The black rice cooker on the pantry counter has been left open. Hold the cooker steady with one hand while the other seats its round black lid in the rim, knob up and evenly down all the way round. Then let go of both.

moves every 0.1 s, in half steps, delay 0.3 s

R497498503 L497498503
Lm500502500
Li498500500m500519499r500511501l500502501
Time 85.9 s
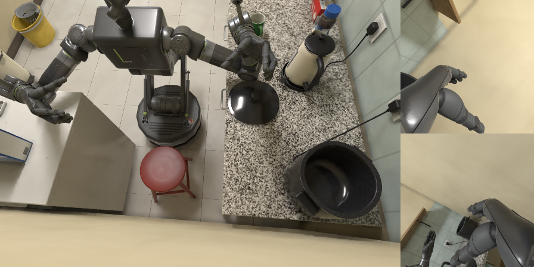C568 R391628333597485520521503402096t515488623i521606624m504606625r487607622l472604602e306699381 L523613342451494413417535544096t515512623i521394624m504394625r487393622l472396602e547700409

R499498503 L499496503i496500500m500544485r500542494l502524507
Li495500500m502556462r502564467l506554496
Lm502543456r503553448l507562468
Li498500500m502519468r502524454l504539454
Lr501504475l502513462
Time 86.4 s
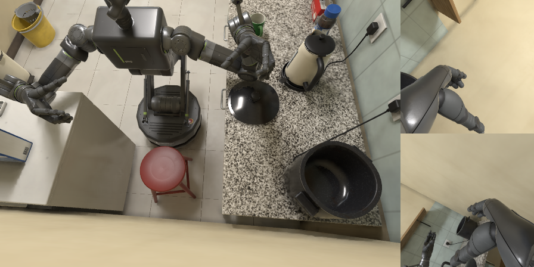C568 R391629333597485520521503402096t515488623i521606624m504606625r487607622l472604602e306699381 L523613342451494413417535544087t515512623i518395624m504426618r487421621l473409608e547700409

Lm500501494l500499483
Lm500500495r500500497
Rm500498500 Lr500500498
Ri498500500m500481499r500489501l500498501 Ll501500499
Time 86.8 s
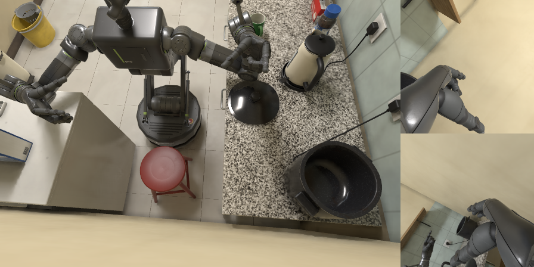C568 R391628333597485520521503402096t515488623i521606624m504606625r487607622l472604602e306699381 L523613342451494413417535544072t515512623i516395624m506456579r490460569l478461563e547700409

Ri496500500m500456485r500458494l502476507
Ri495500500m502444462r502436467l506446496
Rm502457456r503448447l507438468
Ri498500500m502481468r502476454l504461454
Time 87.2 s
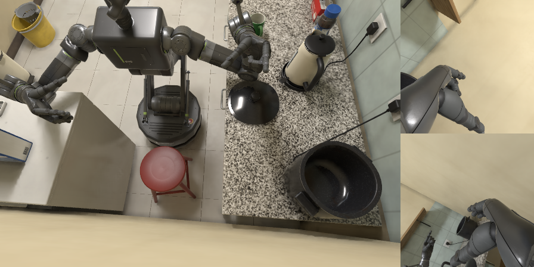C568 R391629333597485520521503402096t515488623i520606624m504595625r487600622l472603603e306699381 L523613342451494413417535544072t515512623i516395624m506456574r490460566l479461560e547700409

Rm501495486r501496475l502487462
Rm500499493r500500493l500501483
Rm500500495
Rr500500498 L495496493497500497500t500494501i499505501
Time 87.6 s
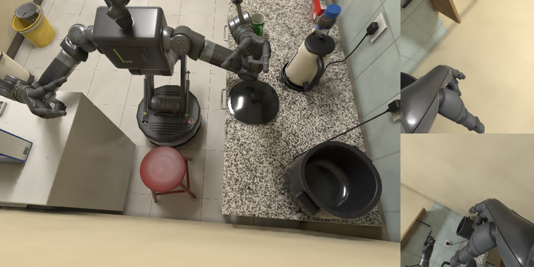C568 R391629333597485520521503402071t515488623i516604624m506544580r490540571l478538570e306699381 L523613342451494413417535544072t515512623i516395624m506456574r490460566l479461560e547700409

Rl501500499 L493492479493500492500t500489501i499511501
L486484454488500483500t500488501i500511501
L478474427480500473500t500488500i500511500
L473476425481498475500t500489501i501511501m500500499r500499499l500500499
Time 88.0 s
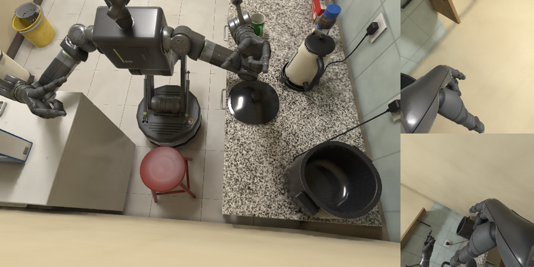C568 R391628333597485520521503402072t515488623i516605624m506544574r490540567l478539561e306699381 L523613341451494413418536544067t515509624i515398625m506456574r490460566l479461560e547700409

L470484445488492483500t500498500i500503500m501500500r500499500
L468490469494486494500t500492500i500507500e513456508
L467492480496486495500t500501500i500499500m500500501e514442516
L465492479499486496500i500499500e517436517
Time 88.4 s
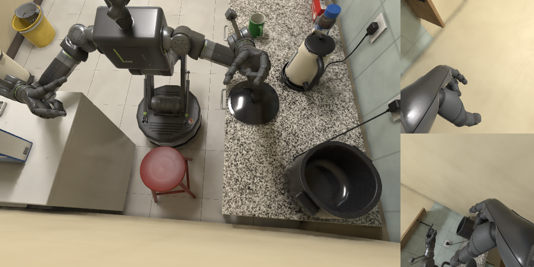C568 R391629333597485520521503402072t515488623i516605624m506544574r490540566l479539560e306699381 L519609327451492413424553538045t515494625i515413626m506456574r490460566l479461560e548696409

L466492476499486496500t500503500e514428514
L474498482499484498500e505440502
L478500493501484502500e498468484
L477502500504486505500e490488461
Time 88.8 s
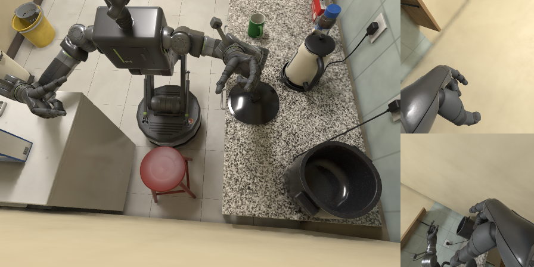C568 R391628333597485520521503402072t515488623i516605624m506544574r490540566l479539560e306699381 L513608322459492409423556530045t515494625i515413626m506456575r490459566l479461559e551685411

L473500501504486505500e484500444
L473500501504486505500
L473500501503486503500
L475500500506484504500l500500501
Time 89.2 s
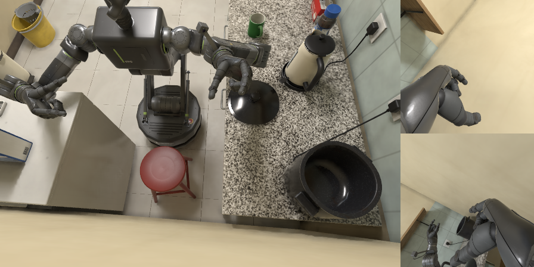C568 R391629333597485520521503402072t515488623i516605624m506544574r490540566l479539560e306699381 L509609319469492405419554522046t515495625i515412625m506456575r490459566l479461559e551677409

L471502502506480506500
L458512508511468513500
L450520515513460519500
L460520518510464518500
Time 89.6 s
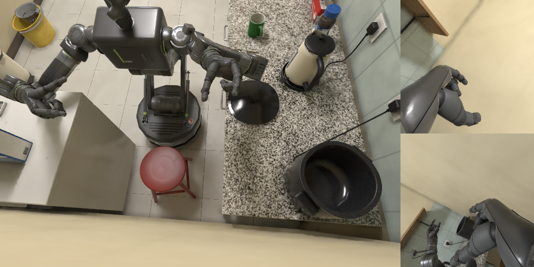C568 R391629333597485520521503402072t515488623i516605624m506544574r490540566l479539560e306699381 L505609319480495402415551515046t515495625i515412625m506456575r490459566l479461560e546679395

L475516519507472513500e442492433
L490516519503478509500e430528434
L489512517503482508500e384570412
L496522514506478511500e336600403
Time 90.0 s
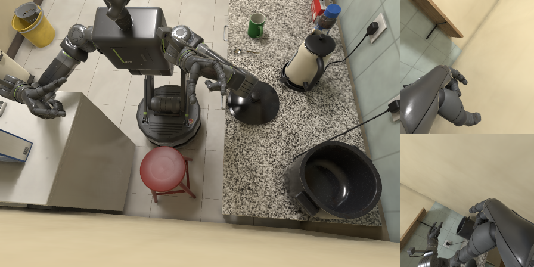C568 R391629332597485520521503402072t515488623i516605624m506544574r490540566l479539560e306699381 L498613321503501400409541498046t515495625i515412625m506456575r490459566l479461560e532677374

L508546523509466518500e329596425
L518570538511454526500e346584455
L528582554510446528500e375574483
L536588559510444528500e401572501
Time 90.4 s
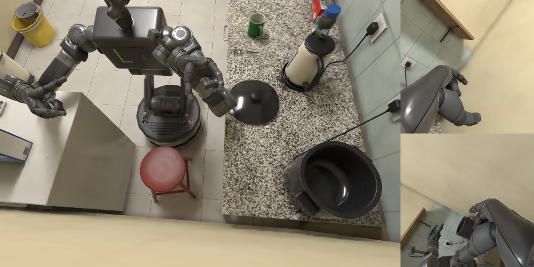C568 R391629333597485520521503402072t515488623i516605624m506544574r490540566l479539560e306699381 L497617325517504401407535486046t515495625i515412625m506456575r490459566l479461560e511687359

L547592560510446528500e417576517
L553594560509448526500e420580526
L557592560507450525500e429576534
L562594561507452525500e458570536
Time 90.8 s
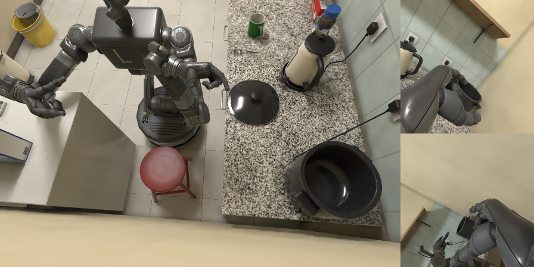C568 R391628333597485520521503402072t515488623i516605624m506544574r490540566l479539560e306699381 L503634335547517413412520457046t515495625i515412625m506456575r490459566l479461560e486703353

L566592559507454525500
L566592561508454523500
L566590561507456521500e500554542
L566590559505456521500e494550542
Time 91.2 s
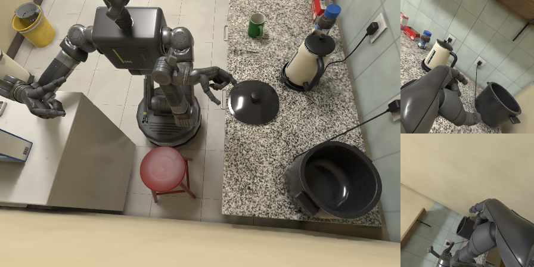C568 R391629333597485520521503402072t515488623i516605624m506544574r490540566l479539560e306699381 L515653347567531433427508432046t515495625i515412625m506456575r490459566l479461560e473717359

L565590558506458523500e506544540
L565588558506458523500e509538537
L566588559506458523500e494530532
L562584556505460521500
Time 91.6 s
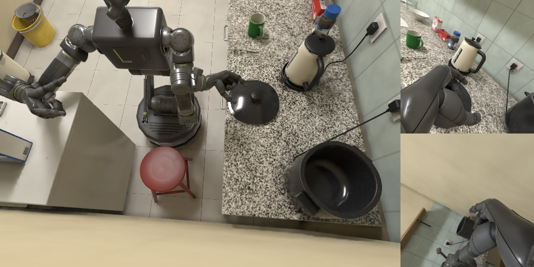C568 R391628333597485520521503402072t515488623i516605624m506544574r490540566l479539560e306699381 L528672360578545456450502413046t515495625i515412625m506456575r490459566l479461560e473728367

L553574549505464520500e504520522
L544560540503470516500e490508508
L532542529502480512500e483500500
L519526519501488508500
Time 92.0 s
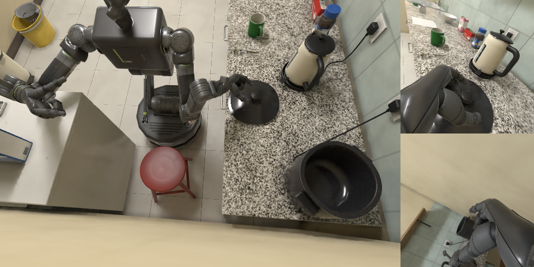C568 R391629333597485520521503402072t515488623i516605624m506544574r490540566l479539560e306699381 L541690372579558480475500403046t515495625i515412625m506456575r490459566l479461560e474735374

hold
hold
L501498502
hold
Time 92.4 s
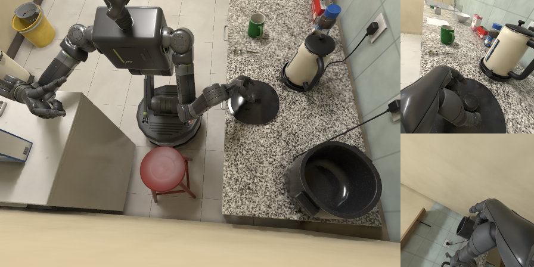C568 R391629333597485520521503402072t515488623i516605624m506544574r490540566l479539560e306699381 L547699377576564491488500401046t515495625i515412625m506456575r490459566l479461560e473736375

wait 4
L501498504
hold
hold
hold
L508510504t500496500i500505500
L515526505500498500500
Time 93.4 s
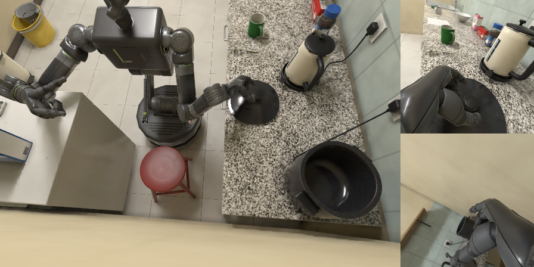C568 R391629333597485520521503402072t515488623i516605624m506544574r490540566l479539560e306699381 L547699377576564491488500401046t515495625i515412625m506456575r490459566l479461560e473736375

L520538503i500505500
R501498502 L522540501t500497500i500505500
L516532503t500497500
L510520509t500497500
L499508526t500497500
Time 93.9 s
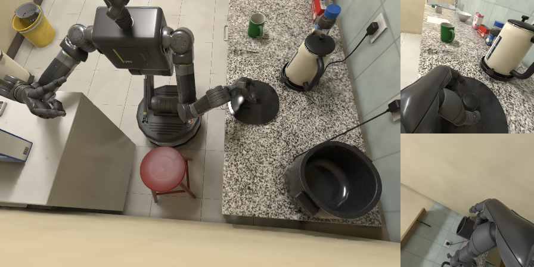C568 R391629333597485520521503402072t515488623i516605624m506544574r490540566l479539560e306699381 L549703378576564492489500401040t515491625i515417625m506456575r490459566l479461560e473739378

L492502543i500504500m500500499l500500499
L489498553t500491499i500510499m500500497r500500498l500500498
L490498550t500484498i501516497r500500497l501500497
L493498539t499498500i499496500m500500501r500501500l501500500
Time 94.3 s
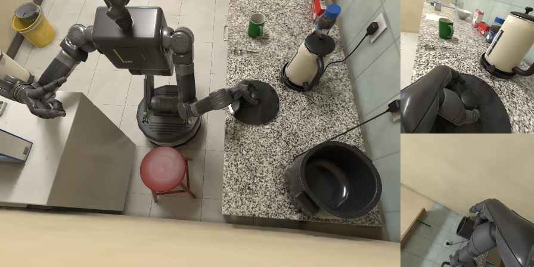C568 R391629333597485520521503402072t515488623i516605624m506544574r490540566l479539560e306699381 L551708379576564491489500401036t515489625i515420625m506456575r490459566l479461560e472741382

L495498523i500491501m500500502
L498498511t500504500i500490501r500500502l500500502
Li500496500
Lt500501500
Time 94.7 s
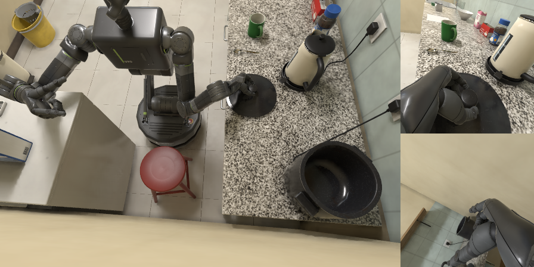C568 R391628333597485520521503402072t515488623i516605624m506544574r490540566l479539560e306699381 L549708388576564491489500401026t515483624i515428624m506456572r490460564l479461558e471744385

Li500501500
Lt500499500i500501500
L502496499
L503490497e511498496
L501478496
L495462498
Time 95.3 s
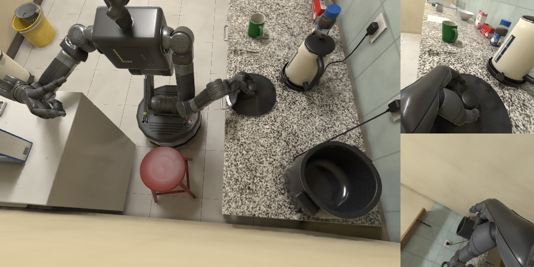C568 R391629333597485520521503402072t515488623i516605624m506544574r490540566l479539560e306699381 L549708390576564492489500401034t515487624i515420625m506456574r490460566l479461560e471744386

L487452494502502499500
L481450483506506498500
L478452457514512493500
L478452425526520489500
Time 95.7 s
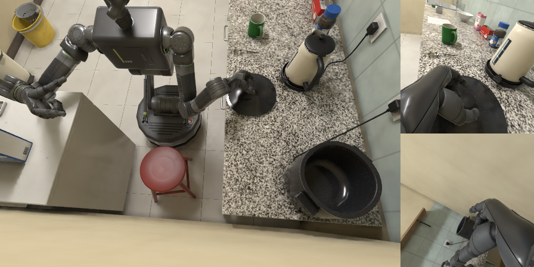C568 R391629333597485520521503402072t515488623i516605624m506544574r490540566l479539560e306699381 L549703389576564492489500401034t515486624i515420625m506456574r490460566l479461560e474742383

L477456400535526485500e492496494
L480462388541530483500
L481468388541530483500
L483472385541532483500
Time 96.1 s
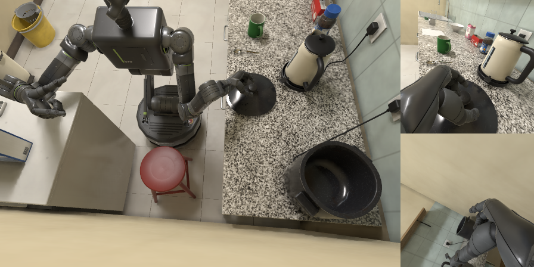C568 R391629333597485520521503402072t515488623i516605624m506544574r490540566l479539560e306699381 L544693378578562492480513403034t515486624i515420625m506456574r490460566l479461560e473738378

L487474386541532483500
L491478384543534483500e516496497
L497480384543534483500e545496497
L504484384541534483500e567492497
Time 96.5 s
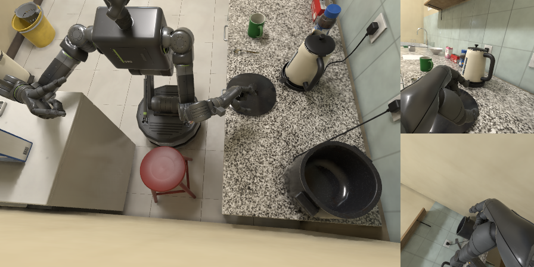C568 R391629333597485520521503402072t515488623i516605624m506544574r490540566l479539560e306699381 L541687355583555492464542417034t515486624i515420625m506456574r490460566l479461560e472738377

L510486384543534483500e571486496
L512490385543534485500e552482492
L517492386543534485500
L521494384541534485500
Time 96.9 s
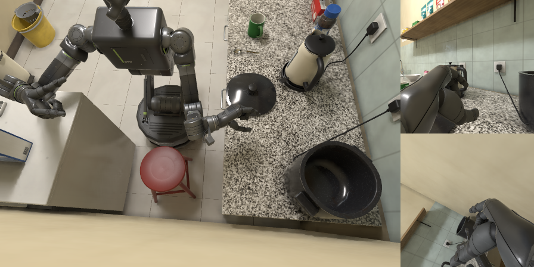C568 R391629333597485520521503402072t515488623i516605624m506544574r490540566l479539560e306699381 L540683331587548488455568443034t515486624i515420625m506456574r490460566l479461560e479736376

L525496385541534483500
L528498386541534483500
L532500387541534483500
L535500388541534485500
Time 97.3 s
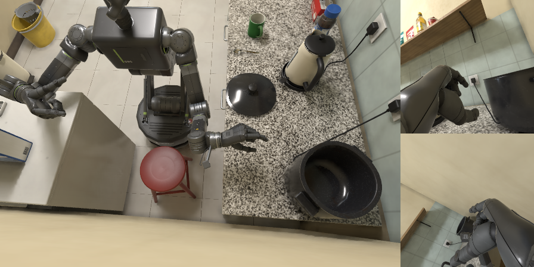C568 R391629333597485520521503402072t515488623i516605624m506544574r490540566l479539560e306699381 L543682308589542483455586476034t515486624i515420625m506456574r490460566l479461560e488732374

L540500390540534486500
L545500395537532485500
L551502412529526487500
L553504434521520493500
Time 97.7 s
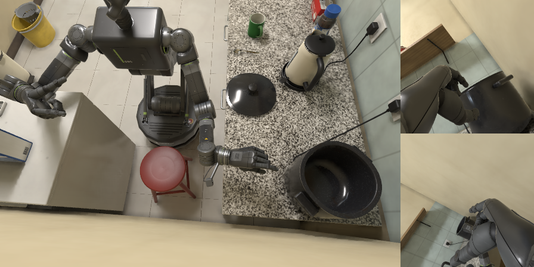C568 R391629333597485520521503402072t515488623i516605624m506544574r490540566l479539560e306699381 L549682284589539475463592511034t515486624i515420625m506456574r490460566l479461560e494726370

L549502457513514495500
L536500477508508497500
L521498488
hold
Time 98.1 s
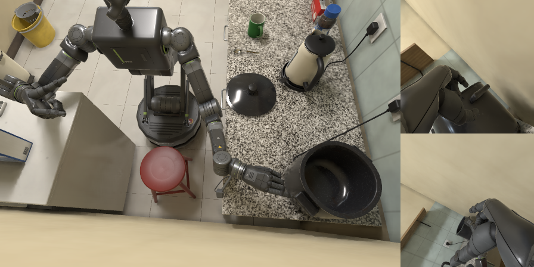C568 R391629333597485520521503402072t515488623i516605624m506544574r490540566l479539560e306699381 L559684267588537469474590534034t515486624i515420625m506456574r490460566l479461560e500717365

hold
hold
hold
hold
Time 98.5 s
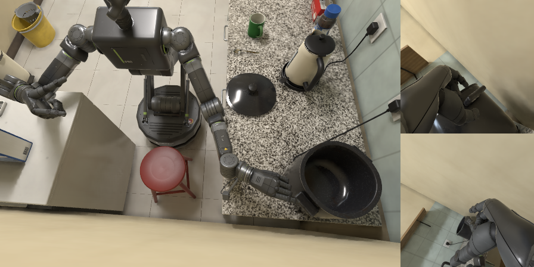C568 R391629333597485520521503402072t515488623i516605624m506544574r490540566l479539560e306699381 L563684265587537468475590537034t515486624i515420625m506456574r490460566l479461560e503713364

L499496503
L497494503
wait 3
L510498499t500497500i500503500
L522498496500502500500t500495500i500505500
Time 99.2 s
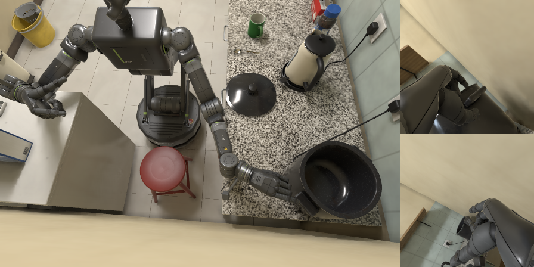C568 R391629333597485520521503402072t515488623i516605624m506544574r490540566l479539560e306699381 L563683265587537468475590537034t515486624i515420625m506456574r490460566l479461560e503713364

L533498492i500505500
L536498489t500496500i500505500
L534498488t500496500i500505500
L531498491i500505500
L520498495t500496500i500505500
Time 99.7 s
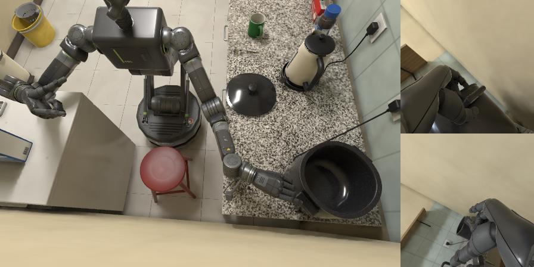C568 R391629333597485520521503402072t515488623i516605624m506544574r490540566l479539560e306699381 L566684264587537467475590537028t515483624i515424625m506456574r490460566l479461560e504711364

L512498498t500496500i500505500
Lt500496500i500505500
Lt500496500i500505500
Lt500496500i500505500
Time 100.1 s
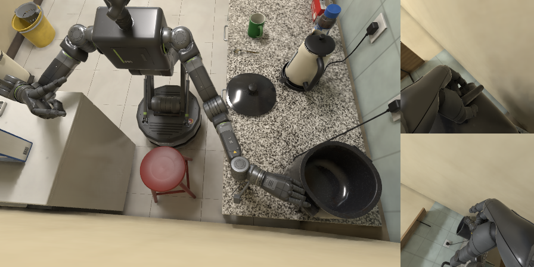C568 R391629333597485520521503402072t515488623i516605624m506544574r490540566l479539560e306699381 L573684261587537467475590537021t515479624i515430625m506456574r490460566l479461560e506706362

Lt499496500i500505500
Lt499496500i500505500
Lt500496500i500501500
Lt500496500
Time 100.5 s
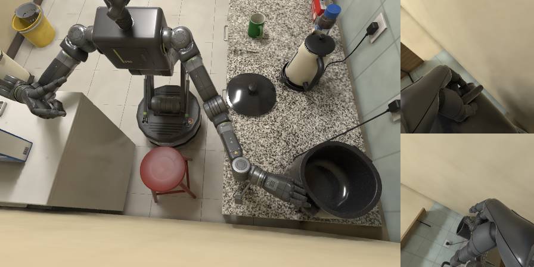C568 R391629333597485520521503402072t515488623i516605624m506544574r490540566l479539560e306699381 L573684261587537467476590537014t516474624i516435626m506456574r490460566l479461560e506705362

Lt500495499i501508498
Lt502482494i504522492m500500497r500500498l500500498
Lt503471487i506534484r500500497
L499496503t504468485i507536481m500500497l501500497
L495496504501498502500i506536481m500500497r500500497
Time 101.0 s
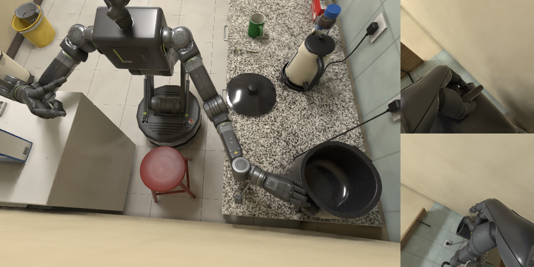C568 R391629333597485520521503402072t515488623i516605624m506544574r490540566l479539560e306699381 L573684261587537467476590537007t515469624i515438626m506456574r490460566l479461560e506705362

L490496508501496504500m500500497r500500497l501499497
L481494513498492505500t502470486m500500497
L469492520496488508500m500500497r500500497l500500498
L455492529493484511500m500500497r500500497l500500498
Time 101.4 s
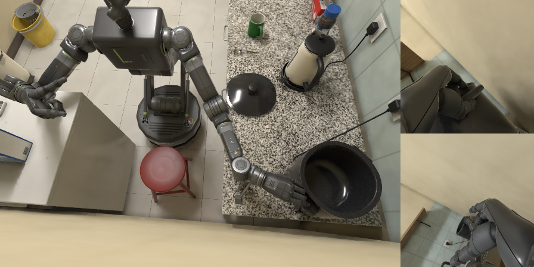C568 R391629332597485520521503402072t515488623i516605624m506544574r490540566l479539560e306699381 L573684261587537467476590536004t516466623i516439625m506456570r490460563l479461557e507705362

L443490537492480513500
L439492543488476513500i507534482m500500497r500499497l500499498
L436492548486472514500
L437494550485470512500
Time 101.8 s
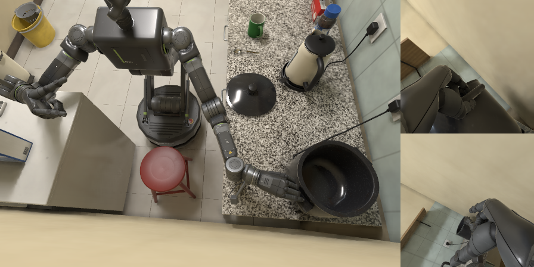C568 R391629332597485520521503402072t515488623i516605624m506544574r490540566l479539560e306699381 L569684265588538473470590531004t515467623i516440625m506456567r490460559l479460554e504708362

L441494550484468510500t505468485m500499498r499499499l500499499
L444494552482470510500
L445494555482470510500
L447494559486476509500r500498499
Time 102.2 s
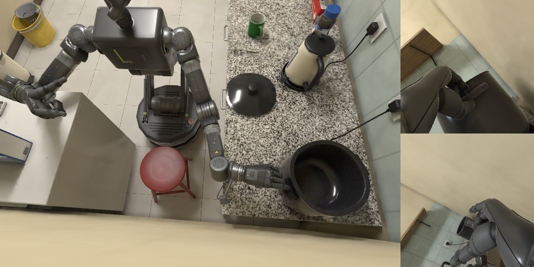C568 R391629333597485520521503402072t515488623i516605624m506544574r490540566l479539560e306699381 L559684274590542484461591515004t514468624i516441625m506456564r490459557l479459552e497712361

L450496562491482505500
L453496565495488504500
L456496569t507467485i506531484
L459496570499494504500
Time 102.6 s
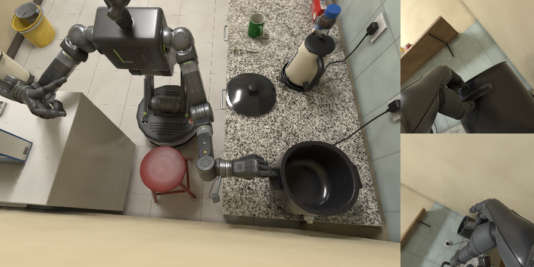C568 R391629332597485520521503402072t515488623i516605624m506544574r490540566l479539560e306699381 L550684285590544494456590498005t513468624i516442625m506455563r490457556l478458551e491715361

L461498571
L466498567499494504500
L472496559
L477496544t507465484i506530484
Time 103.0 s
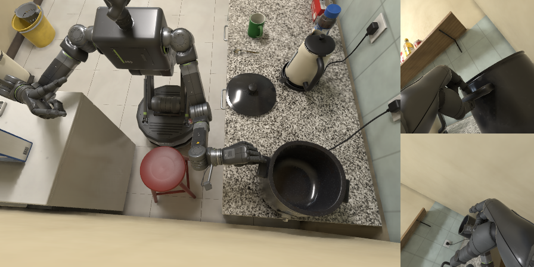C568 R391629332597485520521503402072t515488623i516605624m506544574r490540566l479539560e306699381 L543683297590544497456590495005t514469624i517443624m506455563r490457556l478458551e489724366

L484496533
L488496521
L492496513
hold
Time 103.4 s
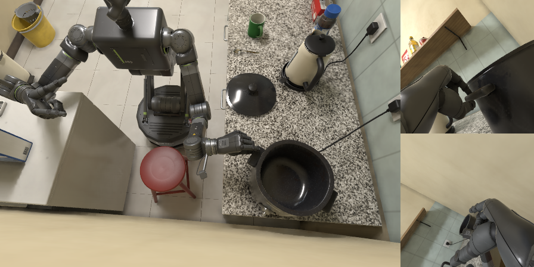C568 R391629332597485520521503402072t515488623i516605624m506544574r490540566l479539560e306699381 L539683306590544498456589495005t515469624i517443624m506455563r490457556l478458551e488730371

hold
L496498506501500502500t503481494i503515494
L497498503500500500500t500501500i500501500
L492496507496500501500i500499500
L485494512491498505500t500501500i499498500
L476492517482496510500t500501499
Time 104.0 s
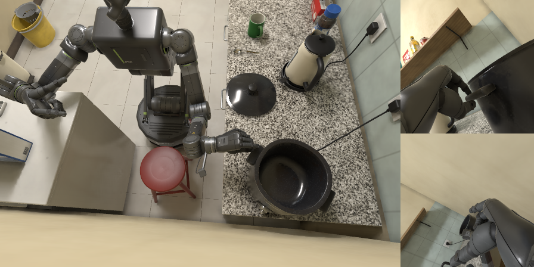C568 R391629332597485520521503402072t515488623i516605624m506544574r490540566l479539560e306699381 L538683308590544498456590495006t515469624i517443624m506455563r490457556l478458551e488731372

L473490518477494514500t500503500i499498500
L477488514472492516500t500507500i499491500m500502503r500502503l500502502
L484486508470490517500t500511500i499485500m500501504r500501503l501502503
L491486503467490516500t499515500i499480501m500501508r500502507l501502506
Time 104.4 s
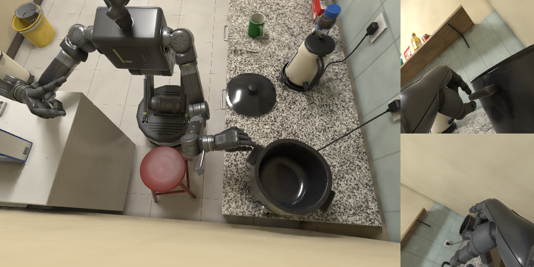C568 R391629333597485520521503402072t515488623i516605624m506544574r490540566l479539560e306699381 L536683310589546497454588489008t516471624i516441625m506455563r490457556l478458551e486731371

L492488503467492516500t500516500i500480501r500500504
L496488501468492518500t500517500i500481500m500500506r500501502
L496488499468492518500t500518500i500482500m500500504r500500502l500500502
L497488499468490518500t500516500i500484499l500500502
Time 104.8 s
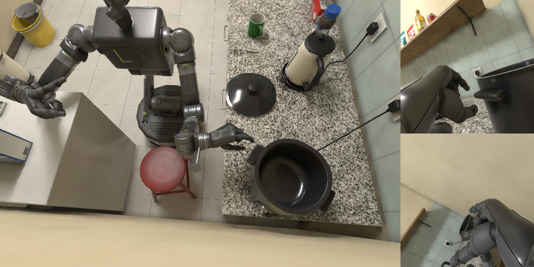C568 R391629333597485520521503402072t515488623i516605624m506544574r490540566l479539560e306699381 L532681311583555491446578469025t515482624i515427625m507456567r490458559l479460554e480727367

L497490499468492518500t500511499r500500502
L499490498468492518500r500500502
L499490498467492516500t500502500
L502490499467490516500i500499500
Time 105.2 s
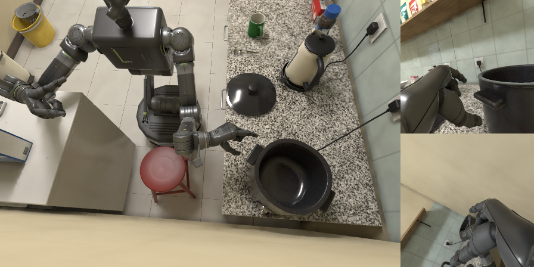C568 R391629333597485520521503402072t515488623i516605624m506544574r490540566l479539560e306699381 L531679310577561483440562450059t515503625i515402626m507457574r490459563l479461558e476722362

L504492499468492518500r500501501
L506494498468492518500
L508496497468492518500
L509498497469492515500
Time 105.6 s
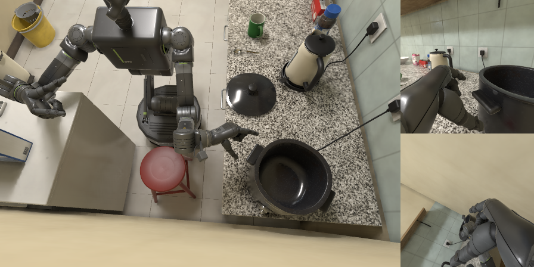C568 R391629333597485520521503402072t515488623i516605624m506544574r490540566l479539560e306699381 L530678309571565473437542435067t515509624i515398625m507456574r490459565l479461559e473716358

L511498496469492515500e500480489
L511500496473492514500
L510498499479494512500
L506498500486496507500
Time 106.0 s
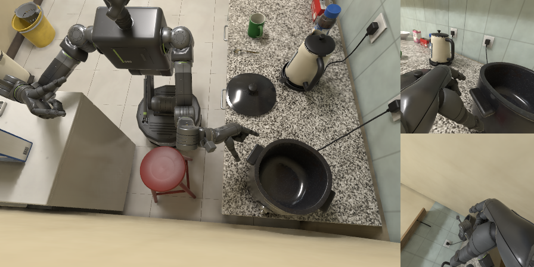C568 R391629333597485520521503402072t515488623i516605624m506544574r490540566l479539560e306699381 L531678308565566462437519425067t515509624i515398625m507456574r490460566l479461559e471711356

L504498501491498505500
L503498501
hold
hold
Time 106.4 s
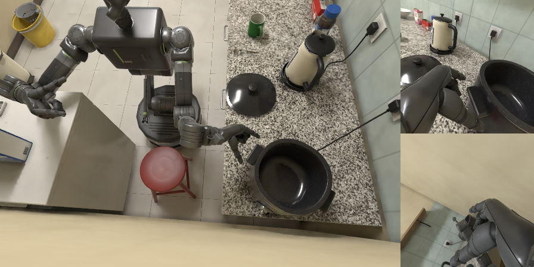C568 R391629333597485520521503402072t515488623i516605624m506544574r490540566l479539560e306699381 L533678306562564455440503420067t515509624i515398625m507456574r490460566l479461559e471709355

hold
hold
hold
L503500501
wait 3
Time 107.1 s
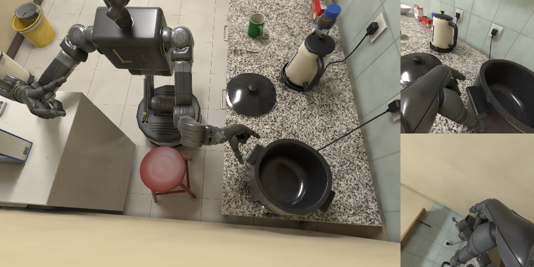C568 R391629333597485520521503402072t515488623i516605624m506544574r490540566l479539560e306699381 L533678306561565454440501420067t515509624i515398625m507456574r490460566l479461559e471708354

L508504499498500501500t500496501i500503501
L516512492t500494500i500506500
L525522487i500505500
L526524484t500496500i500504500
L521520486t500496500i500505500
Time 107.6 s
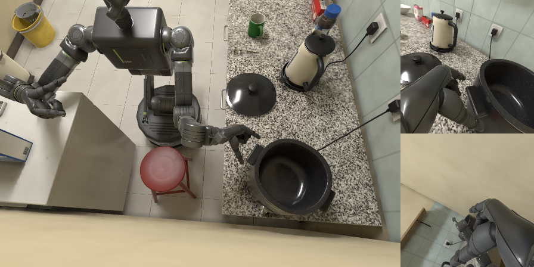C568 R391629333597485520521503402072t515488623i516605624m506544574r490540566l479539560e306699381 L534678306561564454440500420066t515508624i515398625m507456574r490460566l479461559e471709354

L513510493t500495500i500506500
hold
L503500501t500499500i500501500
Lt500485501i500514501m500500499r500500499l500500499
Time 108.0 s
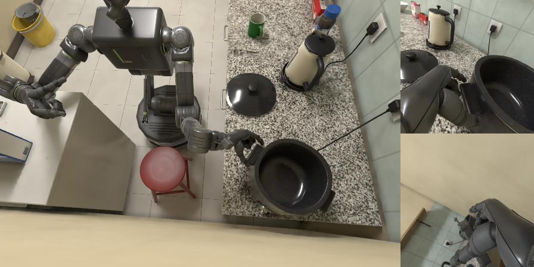C568 R391629333597485520521503402072t515488623i516605624m506544574r490540566l479539560e306699381 L538683303561564454440500420056t515502624i515405626m507456574r490460566l479461559e473709355

L501498502t501470499i502529499m500500497r500500497l501500497
Lt502460496i503539495
Lm500500497r500500497
Lt502459495i503539494m500500497r500500497l501500498
L499498504m500500497l500500498
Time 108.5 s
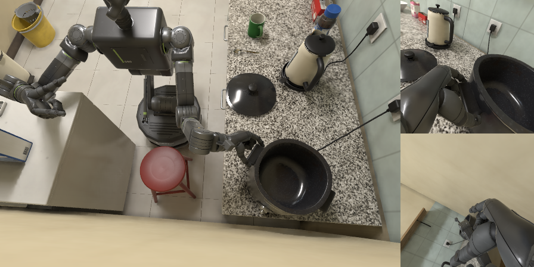C568 R391629333597485520521503402072t515488623i516605624m506544574r490540566l479539560e306699381 L539684302561564454440500420051t515499625i515410626m507456572r490460564l479461557e474709355

L500496511m500500497r500500497l500500498
L495494523m500500497r500500497l500500498
L493492539
L487492558500502500500m500500497r500499498l500499498
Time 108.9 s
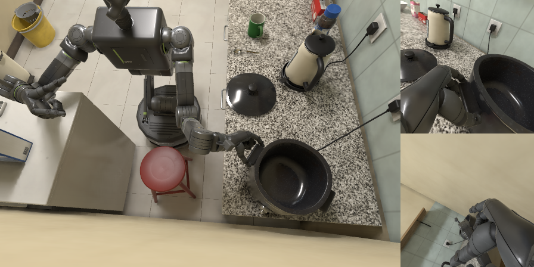C568 R391629333597485520521503402072t515488623i516605624m506544574r490540566l479539560e306699381 L539684302561564454440500420050t515498625i515410626m507456568r490460561l479461555e474710355

L483492572
L479492579499500498500
L478492582499500498500i501537494m500499498r499499499l500499499
L478494582
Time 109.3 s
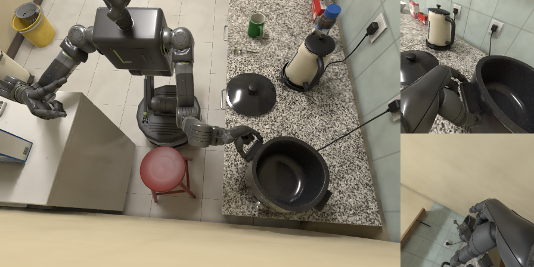C568 R391629332597485520521503402072t515488623i516605624m506544574r490540566l479539560e306699381 L538684309560565453438500421051t515499625i517411626m507456565r490460558l479460553e473713356

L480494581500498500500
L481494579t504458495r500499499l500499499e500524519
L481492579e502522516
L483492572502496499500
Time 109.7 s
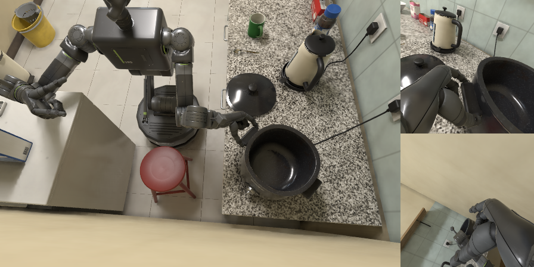C568 R391629332597485520521503402072t515488623i516605624m506544574r490540566l479539560e306699381 L535684322559564451436499423052t514500625i517412626m507455563r490459557l478459552e471720361

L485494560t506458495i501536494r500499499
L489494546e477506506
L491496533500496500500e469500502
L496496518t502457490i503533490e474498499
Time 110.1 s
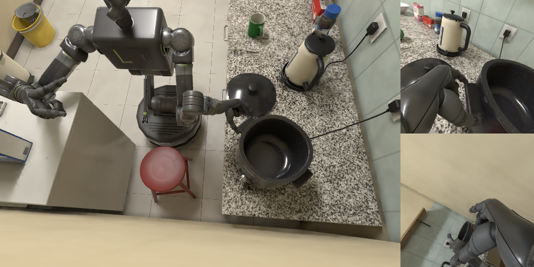C568 R391629333597485520521503402072t515488623i516605624m506544574r490540566l479539560e306699381 L532683335559564450435500424052t514500625i517411626m507455563r490458556l478458551e471725364

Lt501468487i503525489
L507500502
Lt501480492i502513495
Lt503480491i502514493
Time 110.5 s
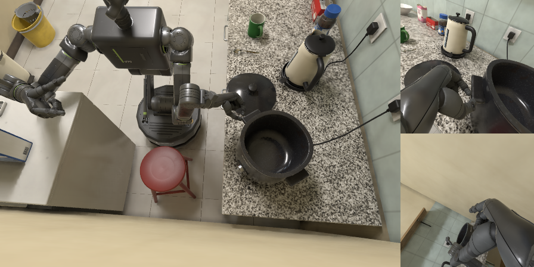C568 R390629333597485520521503402072t515488623i516605624m506544574r490540566l479539560e306699381 L529683341559564451436500423000t518466622i518447620m507455563r490457556l478458551e466726365

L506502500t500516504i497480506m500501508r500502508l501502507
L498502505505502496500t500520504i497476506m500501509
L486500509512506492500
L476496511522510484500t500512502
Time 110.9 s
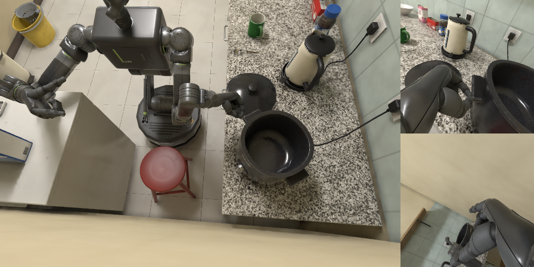C568 R390629333597485520521503402072t515488623i516605624m506544574r490540566l479539560e306699381 L530682341559564451437500423000t515460621i518451619m507455563r490457556l478458551e466725365

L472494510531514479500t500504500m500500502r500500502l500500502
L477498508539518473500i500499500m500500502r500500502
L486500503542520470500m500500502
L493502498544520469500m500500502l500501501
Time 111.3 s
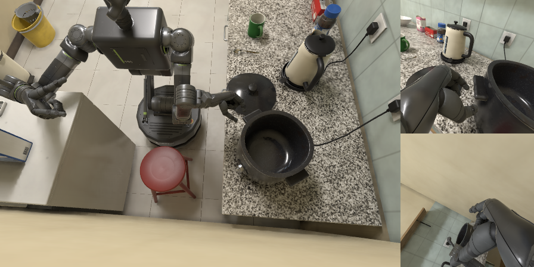C568 R391629332597485520521503402072t515488623i516605624m506544574r490540566l479539560e306699381 L527682342562564455433513427023t515479625i515427625m507456571r490459564l479460558e465728367

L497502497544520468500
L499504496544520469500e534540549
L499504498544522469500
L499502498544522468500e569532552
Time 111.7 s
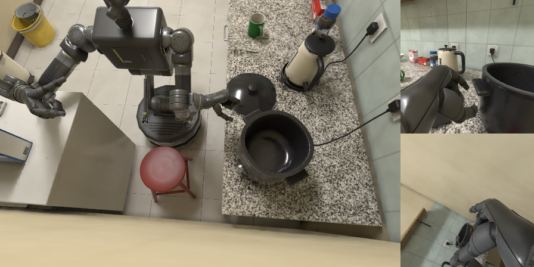C568 R391629333597485520521503402072t515488623i516605624m506544574r490540566l479539560e306699381 L524682343570563465431546445023t515480624i515427625m507457574r490459565l478461559e467736375

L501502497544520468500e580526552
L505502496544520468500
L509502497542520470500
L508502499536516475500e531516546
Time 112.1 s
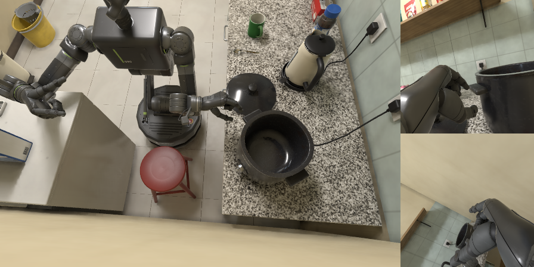C568 R391629333597485520521503402072t515488623i516605624m506544574r490540566l479539560e306699381 L524683342579556473438574473023t515480624i515427625m507457574r490459565l478461560e476743385

L508500499529514479500e523512536
L506500500521510486500
L507498502512506492500
L503498501505502496500
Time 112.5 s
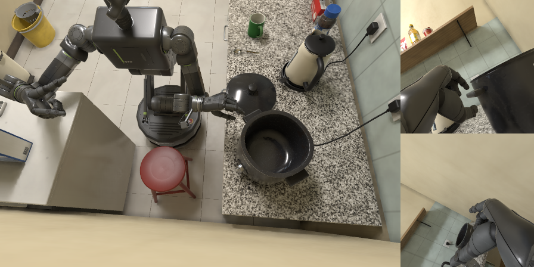C568 R391629333597485520521503402072t515488623i516605624m506544574r490540566l479539560e306699381 L525683341585547477453588502023t515480624i515427625m507457574r490459565l478461560e487747395

L501498502
hold
hold
L515500499t500495500i500505500
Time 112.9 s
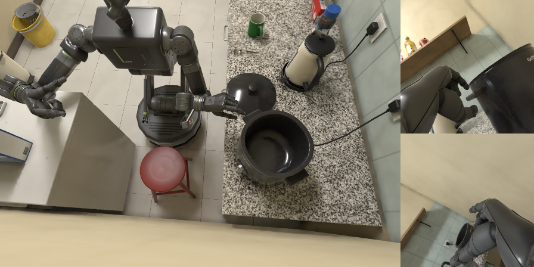C568 R391629333597485520521503402072t515488623i516605624m506544574r490540566l479539560e306699381 L526683341587544478458590511023t515480624i515427625m507457574r490459565l478461560e490748398

L530500494
L541502490i500505500
L543502491t500496500i500505500
L538502493t500497500i500505500
L527500497t499497500i500505500
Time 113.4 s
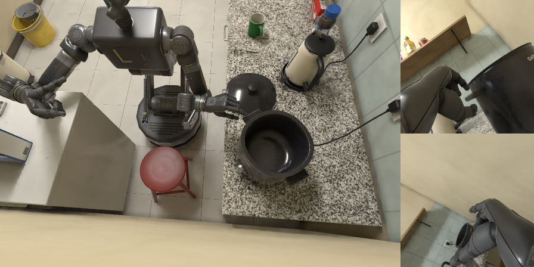C568 R391629333597485520521503402072t515488623i516605624m506544574r490540566l479539560e306699381 L529684340587544478458590511019t515477624i515430625m507457574r490459565l478461560e492748399

L514498497t499496500i500506500
Lt500496500i501506500
Lt500496500i500500499
Lt500501500i500502499
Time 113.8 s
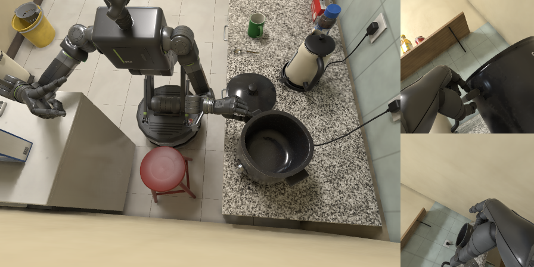C568 R391629333597485520521503402072t515488623i516605624m506544574r490540566l479539560e306699381 L536684339587544478458590511012t515473624i515435626m507457574r490459565l478461560e495747400

Lt501488496i502515495m500500498r500500499l501500499
Lt503475491i505528489m500500497r500500497l501500497
Lt504466485i507536482m500500497
Lt504468486m500500497r500500497
Lm500500497r500500497l501499497
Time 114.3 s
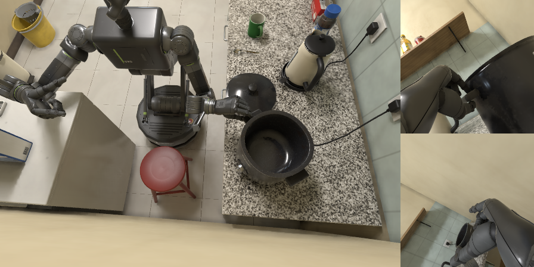C568 R391629333597485520521503402072t515488623i516605624m506544574r490540566l479539560e306699381 L537684338587544478458590511007t515469624i515438625m507456574r490459565l478461560e495747400

L499498503m500500497
L498496507m500500497r500500497
L494496513m500500497r500499497l500500498
L488496519499496504500
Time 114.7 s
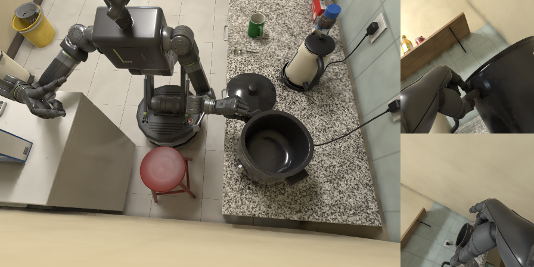C568 R391629333597485520521503402072t515488623i516605624m506544574r490540566l479539560e306699381 L537684338588543477459590511004t515467623i516440625m507456570r490459562l479461556e496747400

L480496526499494504500m500500497r500499497l500500498e490500495
L473494531499492504500
L469494532501490504500
L467494527501490504500t503470486m500499498r499499499l500499499
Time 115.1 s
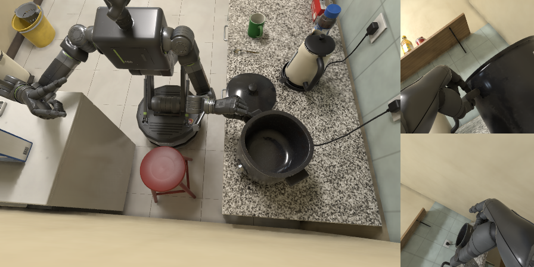C568 R391629332597485520521503402072t515488623i516605624m506544574r490540566l479539560e306699381 L537684339588542478459591511004t516466623i516439625m507456567r490459558l479460553e495747401

L467494520499490504500
L467494516499488504500
L469494513499488504500
L470494511
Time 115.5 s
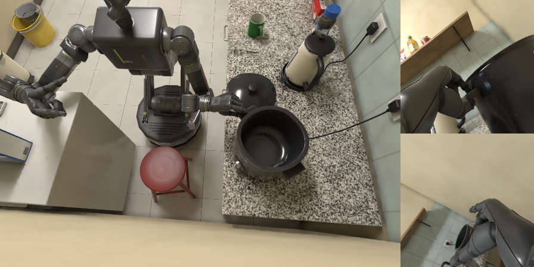C568 R391628333597485520521503402072t515488623i516605624m506544574r490540566l479539560e306699381 L532684343589542482459591509004t516467623i516439625m507456564r490458557l479460552e493748401

L475494509499494504500
L482494509
L486494507
hold
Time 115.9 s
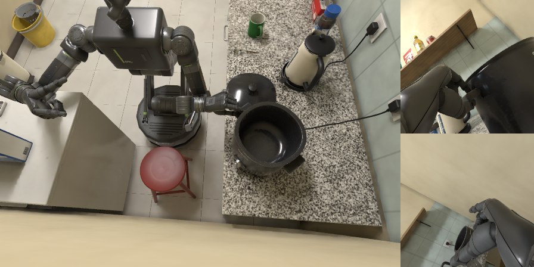C568 R391629332597485520521503402072t515488623i516605624m506544574r490540566l479539560e306699381 L528684345590543488458591506004t517467623i516439625m507455563r490458556l478459551e489748398

hold
hold
L487494507
L486494507
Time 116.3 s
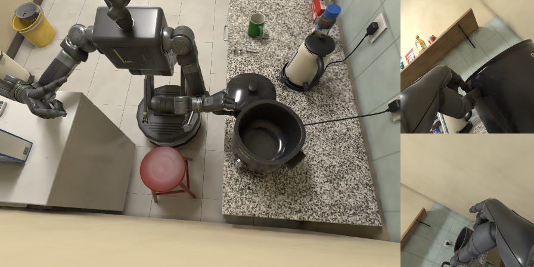C568 R391629333597485520521503402072t515488623i516605624m506544574r490540566l479539560e306699381 L526684345590543489457590505005t517467623i516439625m507455563r490458556l478459551e488748397

L482494509
L480494509
L480494509499500503500t501470486i507536481r500499499l500499499
hold
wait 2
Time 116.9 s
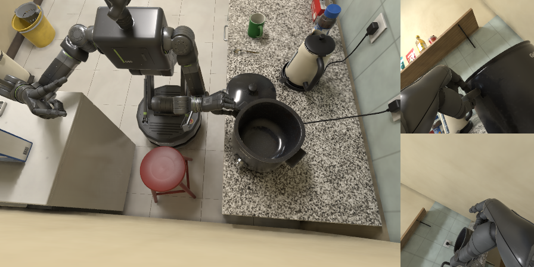C568 R391629332597485520521503402072t515488623i516605624m506544574r490540566l479539560e306699381 L525684346590543490457590505005t517467623i516439625m507455563r490458556l478459551e487748397

L492494503
L497494503
L499492503
L497494503
L495494504
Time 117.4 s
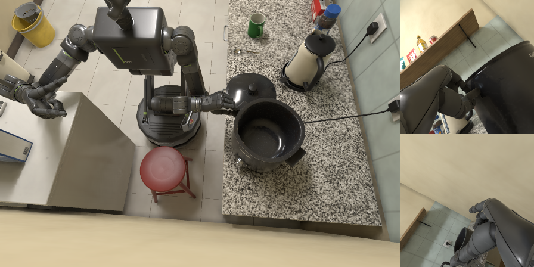C568 R391629333597485520521503402072t515488623i516605624m506544574r490540566l479539560e306699381 L525684346590542490458591505005t517467623i515439625m507455563r490457555l478458551e487748398

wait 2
L497496503501500502500t500484495i504519493
L497498503500500500500t501500500i500501500
L489496504496500501500t500501500i499499500
L474492505492496503500t500501500i499499500e488496483
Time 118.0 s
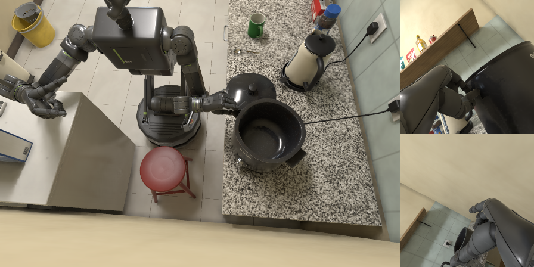C568 R391629333597485520521503402072t515488623i516605624m506544574r490540566l479539560e306699381 L526684346590543490458590505005t516467623i516440625m507455563r490457555l478458551e488748398

L460490514485490505500t500502499i500499499e484490472
R499498503 L457490524477484508500t500502499i500498499e476490468
L473496533470480511500t499507500i499491500m500502503r500502504l500501503e475494477
L495504540464476511500t499513501i499486500m500503504r500501503e480496486
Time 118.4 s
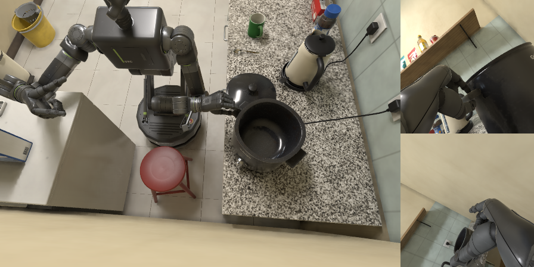C568 R391629333597485520521503402072t515488623i516605624m506544574r490540566l479539560e306699381 L524684346590542489458591502008t516469624i515437626m507455563r490457555l478458551e487748397

L512510547462474511500t499517501i500483500m499501509r500502507l501502506e491498493
L521512548462474511500t499518501i500483500r500501504l501501503
L526514548462474511500m500499506l501502504
L527514548462474511500t500507500m500499503r500500502l501501503
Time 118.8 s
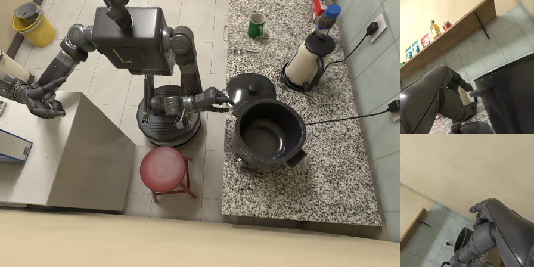C568 R391629333597485520521503402072t515488623i516605624m506544574r490540566l479539560e306699381 L518683352589546492454586479018t516476624i515430625m507457565r490459558l478459553e483747393

L529516547462474511500r500500502
L531516546462474511500r500500502
L534516547462474511500r500500502l500500501
L534514547461474510500r500500502e490496491
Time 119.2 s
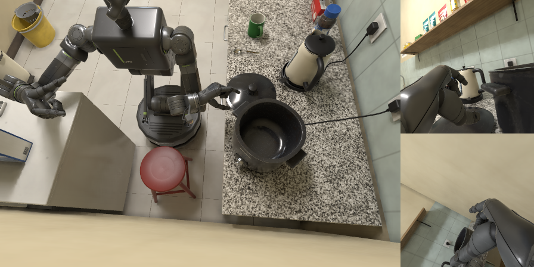C568 R391629333597485520521503402072t515488623i516605624m506544574r490540566l479539560e306699381 L523687361586551495454573450044t515493625i515413625m506457573r490460562l479461557e482747392

L536516549461474510500e470496487
L536518549462474511500e469494484
R501498502 L538518548462474511500e480492480
L541518549462474511500e478488474
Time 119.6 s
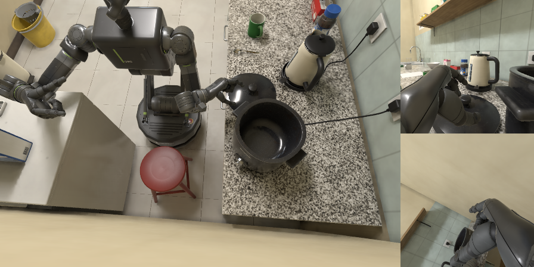C568 R391629333597485520521503402072t515488623i516605624m506544574r490540566l479539560e306699381 L529690370583556495460553425045t515494624i515413625m506456574r490460565l479461559e482746391

L543520549464474511500e486486473
L540518547464476511500e487482471
L534516541469478509500e487480469
L527512533475482507500e490482472
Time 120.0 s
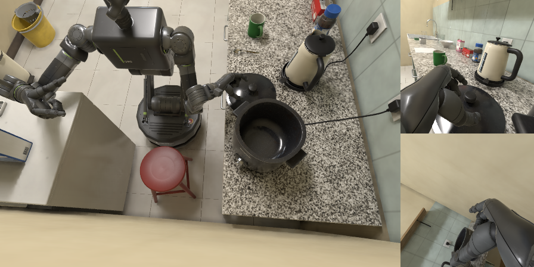C568 R391629333597485520521503402072t515488623i516605624m506544574r490540566l479539560e306699381 L537695379579560494472527408045t515494624i515413625m506456574r490460566l479461559e477745387

L519508523482488504500
L512502515488494502500
L505500509
hold
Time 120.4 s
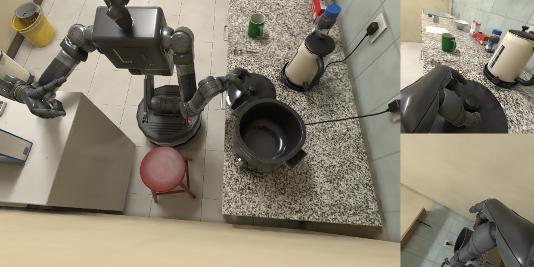C568 R391629333597485520521503402072t515488623i516605624m506544574r490540566l479539560e306699381 L544698387576564492485505401045t515494624i515413625m506456574r490460566l479461559e475741382

hold
hold
L502504499500498500500t500496500i500505500
L506512500
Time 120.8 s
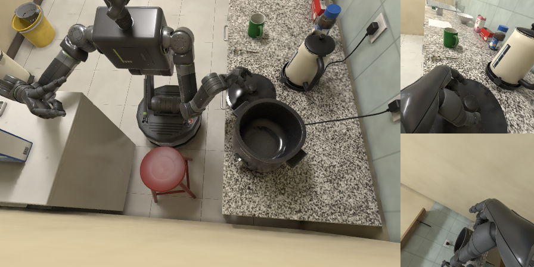C568 R391629333597485520521503402072t515488623i516605624m506544574r490540566l479539560e306699381 L545699389576564491488500401045t515494624i515413625m506456574r490460566l479461559e476740380

L511522500t500496500i500505500
L515526501t500496500i500505500
L515528501t500496500i500505500
L515526499i500505500
L511522500t500497500i500505500
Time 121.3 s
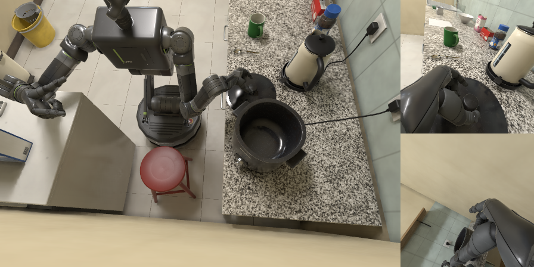C568 R391629333597485520521503402072t515488623i516605624m506544574r490540566l479539560e306699381 L546701389576564491489500401039t515491624i515418625m506456574r490460566l479461559e475741382

L509516501t500496500i500505500
L504510501t500496500i500505500
L503506501t500496500i500505500
Lt500496500i500501500
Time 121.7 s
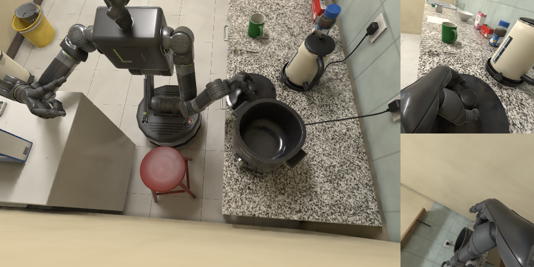C568 R391629333597485520521503402072t515488623i516605624m506544574r490540566l479539560e306699381 L549707388576564492489500401032t515487624i515423625m506456574r490460566l479461559e474744386

Lt500496500
Lt500495500
Lt500499500i500501500
Lt501487498i502515497m500500499r500500499l500499499
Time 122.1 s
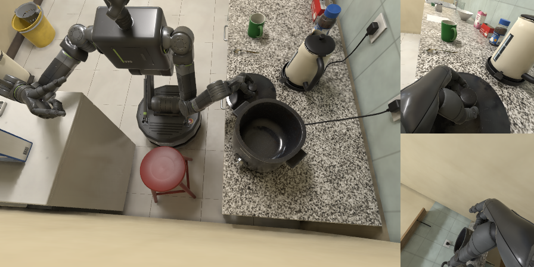C568 R391628333597485520521503402072t515488623i516605624m506544574r490540566l479539560e306699381 L550709388576564492489500401026t515482624i515427626m506456574r490460566l479461559e474745387

Lt502474493i504528492m500500497r500500497l501499498
Lt503464487i505537485l501500497
R499496503502500499500t500505501i499495501 L501492502m500500497r500500497l501500497
R498494505507498495500t500511501i499489501 L498478505t503464487i504536485m500500497r500500497
R498492505518496491500t500511501i500489501 L491454512m500500497l500500498
R497492503531494485500t500513500i500488500 L484426521m500500497r500500497l500500498e533466454
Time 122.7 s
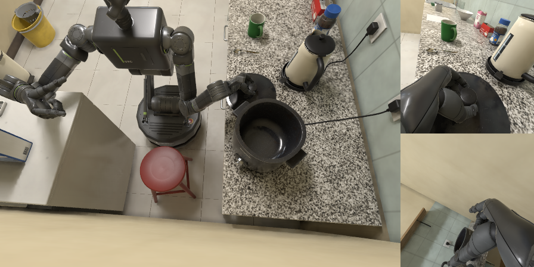C568 R391629333597485520521503402072t515488623i516605624m506544574r490540566l479539560e306699381 L550709388576564491489500401021t516478624i517429625m506456571r490460563l479461557e474745387

R496490499543492478500t500512500i500487500 L474404528t506465487m500500497l500499498e542450438
R495488498555490474500t500513500i500487500 L468394535e542434428
R496490495564488471500t500503500i500497500 L471390532500510500500m500500497r500499497l500499498e539418418
R498494494572486470500t500511500i501491500m500500499r500501499l500500499 L480386522500524500500e536396411
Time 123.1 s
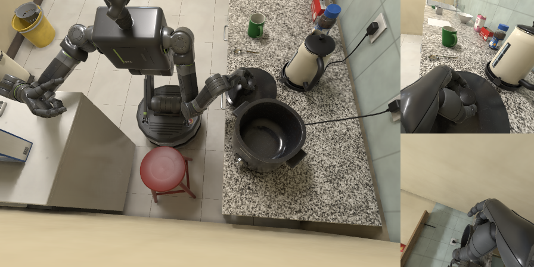C568 R390627333595475520524516404050t515502624i515591625m506544574r490540566l479539560e305698381 L548699391576564491489500401020t513478624i516429625m506456567r490460560l479461554e477741382

R506504492577484471500t500501500i500498500m501500500r500501500 L491388510502538499500e516376407
R511512490579484470500t500504500i500495500m501500500 L499396498502546499500t506465487m500499498r500499499l500499499e497362414
R518522485581484471500t500499500m500500501 L507406489499552498500e482356426
R524530483583482471500t500514498i501486498m500500498r500500499l500500499 L512416481499554498500
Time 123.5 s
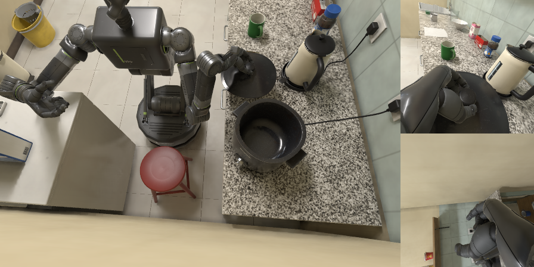C568 R390625331586450510538550422034t515513624i515580625m506544574r490540566l479539559e304697382 L543677395574565483478499402020t514478624i516429625m506456564r490459557l478459552e485725366

R530536483585482470500t500501500i500499500m499500500r500499500l500500501 L513428472499554498500t506465487r499499499
R537546478587484469500t500505500i500496500l500500501 L514438461501554497500
R541554477589484469500t500496501i499507501r500500501 L514450450499554498500
R543560476590486466500 L513462442499552498500
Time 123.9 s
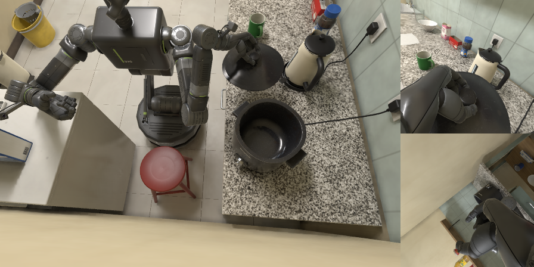C568 R393629326574434486558573464023t515519624i516571625m506544573r490541565l479539559e304697382 L544660391564565458446500416021t514478624i516429625m506455562r490458557l478458551e483696351

R545564478590486466500 L515472433500552500500
R546568480592486465500 L514478427500554500500e492458496
R546568481592486465500 L514486421498554501500
R550564486592486465500 L517492416498554501500
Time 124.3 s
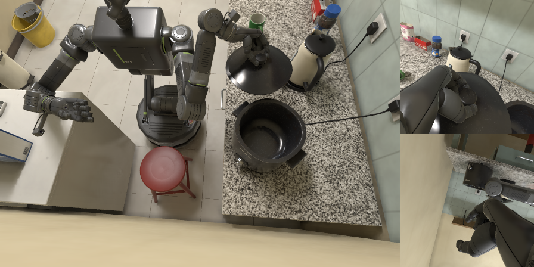C568 R401641320562438452576564515028t515518625i515576625m506544574r490540566l478539560e306699381 L546651380545565438419500441021t515478624i516429625m506455562r490458556l478458551e482677348

R559558492591486463500 L517496409497552499500
R566554496591484463500 L516500407499554498500
R577550500589482464500 L514504408500554500500
R585544506589480464500 L515506412498554501500
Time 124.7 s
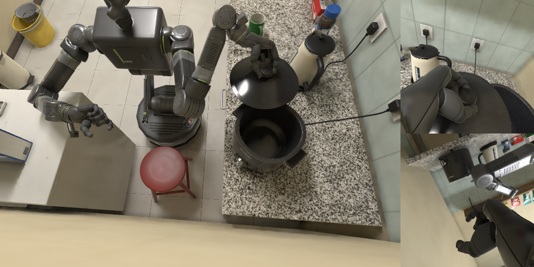C568 R411655315555463425583522551028t515517625i515577625m506544574r490540566l478539560e308701380 L549649363519565426403500475021t515478624i515429625m506455562r490458556l478458551e480669347

R593538512587480465500 L514506421498552501500
R600530518585480465500 L513504430498552501500
R604526523584480468500 L511504437500552500500
R604526529583478471500 L512506443500552500500e532462512
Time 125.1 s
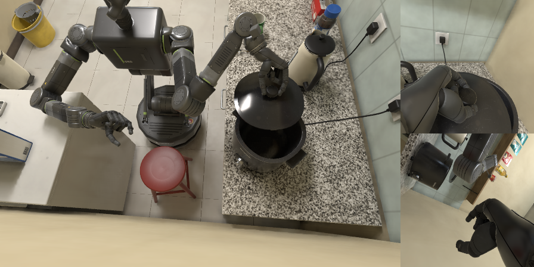C568 R427667314560498420575467557028t515517625i515577625m506544574r490540566l478539560e314699374 L551651344491564424401500512021t515478624i515429625m506455562r490458556l478458551e480665348

R601528534581480471500 L510506452500554500500e529444517
R600526537579480472500 L507504459498554501500e531434523
R596526538574482476500 L506504470498552501500e535432528
R593530541569484480500 L505506479500552500500e548442534
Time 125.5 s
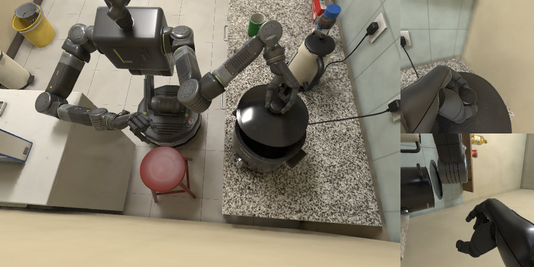C568 R449674319574526438556424534028t515517625i515577625m506544574r490540566l478539560e326696366 L553653331465565432411500546021t515478624i515429625m506455562r490458556l478458551e486659350

R588528545559486486500 L505506483500552500500e551452535
R586526546545488490500 L503506484500552500500e556456539
R582520547530488496500 L502506487500546500500e555460540
R579512548515490499500 L500500489500538500500e547470536
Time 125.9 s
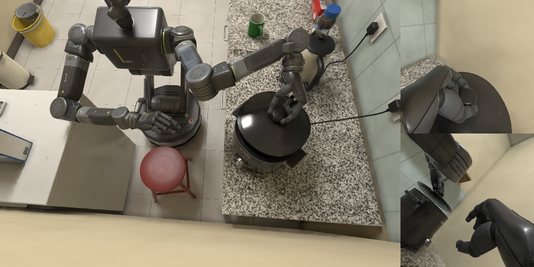C568 R469681327585539464540409496028t515517625i515577625m506544574r490540566l478539560e341699362 L554654326442564450434500575021t515478624i515429625m506455562r490458556l478458551e493646355

R573506550501490502500 L500498494500528500500e538482529
R567504552493490505500 L499498498499520498500
R560498549489490506500 L498496501499510498500
R550490546491492503500
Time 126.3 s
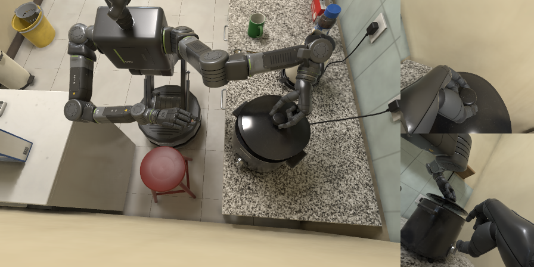C568 R486685337588542479539410482028t515517625i515577625m506544574r490540566l478539560e356700360 L554656323429564470460500592021t515478624i515429625m506455562r490458556l478458551e503638362

R552490533492494503500
R564492513
R570494499
R564496494
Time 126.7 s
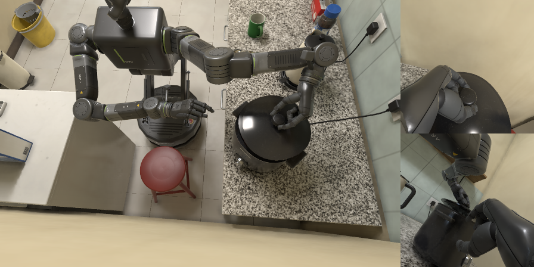C568 R498685346588544482542410490028t515517625i515577625m506544574r490540566l478539560e367698360 L554656323428564474467500594021t515478624i515429625m506455562r490458556l478458551e507638365

R550498493
R537496497
R527496499
R519496500
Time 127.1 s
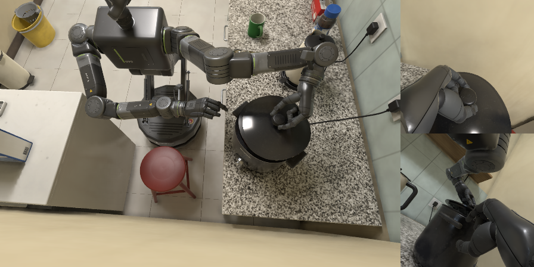C568 R512685346588544482543410491028t515517625i515577625m506544574r490540566l478539560e380697362 L554657323428564474466500594021t515478624i515429625m506455562r490458556l478458551e507638365

R515498499
R509496501
hold
hold
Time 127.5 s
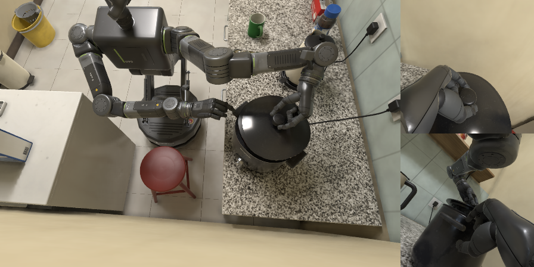C568 R517684345588544482543410491028t515517625i515577625m506544574r490540566l478539560e387698364 L554656323428564474466500594021t515478624i515429625m506455562r490458556l478458551e507638364

hold
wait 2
R495496504 L495494504e506496504
R496494506 Le506496504
hold
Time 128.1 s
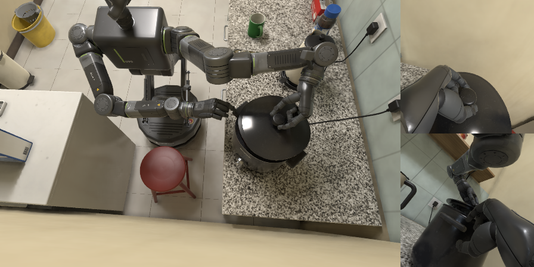C568 R518684345588544482543410491028t515517625i515577625m506544574r490540566l478539560e389698365 L554656323428564474466500594021t515478624i515429625m506455562r490458556l478458551e507638364

hold
hold
R504498501t500506500i500496500
R511500500t500507500i500495500
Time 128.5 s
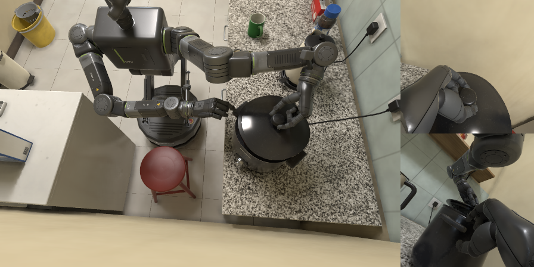C568 R518684345588544482543410491028t515517625i515577625m506544574r490540566l478539560e389698364 L554656323428564474466500594021t515478624i515429625m506455562r490458556l478458551e506637365

R513500500i500495500e518486502
R511498500t500505500i500495500e513468495
R506496500t500505500i500495500e507452489
Ri500495500e505446490 Lt506464487
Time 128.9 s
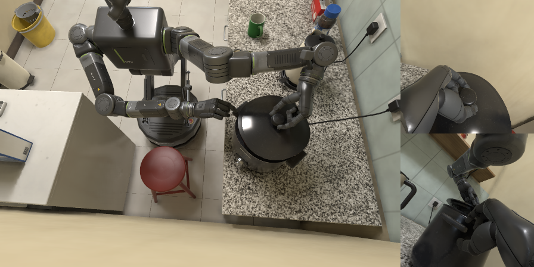C568 R520684345588544482543410491021t515522625i515574625m506544574r490540566l478539560e390698365 L554656323428564474466500594021t515478624i515429625m506455562r490458556l478458551e506637365

Rt500505500i500495500e504462494
Rt500505500i500495500e504486501
Rt500505500i500495500e505502502
R499496503t500505500i500494500e507502502
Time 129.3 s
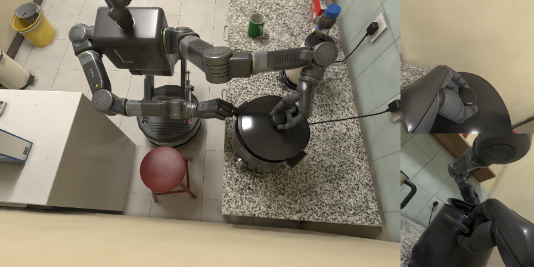C568 R522684344588544482543410492014t515527625i515568626m506544574r490540566l478539560e391689363 L554656323428564474466500594021t516478624i515429625m506455562r490458556l478458551e506637365

Rt500505500i500496500e507502502
Rt500503500i500499500e505502502
Rt500506498i501493498r500500499l500500499e508504504
Rt501513495i502486495m500500497r500500497l501500497e508504504
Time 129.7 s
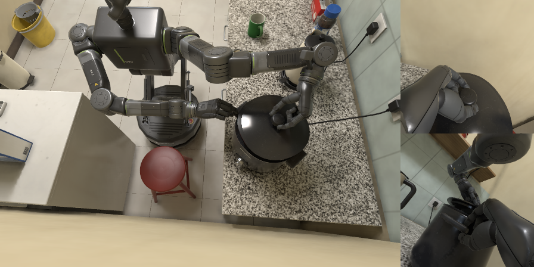C568 R522684344588544482543410491006t515533625i515564626m506544574r490540566l478539560e391687363 L554656323428564474466500594021t517478624i515429625m506455562r490458556l478458551e506637365

Rt501518493i503481493e505504502
Rm500500497r500500497e505502502
R495498504500498500500m500500497r500500497l501500497e503502503
Rm500500497e503500503 L497494503
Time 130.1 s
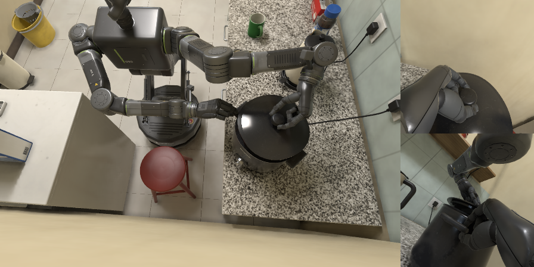C568 R522684344588544482543410491004t516534624i516562625m506544573r490540565l479539558e391687363 L554656323428564474466500594021t517478624i515429625m506455562r490458556l478458551e506637365

Rm500500497r500500497
Rm500500497r500500497l500500498 Lt503464487
L495498504
Rm500500497r500501497l500500498 L492506503e501498502
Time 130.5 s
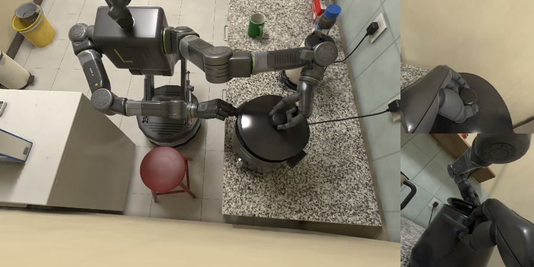C568 R522684344588543482543410491004t515534624i516562625m506544569r490540561l479539555e391687363 L554656323428564474466500594021t517478624i515429625m506455562r490458556l478458551e506637365

L491512503e498498501
Rm500500497l500501498 L492514503e501494504
L497512503e506498504
Rm500501498r499501499 L499508504e508498506
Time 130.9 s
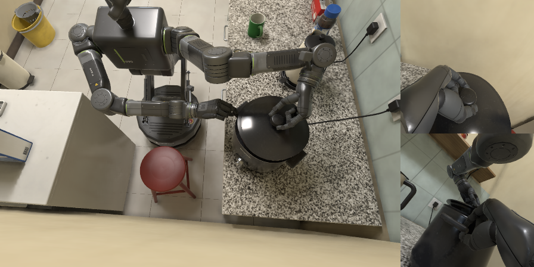C568 R522684344588543482543410491004t515535624i516562625m506544566r491540558l479539553e391688363 L553658323428564474466500594021t515478624i515429625m506455562r490458556l478458551e506637364

L499508504500500500500e508498506
Rt502516494r499501499l500501499 L497504503e506494506
L497504503e509494507
L497502503e507494508
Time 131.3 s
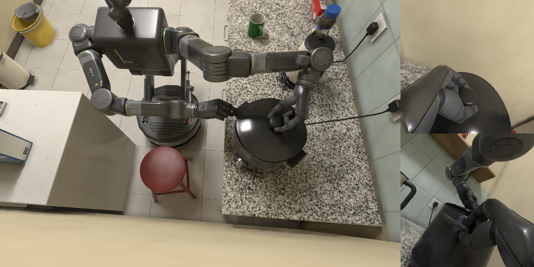C568 R522684344588543482543410491004t516535624i516562625m506545563r490541557l479540551e391687363 L553661323428564474466500594021t515478624i515429625m506455562r490458556l478458551e505636365

Rr500502499l500501500 Le507494508
L499498503e508492510
Le507494508
hold
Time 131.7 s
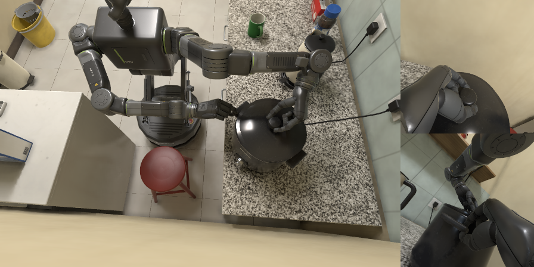C568 R522684344588543482543410491004t516535624i516562625m506545563r490542556l478541551e391688363 L553663323428564474466500594021t516478624i516429625m506455562r490458556l478458551e505634366

L499498503
hold
hold
R497496503500500500500
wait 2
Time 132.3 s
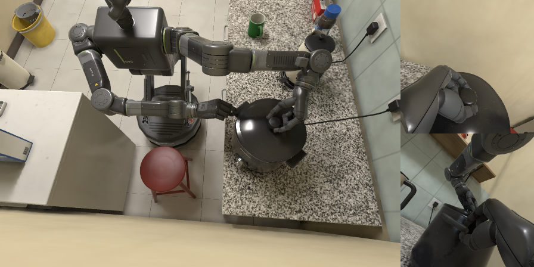C568 R522684344588543482543410491004t516535624i516562625m506545563r490543555l478542551e391688363 L553663323428564474467500594021t516478624i516429625m506455562r490458556l478458551e505632367

hold
R497496503500500500500
hold
hold
hold
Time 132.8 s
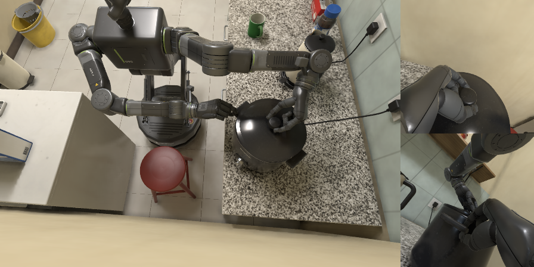C568 R522684344588543482542410491004t516534624i516562625m506545563r490543555l478542551e391688363 L553663323428564474467500594021t516478624i516429625m506455562r490458556l478458551e505632367

Rt501513496i502487496 L497498503t503472491i503528491
R495496504t500504499i500496499e499488498 Lt501490498i501510498e506494506
R485496505t500499500i500501500e488480491 Lt500501500i500499500
R469496507t500499500i500501500e474476486 L499494503t500501500
R439496507501502502500t500498500i500501500 L504480505500500500500t500502500i500499500
R413494507501504502500t500497500i500502500e418472472 L512462509501500497500t500502500i500499500
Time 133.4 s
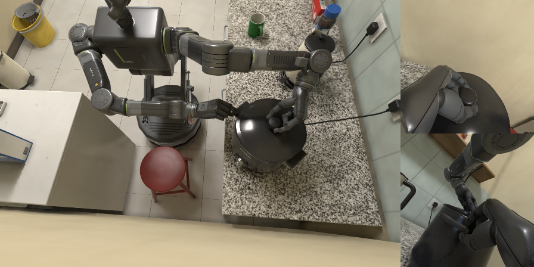C568 R522684344589543482542410491005t516534624i516563626m506545563r490543555l478542551e391688363 L553663323428564474467500594022t516479624i516428625m506455562r490458556l478458551e505632367

R392494506501506504500t500493500i500505500m500500502r500499501l500499501e397478473 L516452522514492486500t500506500i500495500m500500502r500501501l500501501
R378492503501510504500t500488500i500511500m500501504r500499502l501497503e386482479 L518448532529484473500t499508500i500491500m500501506r501503503l500501504
R370488499500512506500i500508500m500498507r500498506l501497504e381468487 L515452537535478462500t499505500i500493500m500502507r500502506l500501503
R368490498502514506500i499505500m500498508r500499504l501499505e384456496 L513464536539478461500i499498500m500501508l501501505
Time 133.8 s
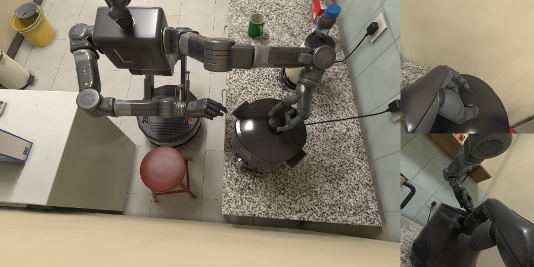C568 R509684345588544481543410490009t515531624i516565626m506545563r490543555l478542551e380682359 L555659324429565475466499594027t516482625i516425626m506455562r490458556l478458551e506630369

R372490497502514506500m500499507r500498507l501500504e383450505 L510472535539478461500t499499500m500500506r500500503l501501504
R373490496502514506500m500500504r500499505e386452515 L511476532539478461500r500500502l501501504
R373488494502516506500t500499500r500499504l500500502e390456524 L508478533539476461500m500500502r500500502
R370488493502516506500m500500501r500500502l500500502e385458534 L503480533538474459500m500500501r500500502
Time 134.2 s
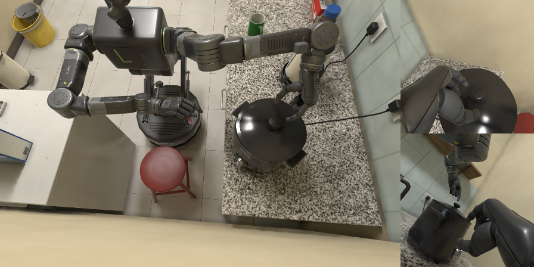C568 R483683344584547473544412485023t515520624i515574626m506543571r490541561l478539555e357676356 L559652331450585485451487586035t516488625i515419626m506457571r490460562l478460556e500627368

R371488495503516508500e388464544 L495484534534472458500r500500502l500500501
R371490495503514508500e390468554 L487488534530472458500r500500502
R375490495502514506500l500500501e390472562 L477494536525468457500
R380490496502514506500 L464500536520466455500
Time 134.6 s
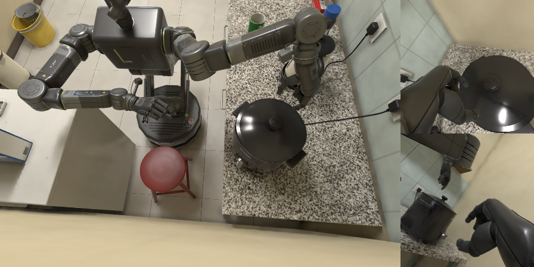C568 R458681342579550465546414479024t515520624i515574626m506543574r490540565l478539558e334667360 L562648338477597503433482572034t515487625i515420626m506457574r490460564l479461559e491630363

R395490497502512506500 L449508535511464454500
R416492496501510504500 L438512535505464454500e413624459
R442494497501506504500 L427520534497464455500e433650466
R466496499501504502500 L422526532490464455500e448670478
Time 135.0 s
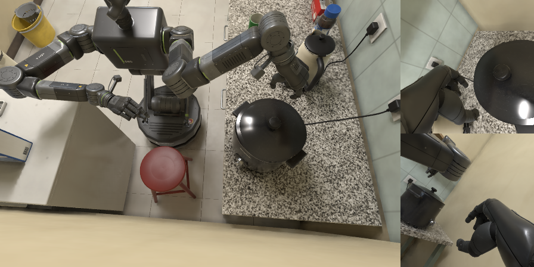C568 R434680341573554458547416473024t515519624i515574626m506543574r490540566l478539559e312662372 L558648345505599516415496553034t515487625i515420626m506457574r490460566l478461559e476640354

R485496501 L417530529486466454500e461678497
L416536528486468454500e477684514
L417544523483474451500e496690536
L422554519480482450500e514696559
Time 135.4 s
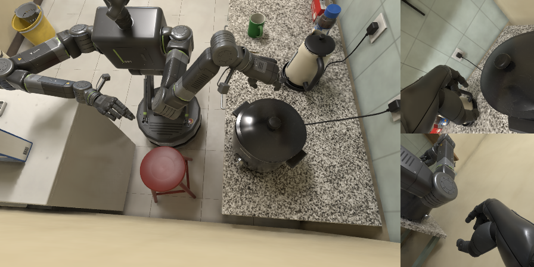C568 R423679340570556456547417470024t515519624i515574626m506543574r490540566l478539559e302661382 L544652351532593517408526530034t515487625i515420626m506457574r490460566l478461559e461668348

L432566511478494449500e535696585
L444578503478506449500e557690613
L458584496479516452500e583674638
L469584492482522455500e604646656
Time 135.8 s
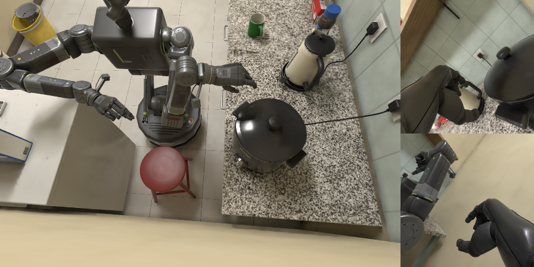C568 R422679340570556456547417470024t515519624i515574626m506543574r490540566l478539559e301661382 L529660355560579512420559510034t515487625i515420626m506457574r490460566l478461559e459705354

L478574491485524463500e604604650
L482562491487522471500e580570631
L487542494491514480500
R498498501 L492526496495508487500
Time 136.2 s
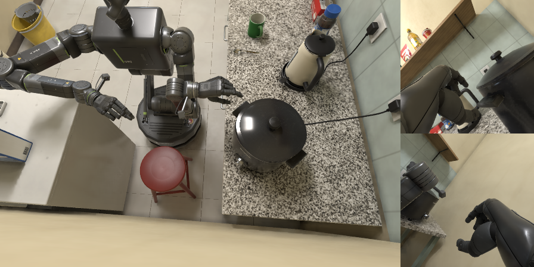C568 R423679340570556456547417470024t515519624i515574626m506543574r490540566l478539559e301661382 L521675353583555495446584508034t515487625i515420626m506457574r490460566l478461559e474739380

L497512499498504494500
hold
hold
hold
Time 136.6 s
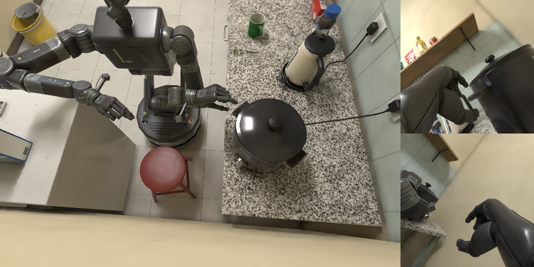C568 R423679340570556456547417470024t515519624i515574626m506543574r490540566l478539559e301661382 L519683352589542484458591508034t515487625i515420626m506457574r490460566l478461559e485749400

hold
R501498502
R503498501 L503498501
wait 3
L515500501499498496500t500498500i500503500
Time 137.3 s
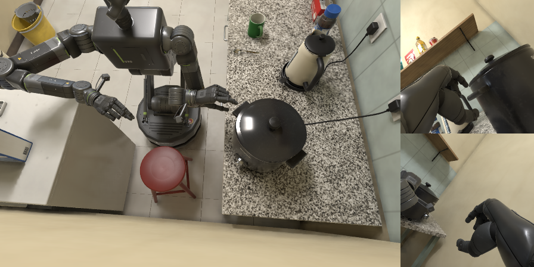C568 R423679340570556456547417470024t515519624i515574626m506543574r490540566l478539559e301661382 L520683351589543483458590508034t515487625i515420626m506457574r490460566l478461559e486750401

L532502499497496492500t500495500i500505500
L545504497498496488500i500505500
L547504496498496488500t500495500i500506500
L537502497499496490500t500496500i500506500
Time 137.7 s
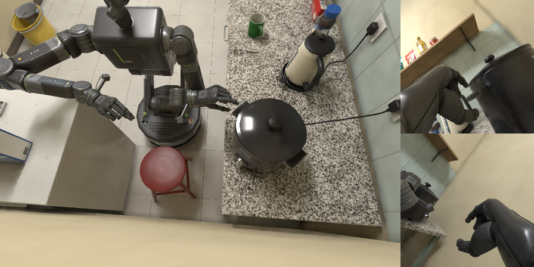C568 R423679340570556456547417470024t515519624i515574626m506543574r490540566l478539559e301661382 L522683351590541484460591507033t515486625i515421626m506457574r490460566l478461559e487750402

L527500499t500496500i500506500
L513498500t500496500i500506500
L505498502t500495500i500506500
L501498502t500495500i500506500
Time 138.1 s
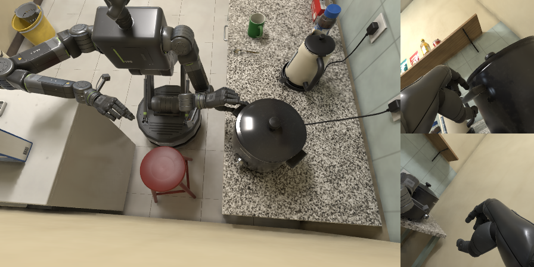C568 R423679340570556456547417470024t515519624i515574626m506543574r490540566l478539559e301661382 L530684350593534486466594505024t515481625i515428626m506457574r490460566l478461559e494750407

Lt500495500i500507500
Lt500495500i501507500
Lt500494500i501507500
Lt500494500i500502500
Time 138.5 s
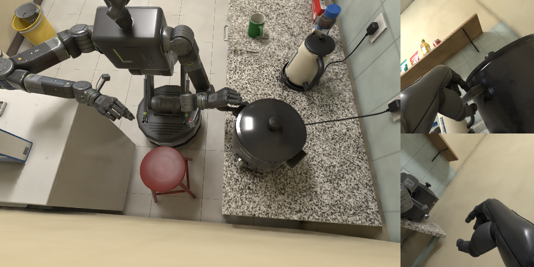C568 R423679340570556456547417470024t515519624i515574626m506543574r490540566l478539559e301661382 L531684350593534486466594505015t515475625i515435626m506457574r490460566l478461559e495750408

Lt500495500i500501499
Lt500494500
Lt500498499i501505499
Lt501486495i503518494m500500499r500500499l501500499
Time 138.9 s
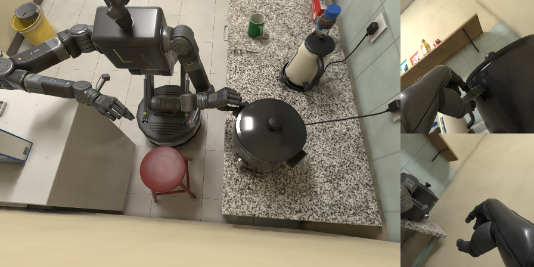C568 R423679340570556456547417470024t515519624i515574626m506543574r490540566l478539559e301661382 L531684350593534486466594505007t515469625i515438627m506457574r490460566l478461559e495750408

L500498500t503474489i506531487m500500497r500500497l501500497e508498497
L502498493t504465483i507538480
L507498483500498500500m500500497r500500497
L509500467501496502500i507535481m500500497r500500497l500500498
L514500449501494502500m500500497l501500498
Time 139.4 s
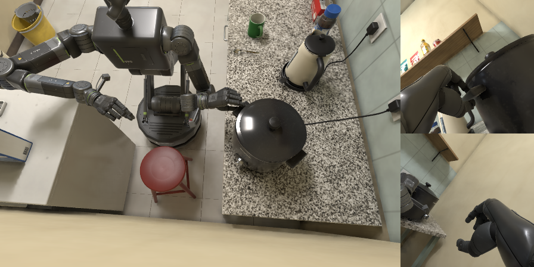C568 R423679340570556456547417470024t515519624i515574626m506543574r490540566l478539559e301661382 L531684350593534486467594505003t515466624i516440626m506456572r490460564l479461558e496750408

R501500497 L513502434501494502500t506466483m500500497r500500497l501499498
L516506420501496502500t506466484m500500497r500499497l500499498
L516502420501496502500
R502500499 L517500422501496504500m500500497r500499498l500500498e497472444
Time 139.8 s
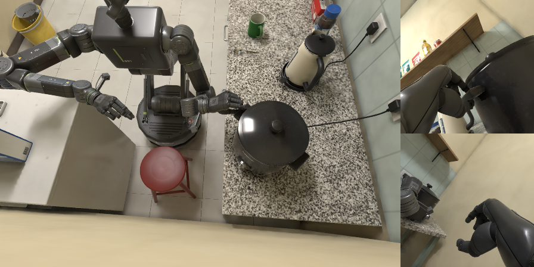C568 R422679341570555456547417471024t515519624i515574626m506543574r490540566l478539559e301661382 L533683344594533489467594503003t514466624i516441626m506456569r490460561l479461555e496748403

L514502421
L513500423501498502500m500500497r500499498l500499498
L512504421501498504500
L516508424501498504500
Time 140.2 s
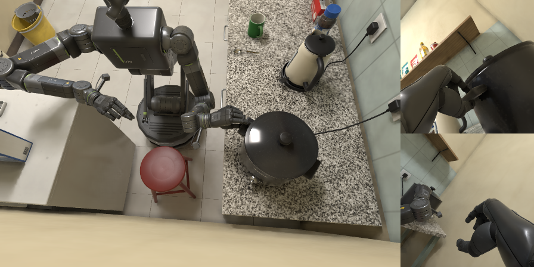C568 R422679340570555456547417470024t515519624i515574626m506543574r490540566l478539559e301661382 L534684330594533493467594502003t515467624i516442625m507456566r490459558l479460553e494744393

L514504438t504465483m500499499r499499499l500499499
L510500456
L510502469501502504500
L510502480
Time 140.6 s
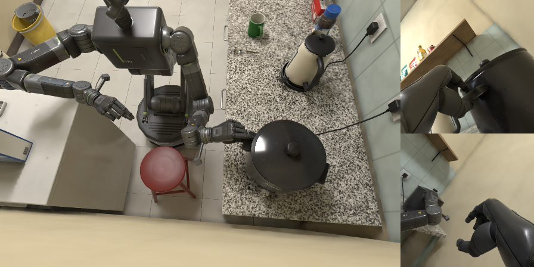C568 R422679340570556456547417470024t515519624i515574626m506543574r490540566l478539559e301661382 L535684316594533496467594501003t516467624i516442625m507456563r490459556l478459551e492738382

hold
hold
R504498501
hold
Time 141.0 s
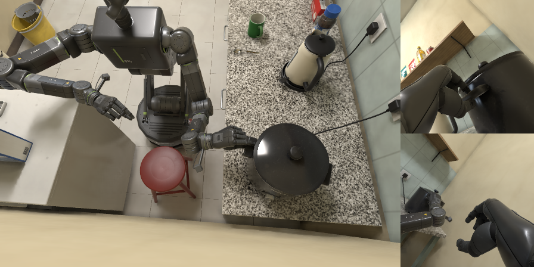C568 R422679340570555456547417470024t515519624i515574626m506543574r490540566l478539559e301661382 L536684311594533496467594501004t516467624i516442625m507455563r490458556l478458551e491736378

hold
L509502490
L511502483
L515502471
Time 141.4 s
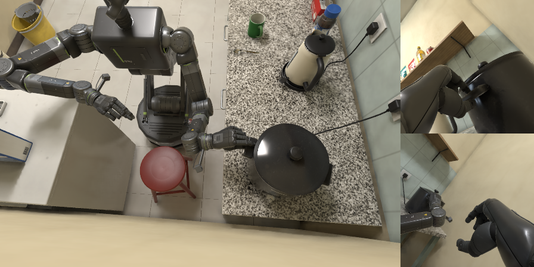C568 R423679340570555456547417470024t515519624i515574626m506543574r490540566l478539559e301661382 L536684311594533496467594501004t516467624i516442625m507455563r490458556l478458551e491735378

L521502458t502465483r500499500
L529502443
L534502435
L541502430501504502500
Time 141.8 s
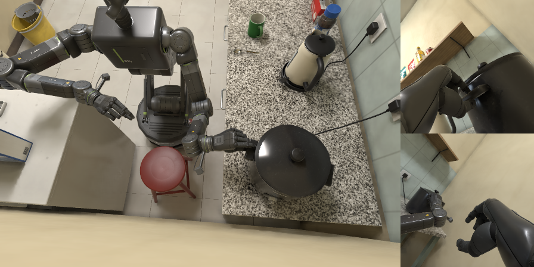C568 R423679340570555456547417470024t515519624i515574626m506543574r490540566l478539559e301661382 L536684308594533496467594501004t516467624i516443625m507455563r490458556l478458551e491734377

R503498501 L546502433501506504500
L551502435503506503500t500464482
R503498501 L556502438503506503500
L560504441501506504500
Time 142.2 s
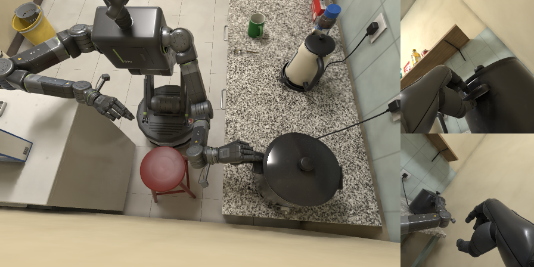C568 R422679340570555456547417470024t515519624i515574626m506543574r490540566l478539559e301661382 L541683296595532496468595501004t517468624i516443625m507455563r490457556l478458551e491728370

L563504444501508504500t503464482
L568506446503508503500
L570504452503508503500
L570504458503508503500
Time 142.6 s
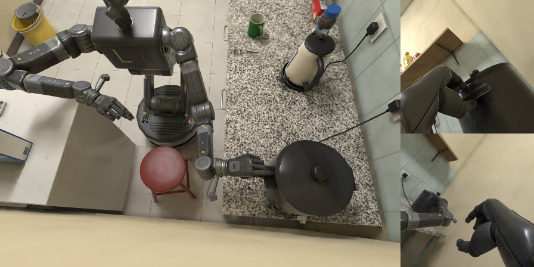C568 R422679340570555456547417470024t515519624i515574626m506543574r490540566l478539559e301661382 L549683283594532493468595503004t517469624i516444624m507455563r490457556l478458551e493719363

L570506463501508504500
L565504473501508504500
L553506483501506504500
L542504492
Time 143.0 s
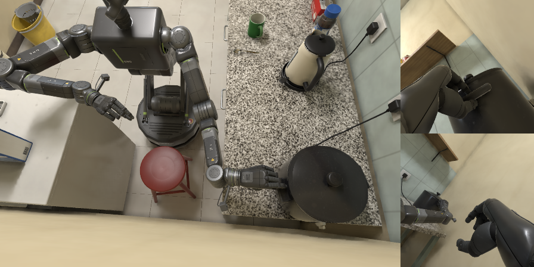C568 R422679340570555456547417470024t515519624i515574626m506543574r490540566l478539559e301661382 L559683273594531489469595506004t519469624i516445624m507455563r490457556l478458551e495708358

L535504496501502504500
hold
hold
hold
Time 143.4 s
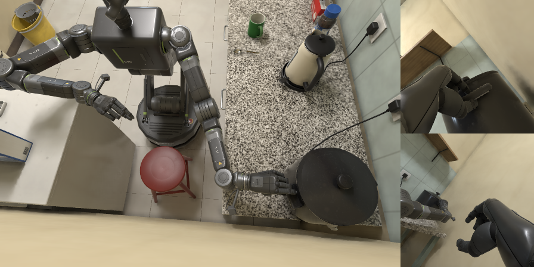C568 R422679340570555456547417470024t515519624i515574626m506543574r490540566l478539559e301661382 L566683269594531486470595507004t520469624i516445624m507455563r490457556l478458551e497700355

hold
hold
L508504504t499480493i503516493
L501502502t500501500i500501500
L496502501i500499500
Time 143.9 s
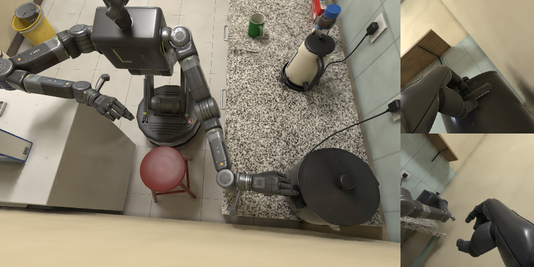C568 R422679340570555456547417470024t515519624i515574626m506543574r490540566l478539559e301661382 L567683268594531486470595508004t520469624i516445624m507455563r490457556l478458551e498698355

L494502502t500501500i500499500
R501498502 L486502503t500501500i500498500
L473500501t500502500i500499500
L449496501t498507500i499492500m500502503r500501504l500502503
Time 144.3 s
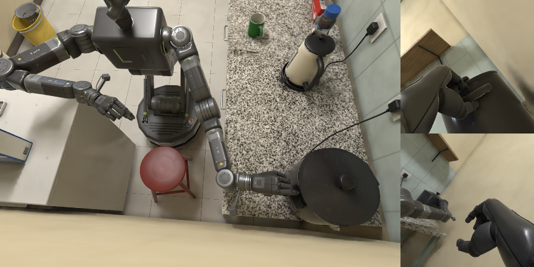C568 R423679340570556456547417470024t515519624i515574626m506543574r490540566l478539559e301661382 L566683268594532486469595508008t520471625i516443624m507455563r490457556l478458551e497698355

L429490504501500502500t497511500i499484500m500502505l500501503
L411478519501502508500t496509500i499483500m500501508r500502507l501502506
L405464536499502515500i500491500l501500504
L403454549499502522500t498501500m500499506r500500503l500500503
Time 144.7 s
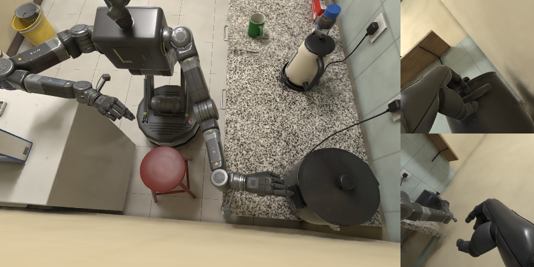C568 R423679340570556456547417470024t515519624i515574626m506543574r490540566l478539559e301661382 L560684268593533486468594508014t519475625i516437625m507456564r490458558l478459552e495701355

R499498503 L410452551502500523500r500500502l500500502
L423458546501500521500r500500502
L439464537502500516500e479500495
L458476525500500511500r500500502l501500501e494496496
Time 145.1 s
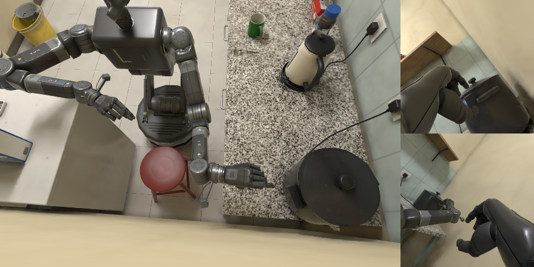C568 R423679340570556456547417470024t515519624i515574626m506543574r490540566l478539559e301661382 L541677275589543484458590509027t516482625i515424625m507456572r490459563l478460557e488711357

L474482518500500506500
hold
L495494504l500501501
hold
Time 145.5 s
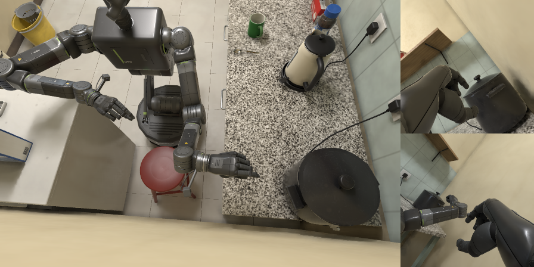C568 R423679340570556456547417470024t515519624i515574626m506543574r490540566l478539559e301661382 L530672281584552484449585509027t515482625i515424625m507456574r490459565l479460558e482712357

hold
hold
hold
hold
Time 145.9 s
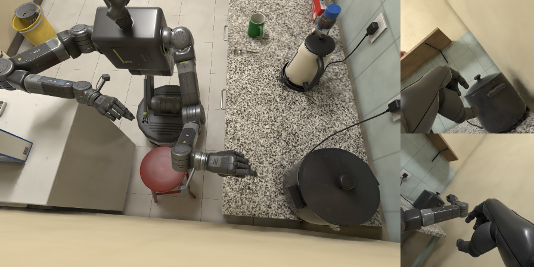C568 R423679340570556456547417470024t515519624i515574626m506543574r490540566l478539559e301661382 L528671282583553484448585510027t515482625i515424625m507456574r490459566l478461560e482712357

hold
hold
hold
hold
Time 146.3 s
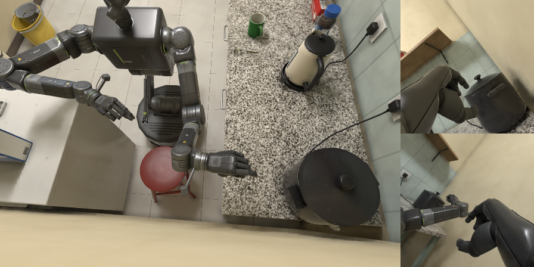C568 R423679340570556456547417470024t515519624i515574626m506543574r490540566l478539559e301661382 L528671282583553484448585510027t515482625i515424625m507456574r490459566l478461560e482712357

hold
hold
hold
hold
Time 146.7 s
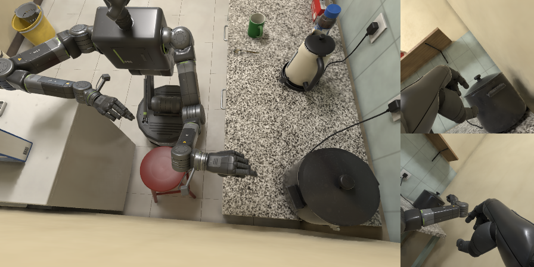C568 R423679340570556456547417470024t515519624i515574626m506543574r490540566l478539559e301661382 L528671281583553484448585510027t515482625i515424625m507456574r490459566l478461560e482712357

done
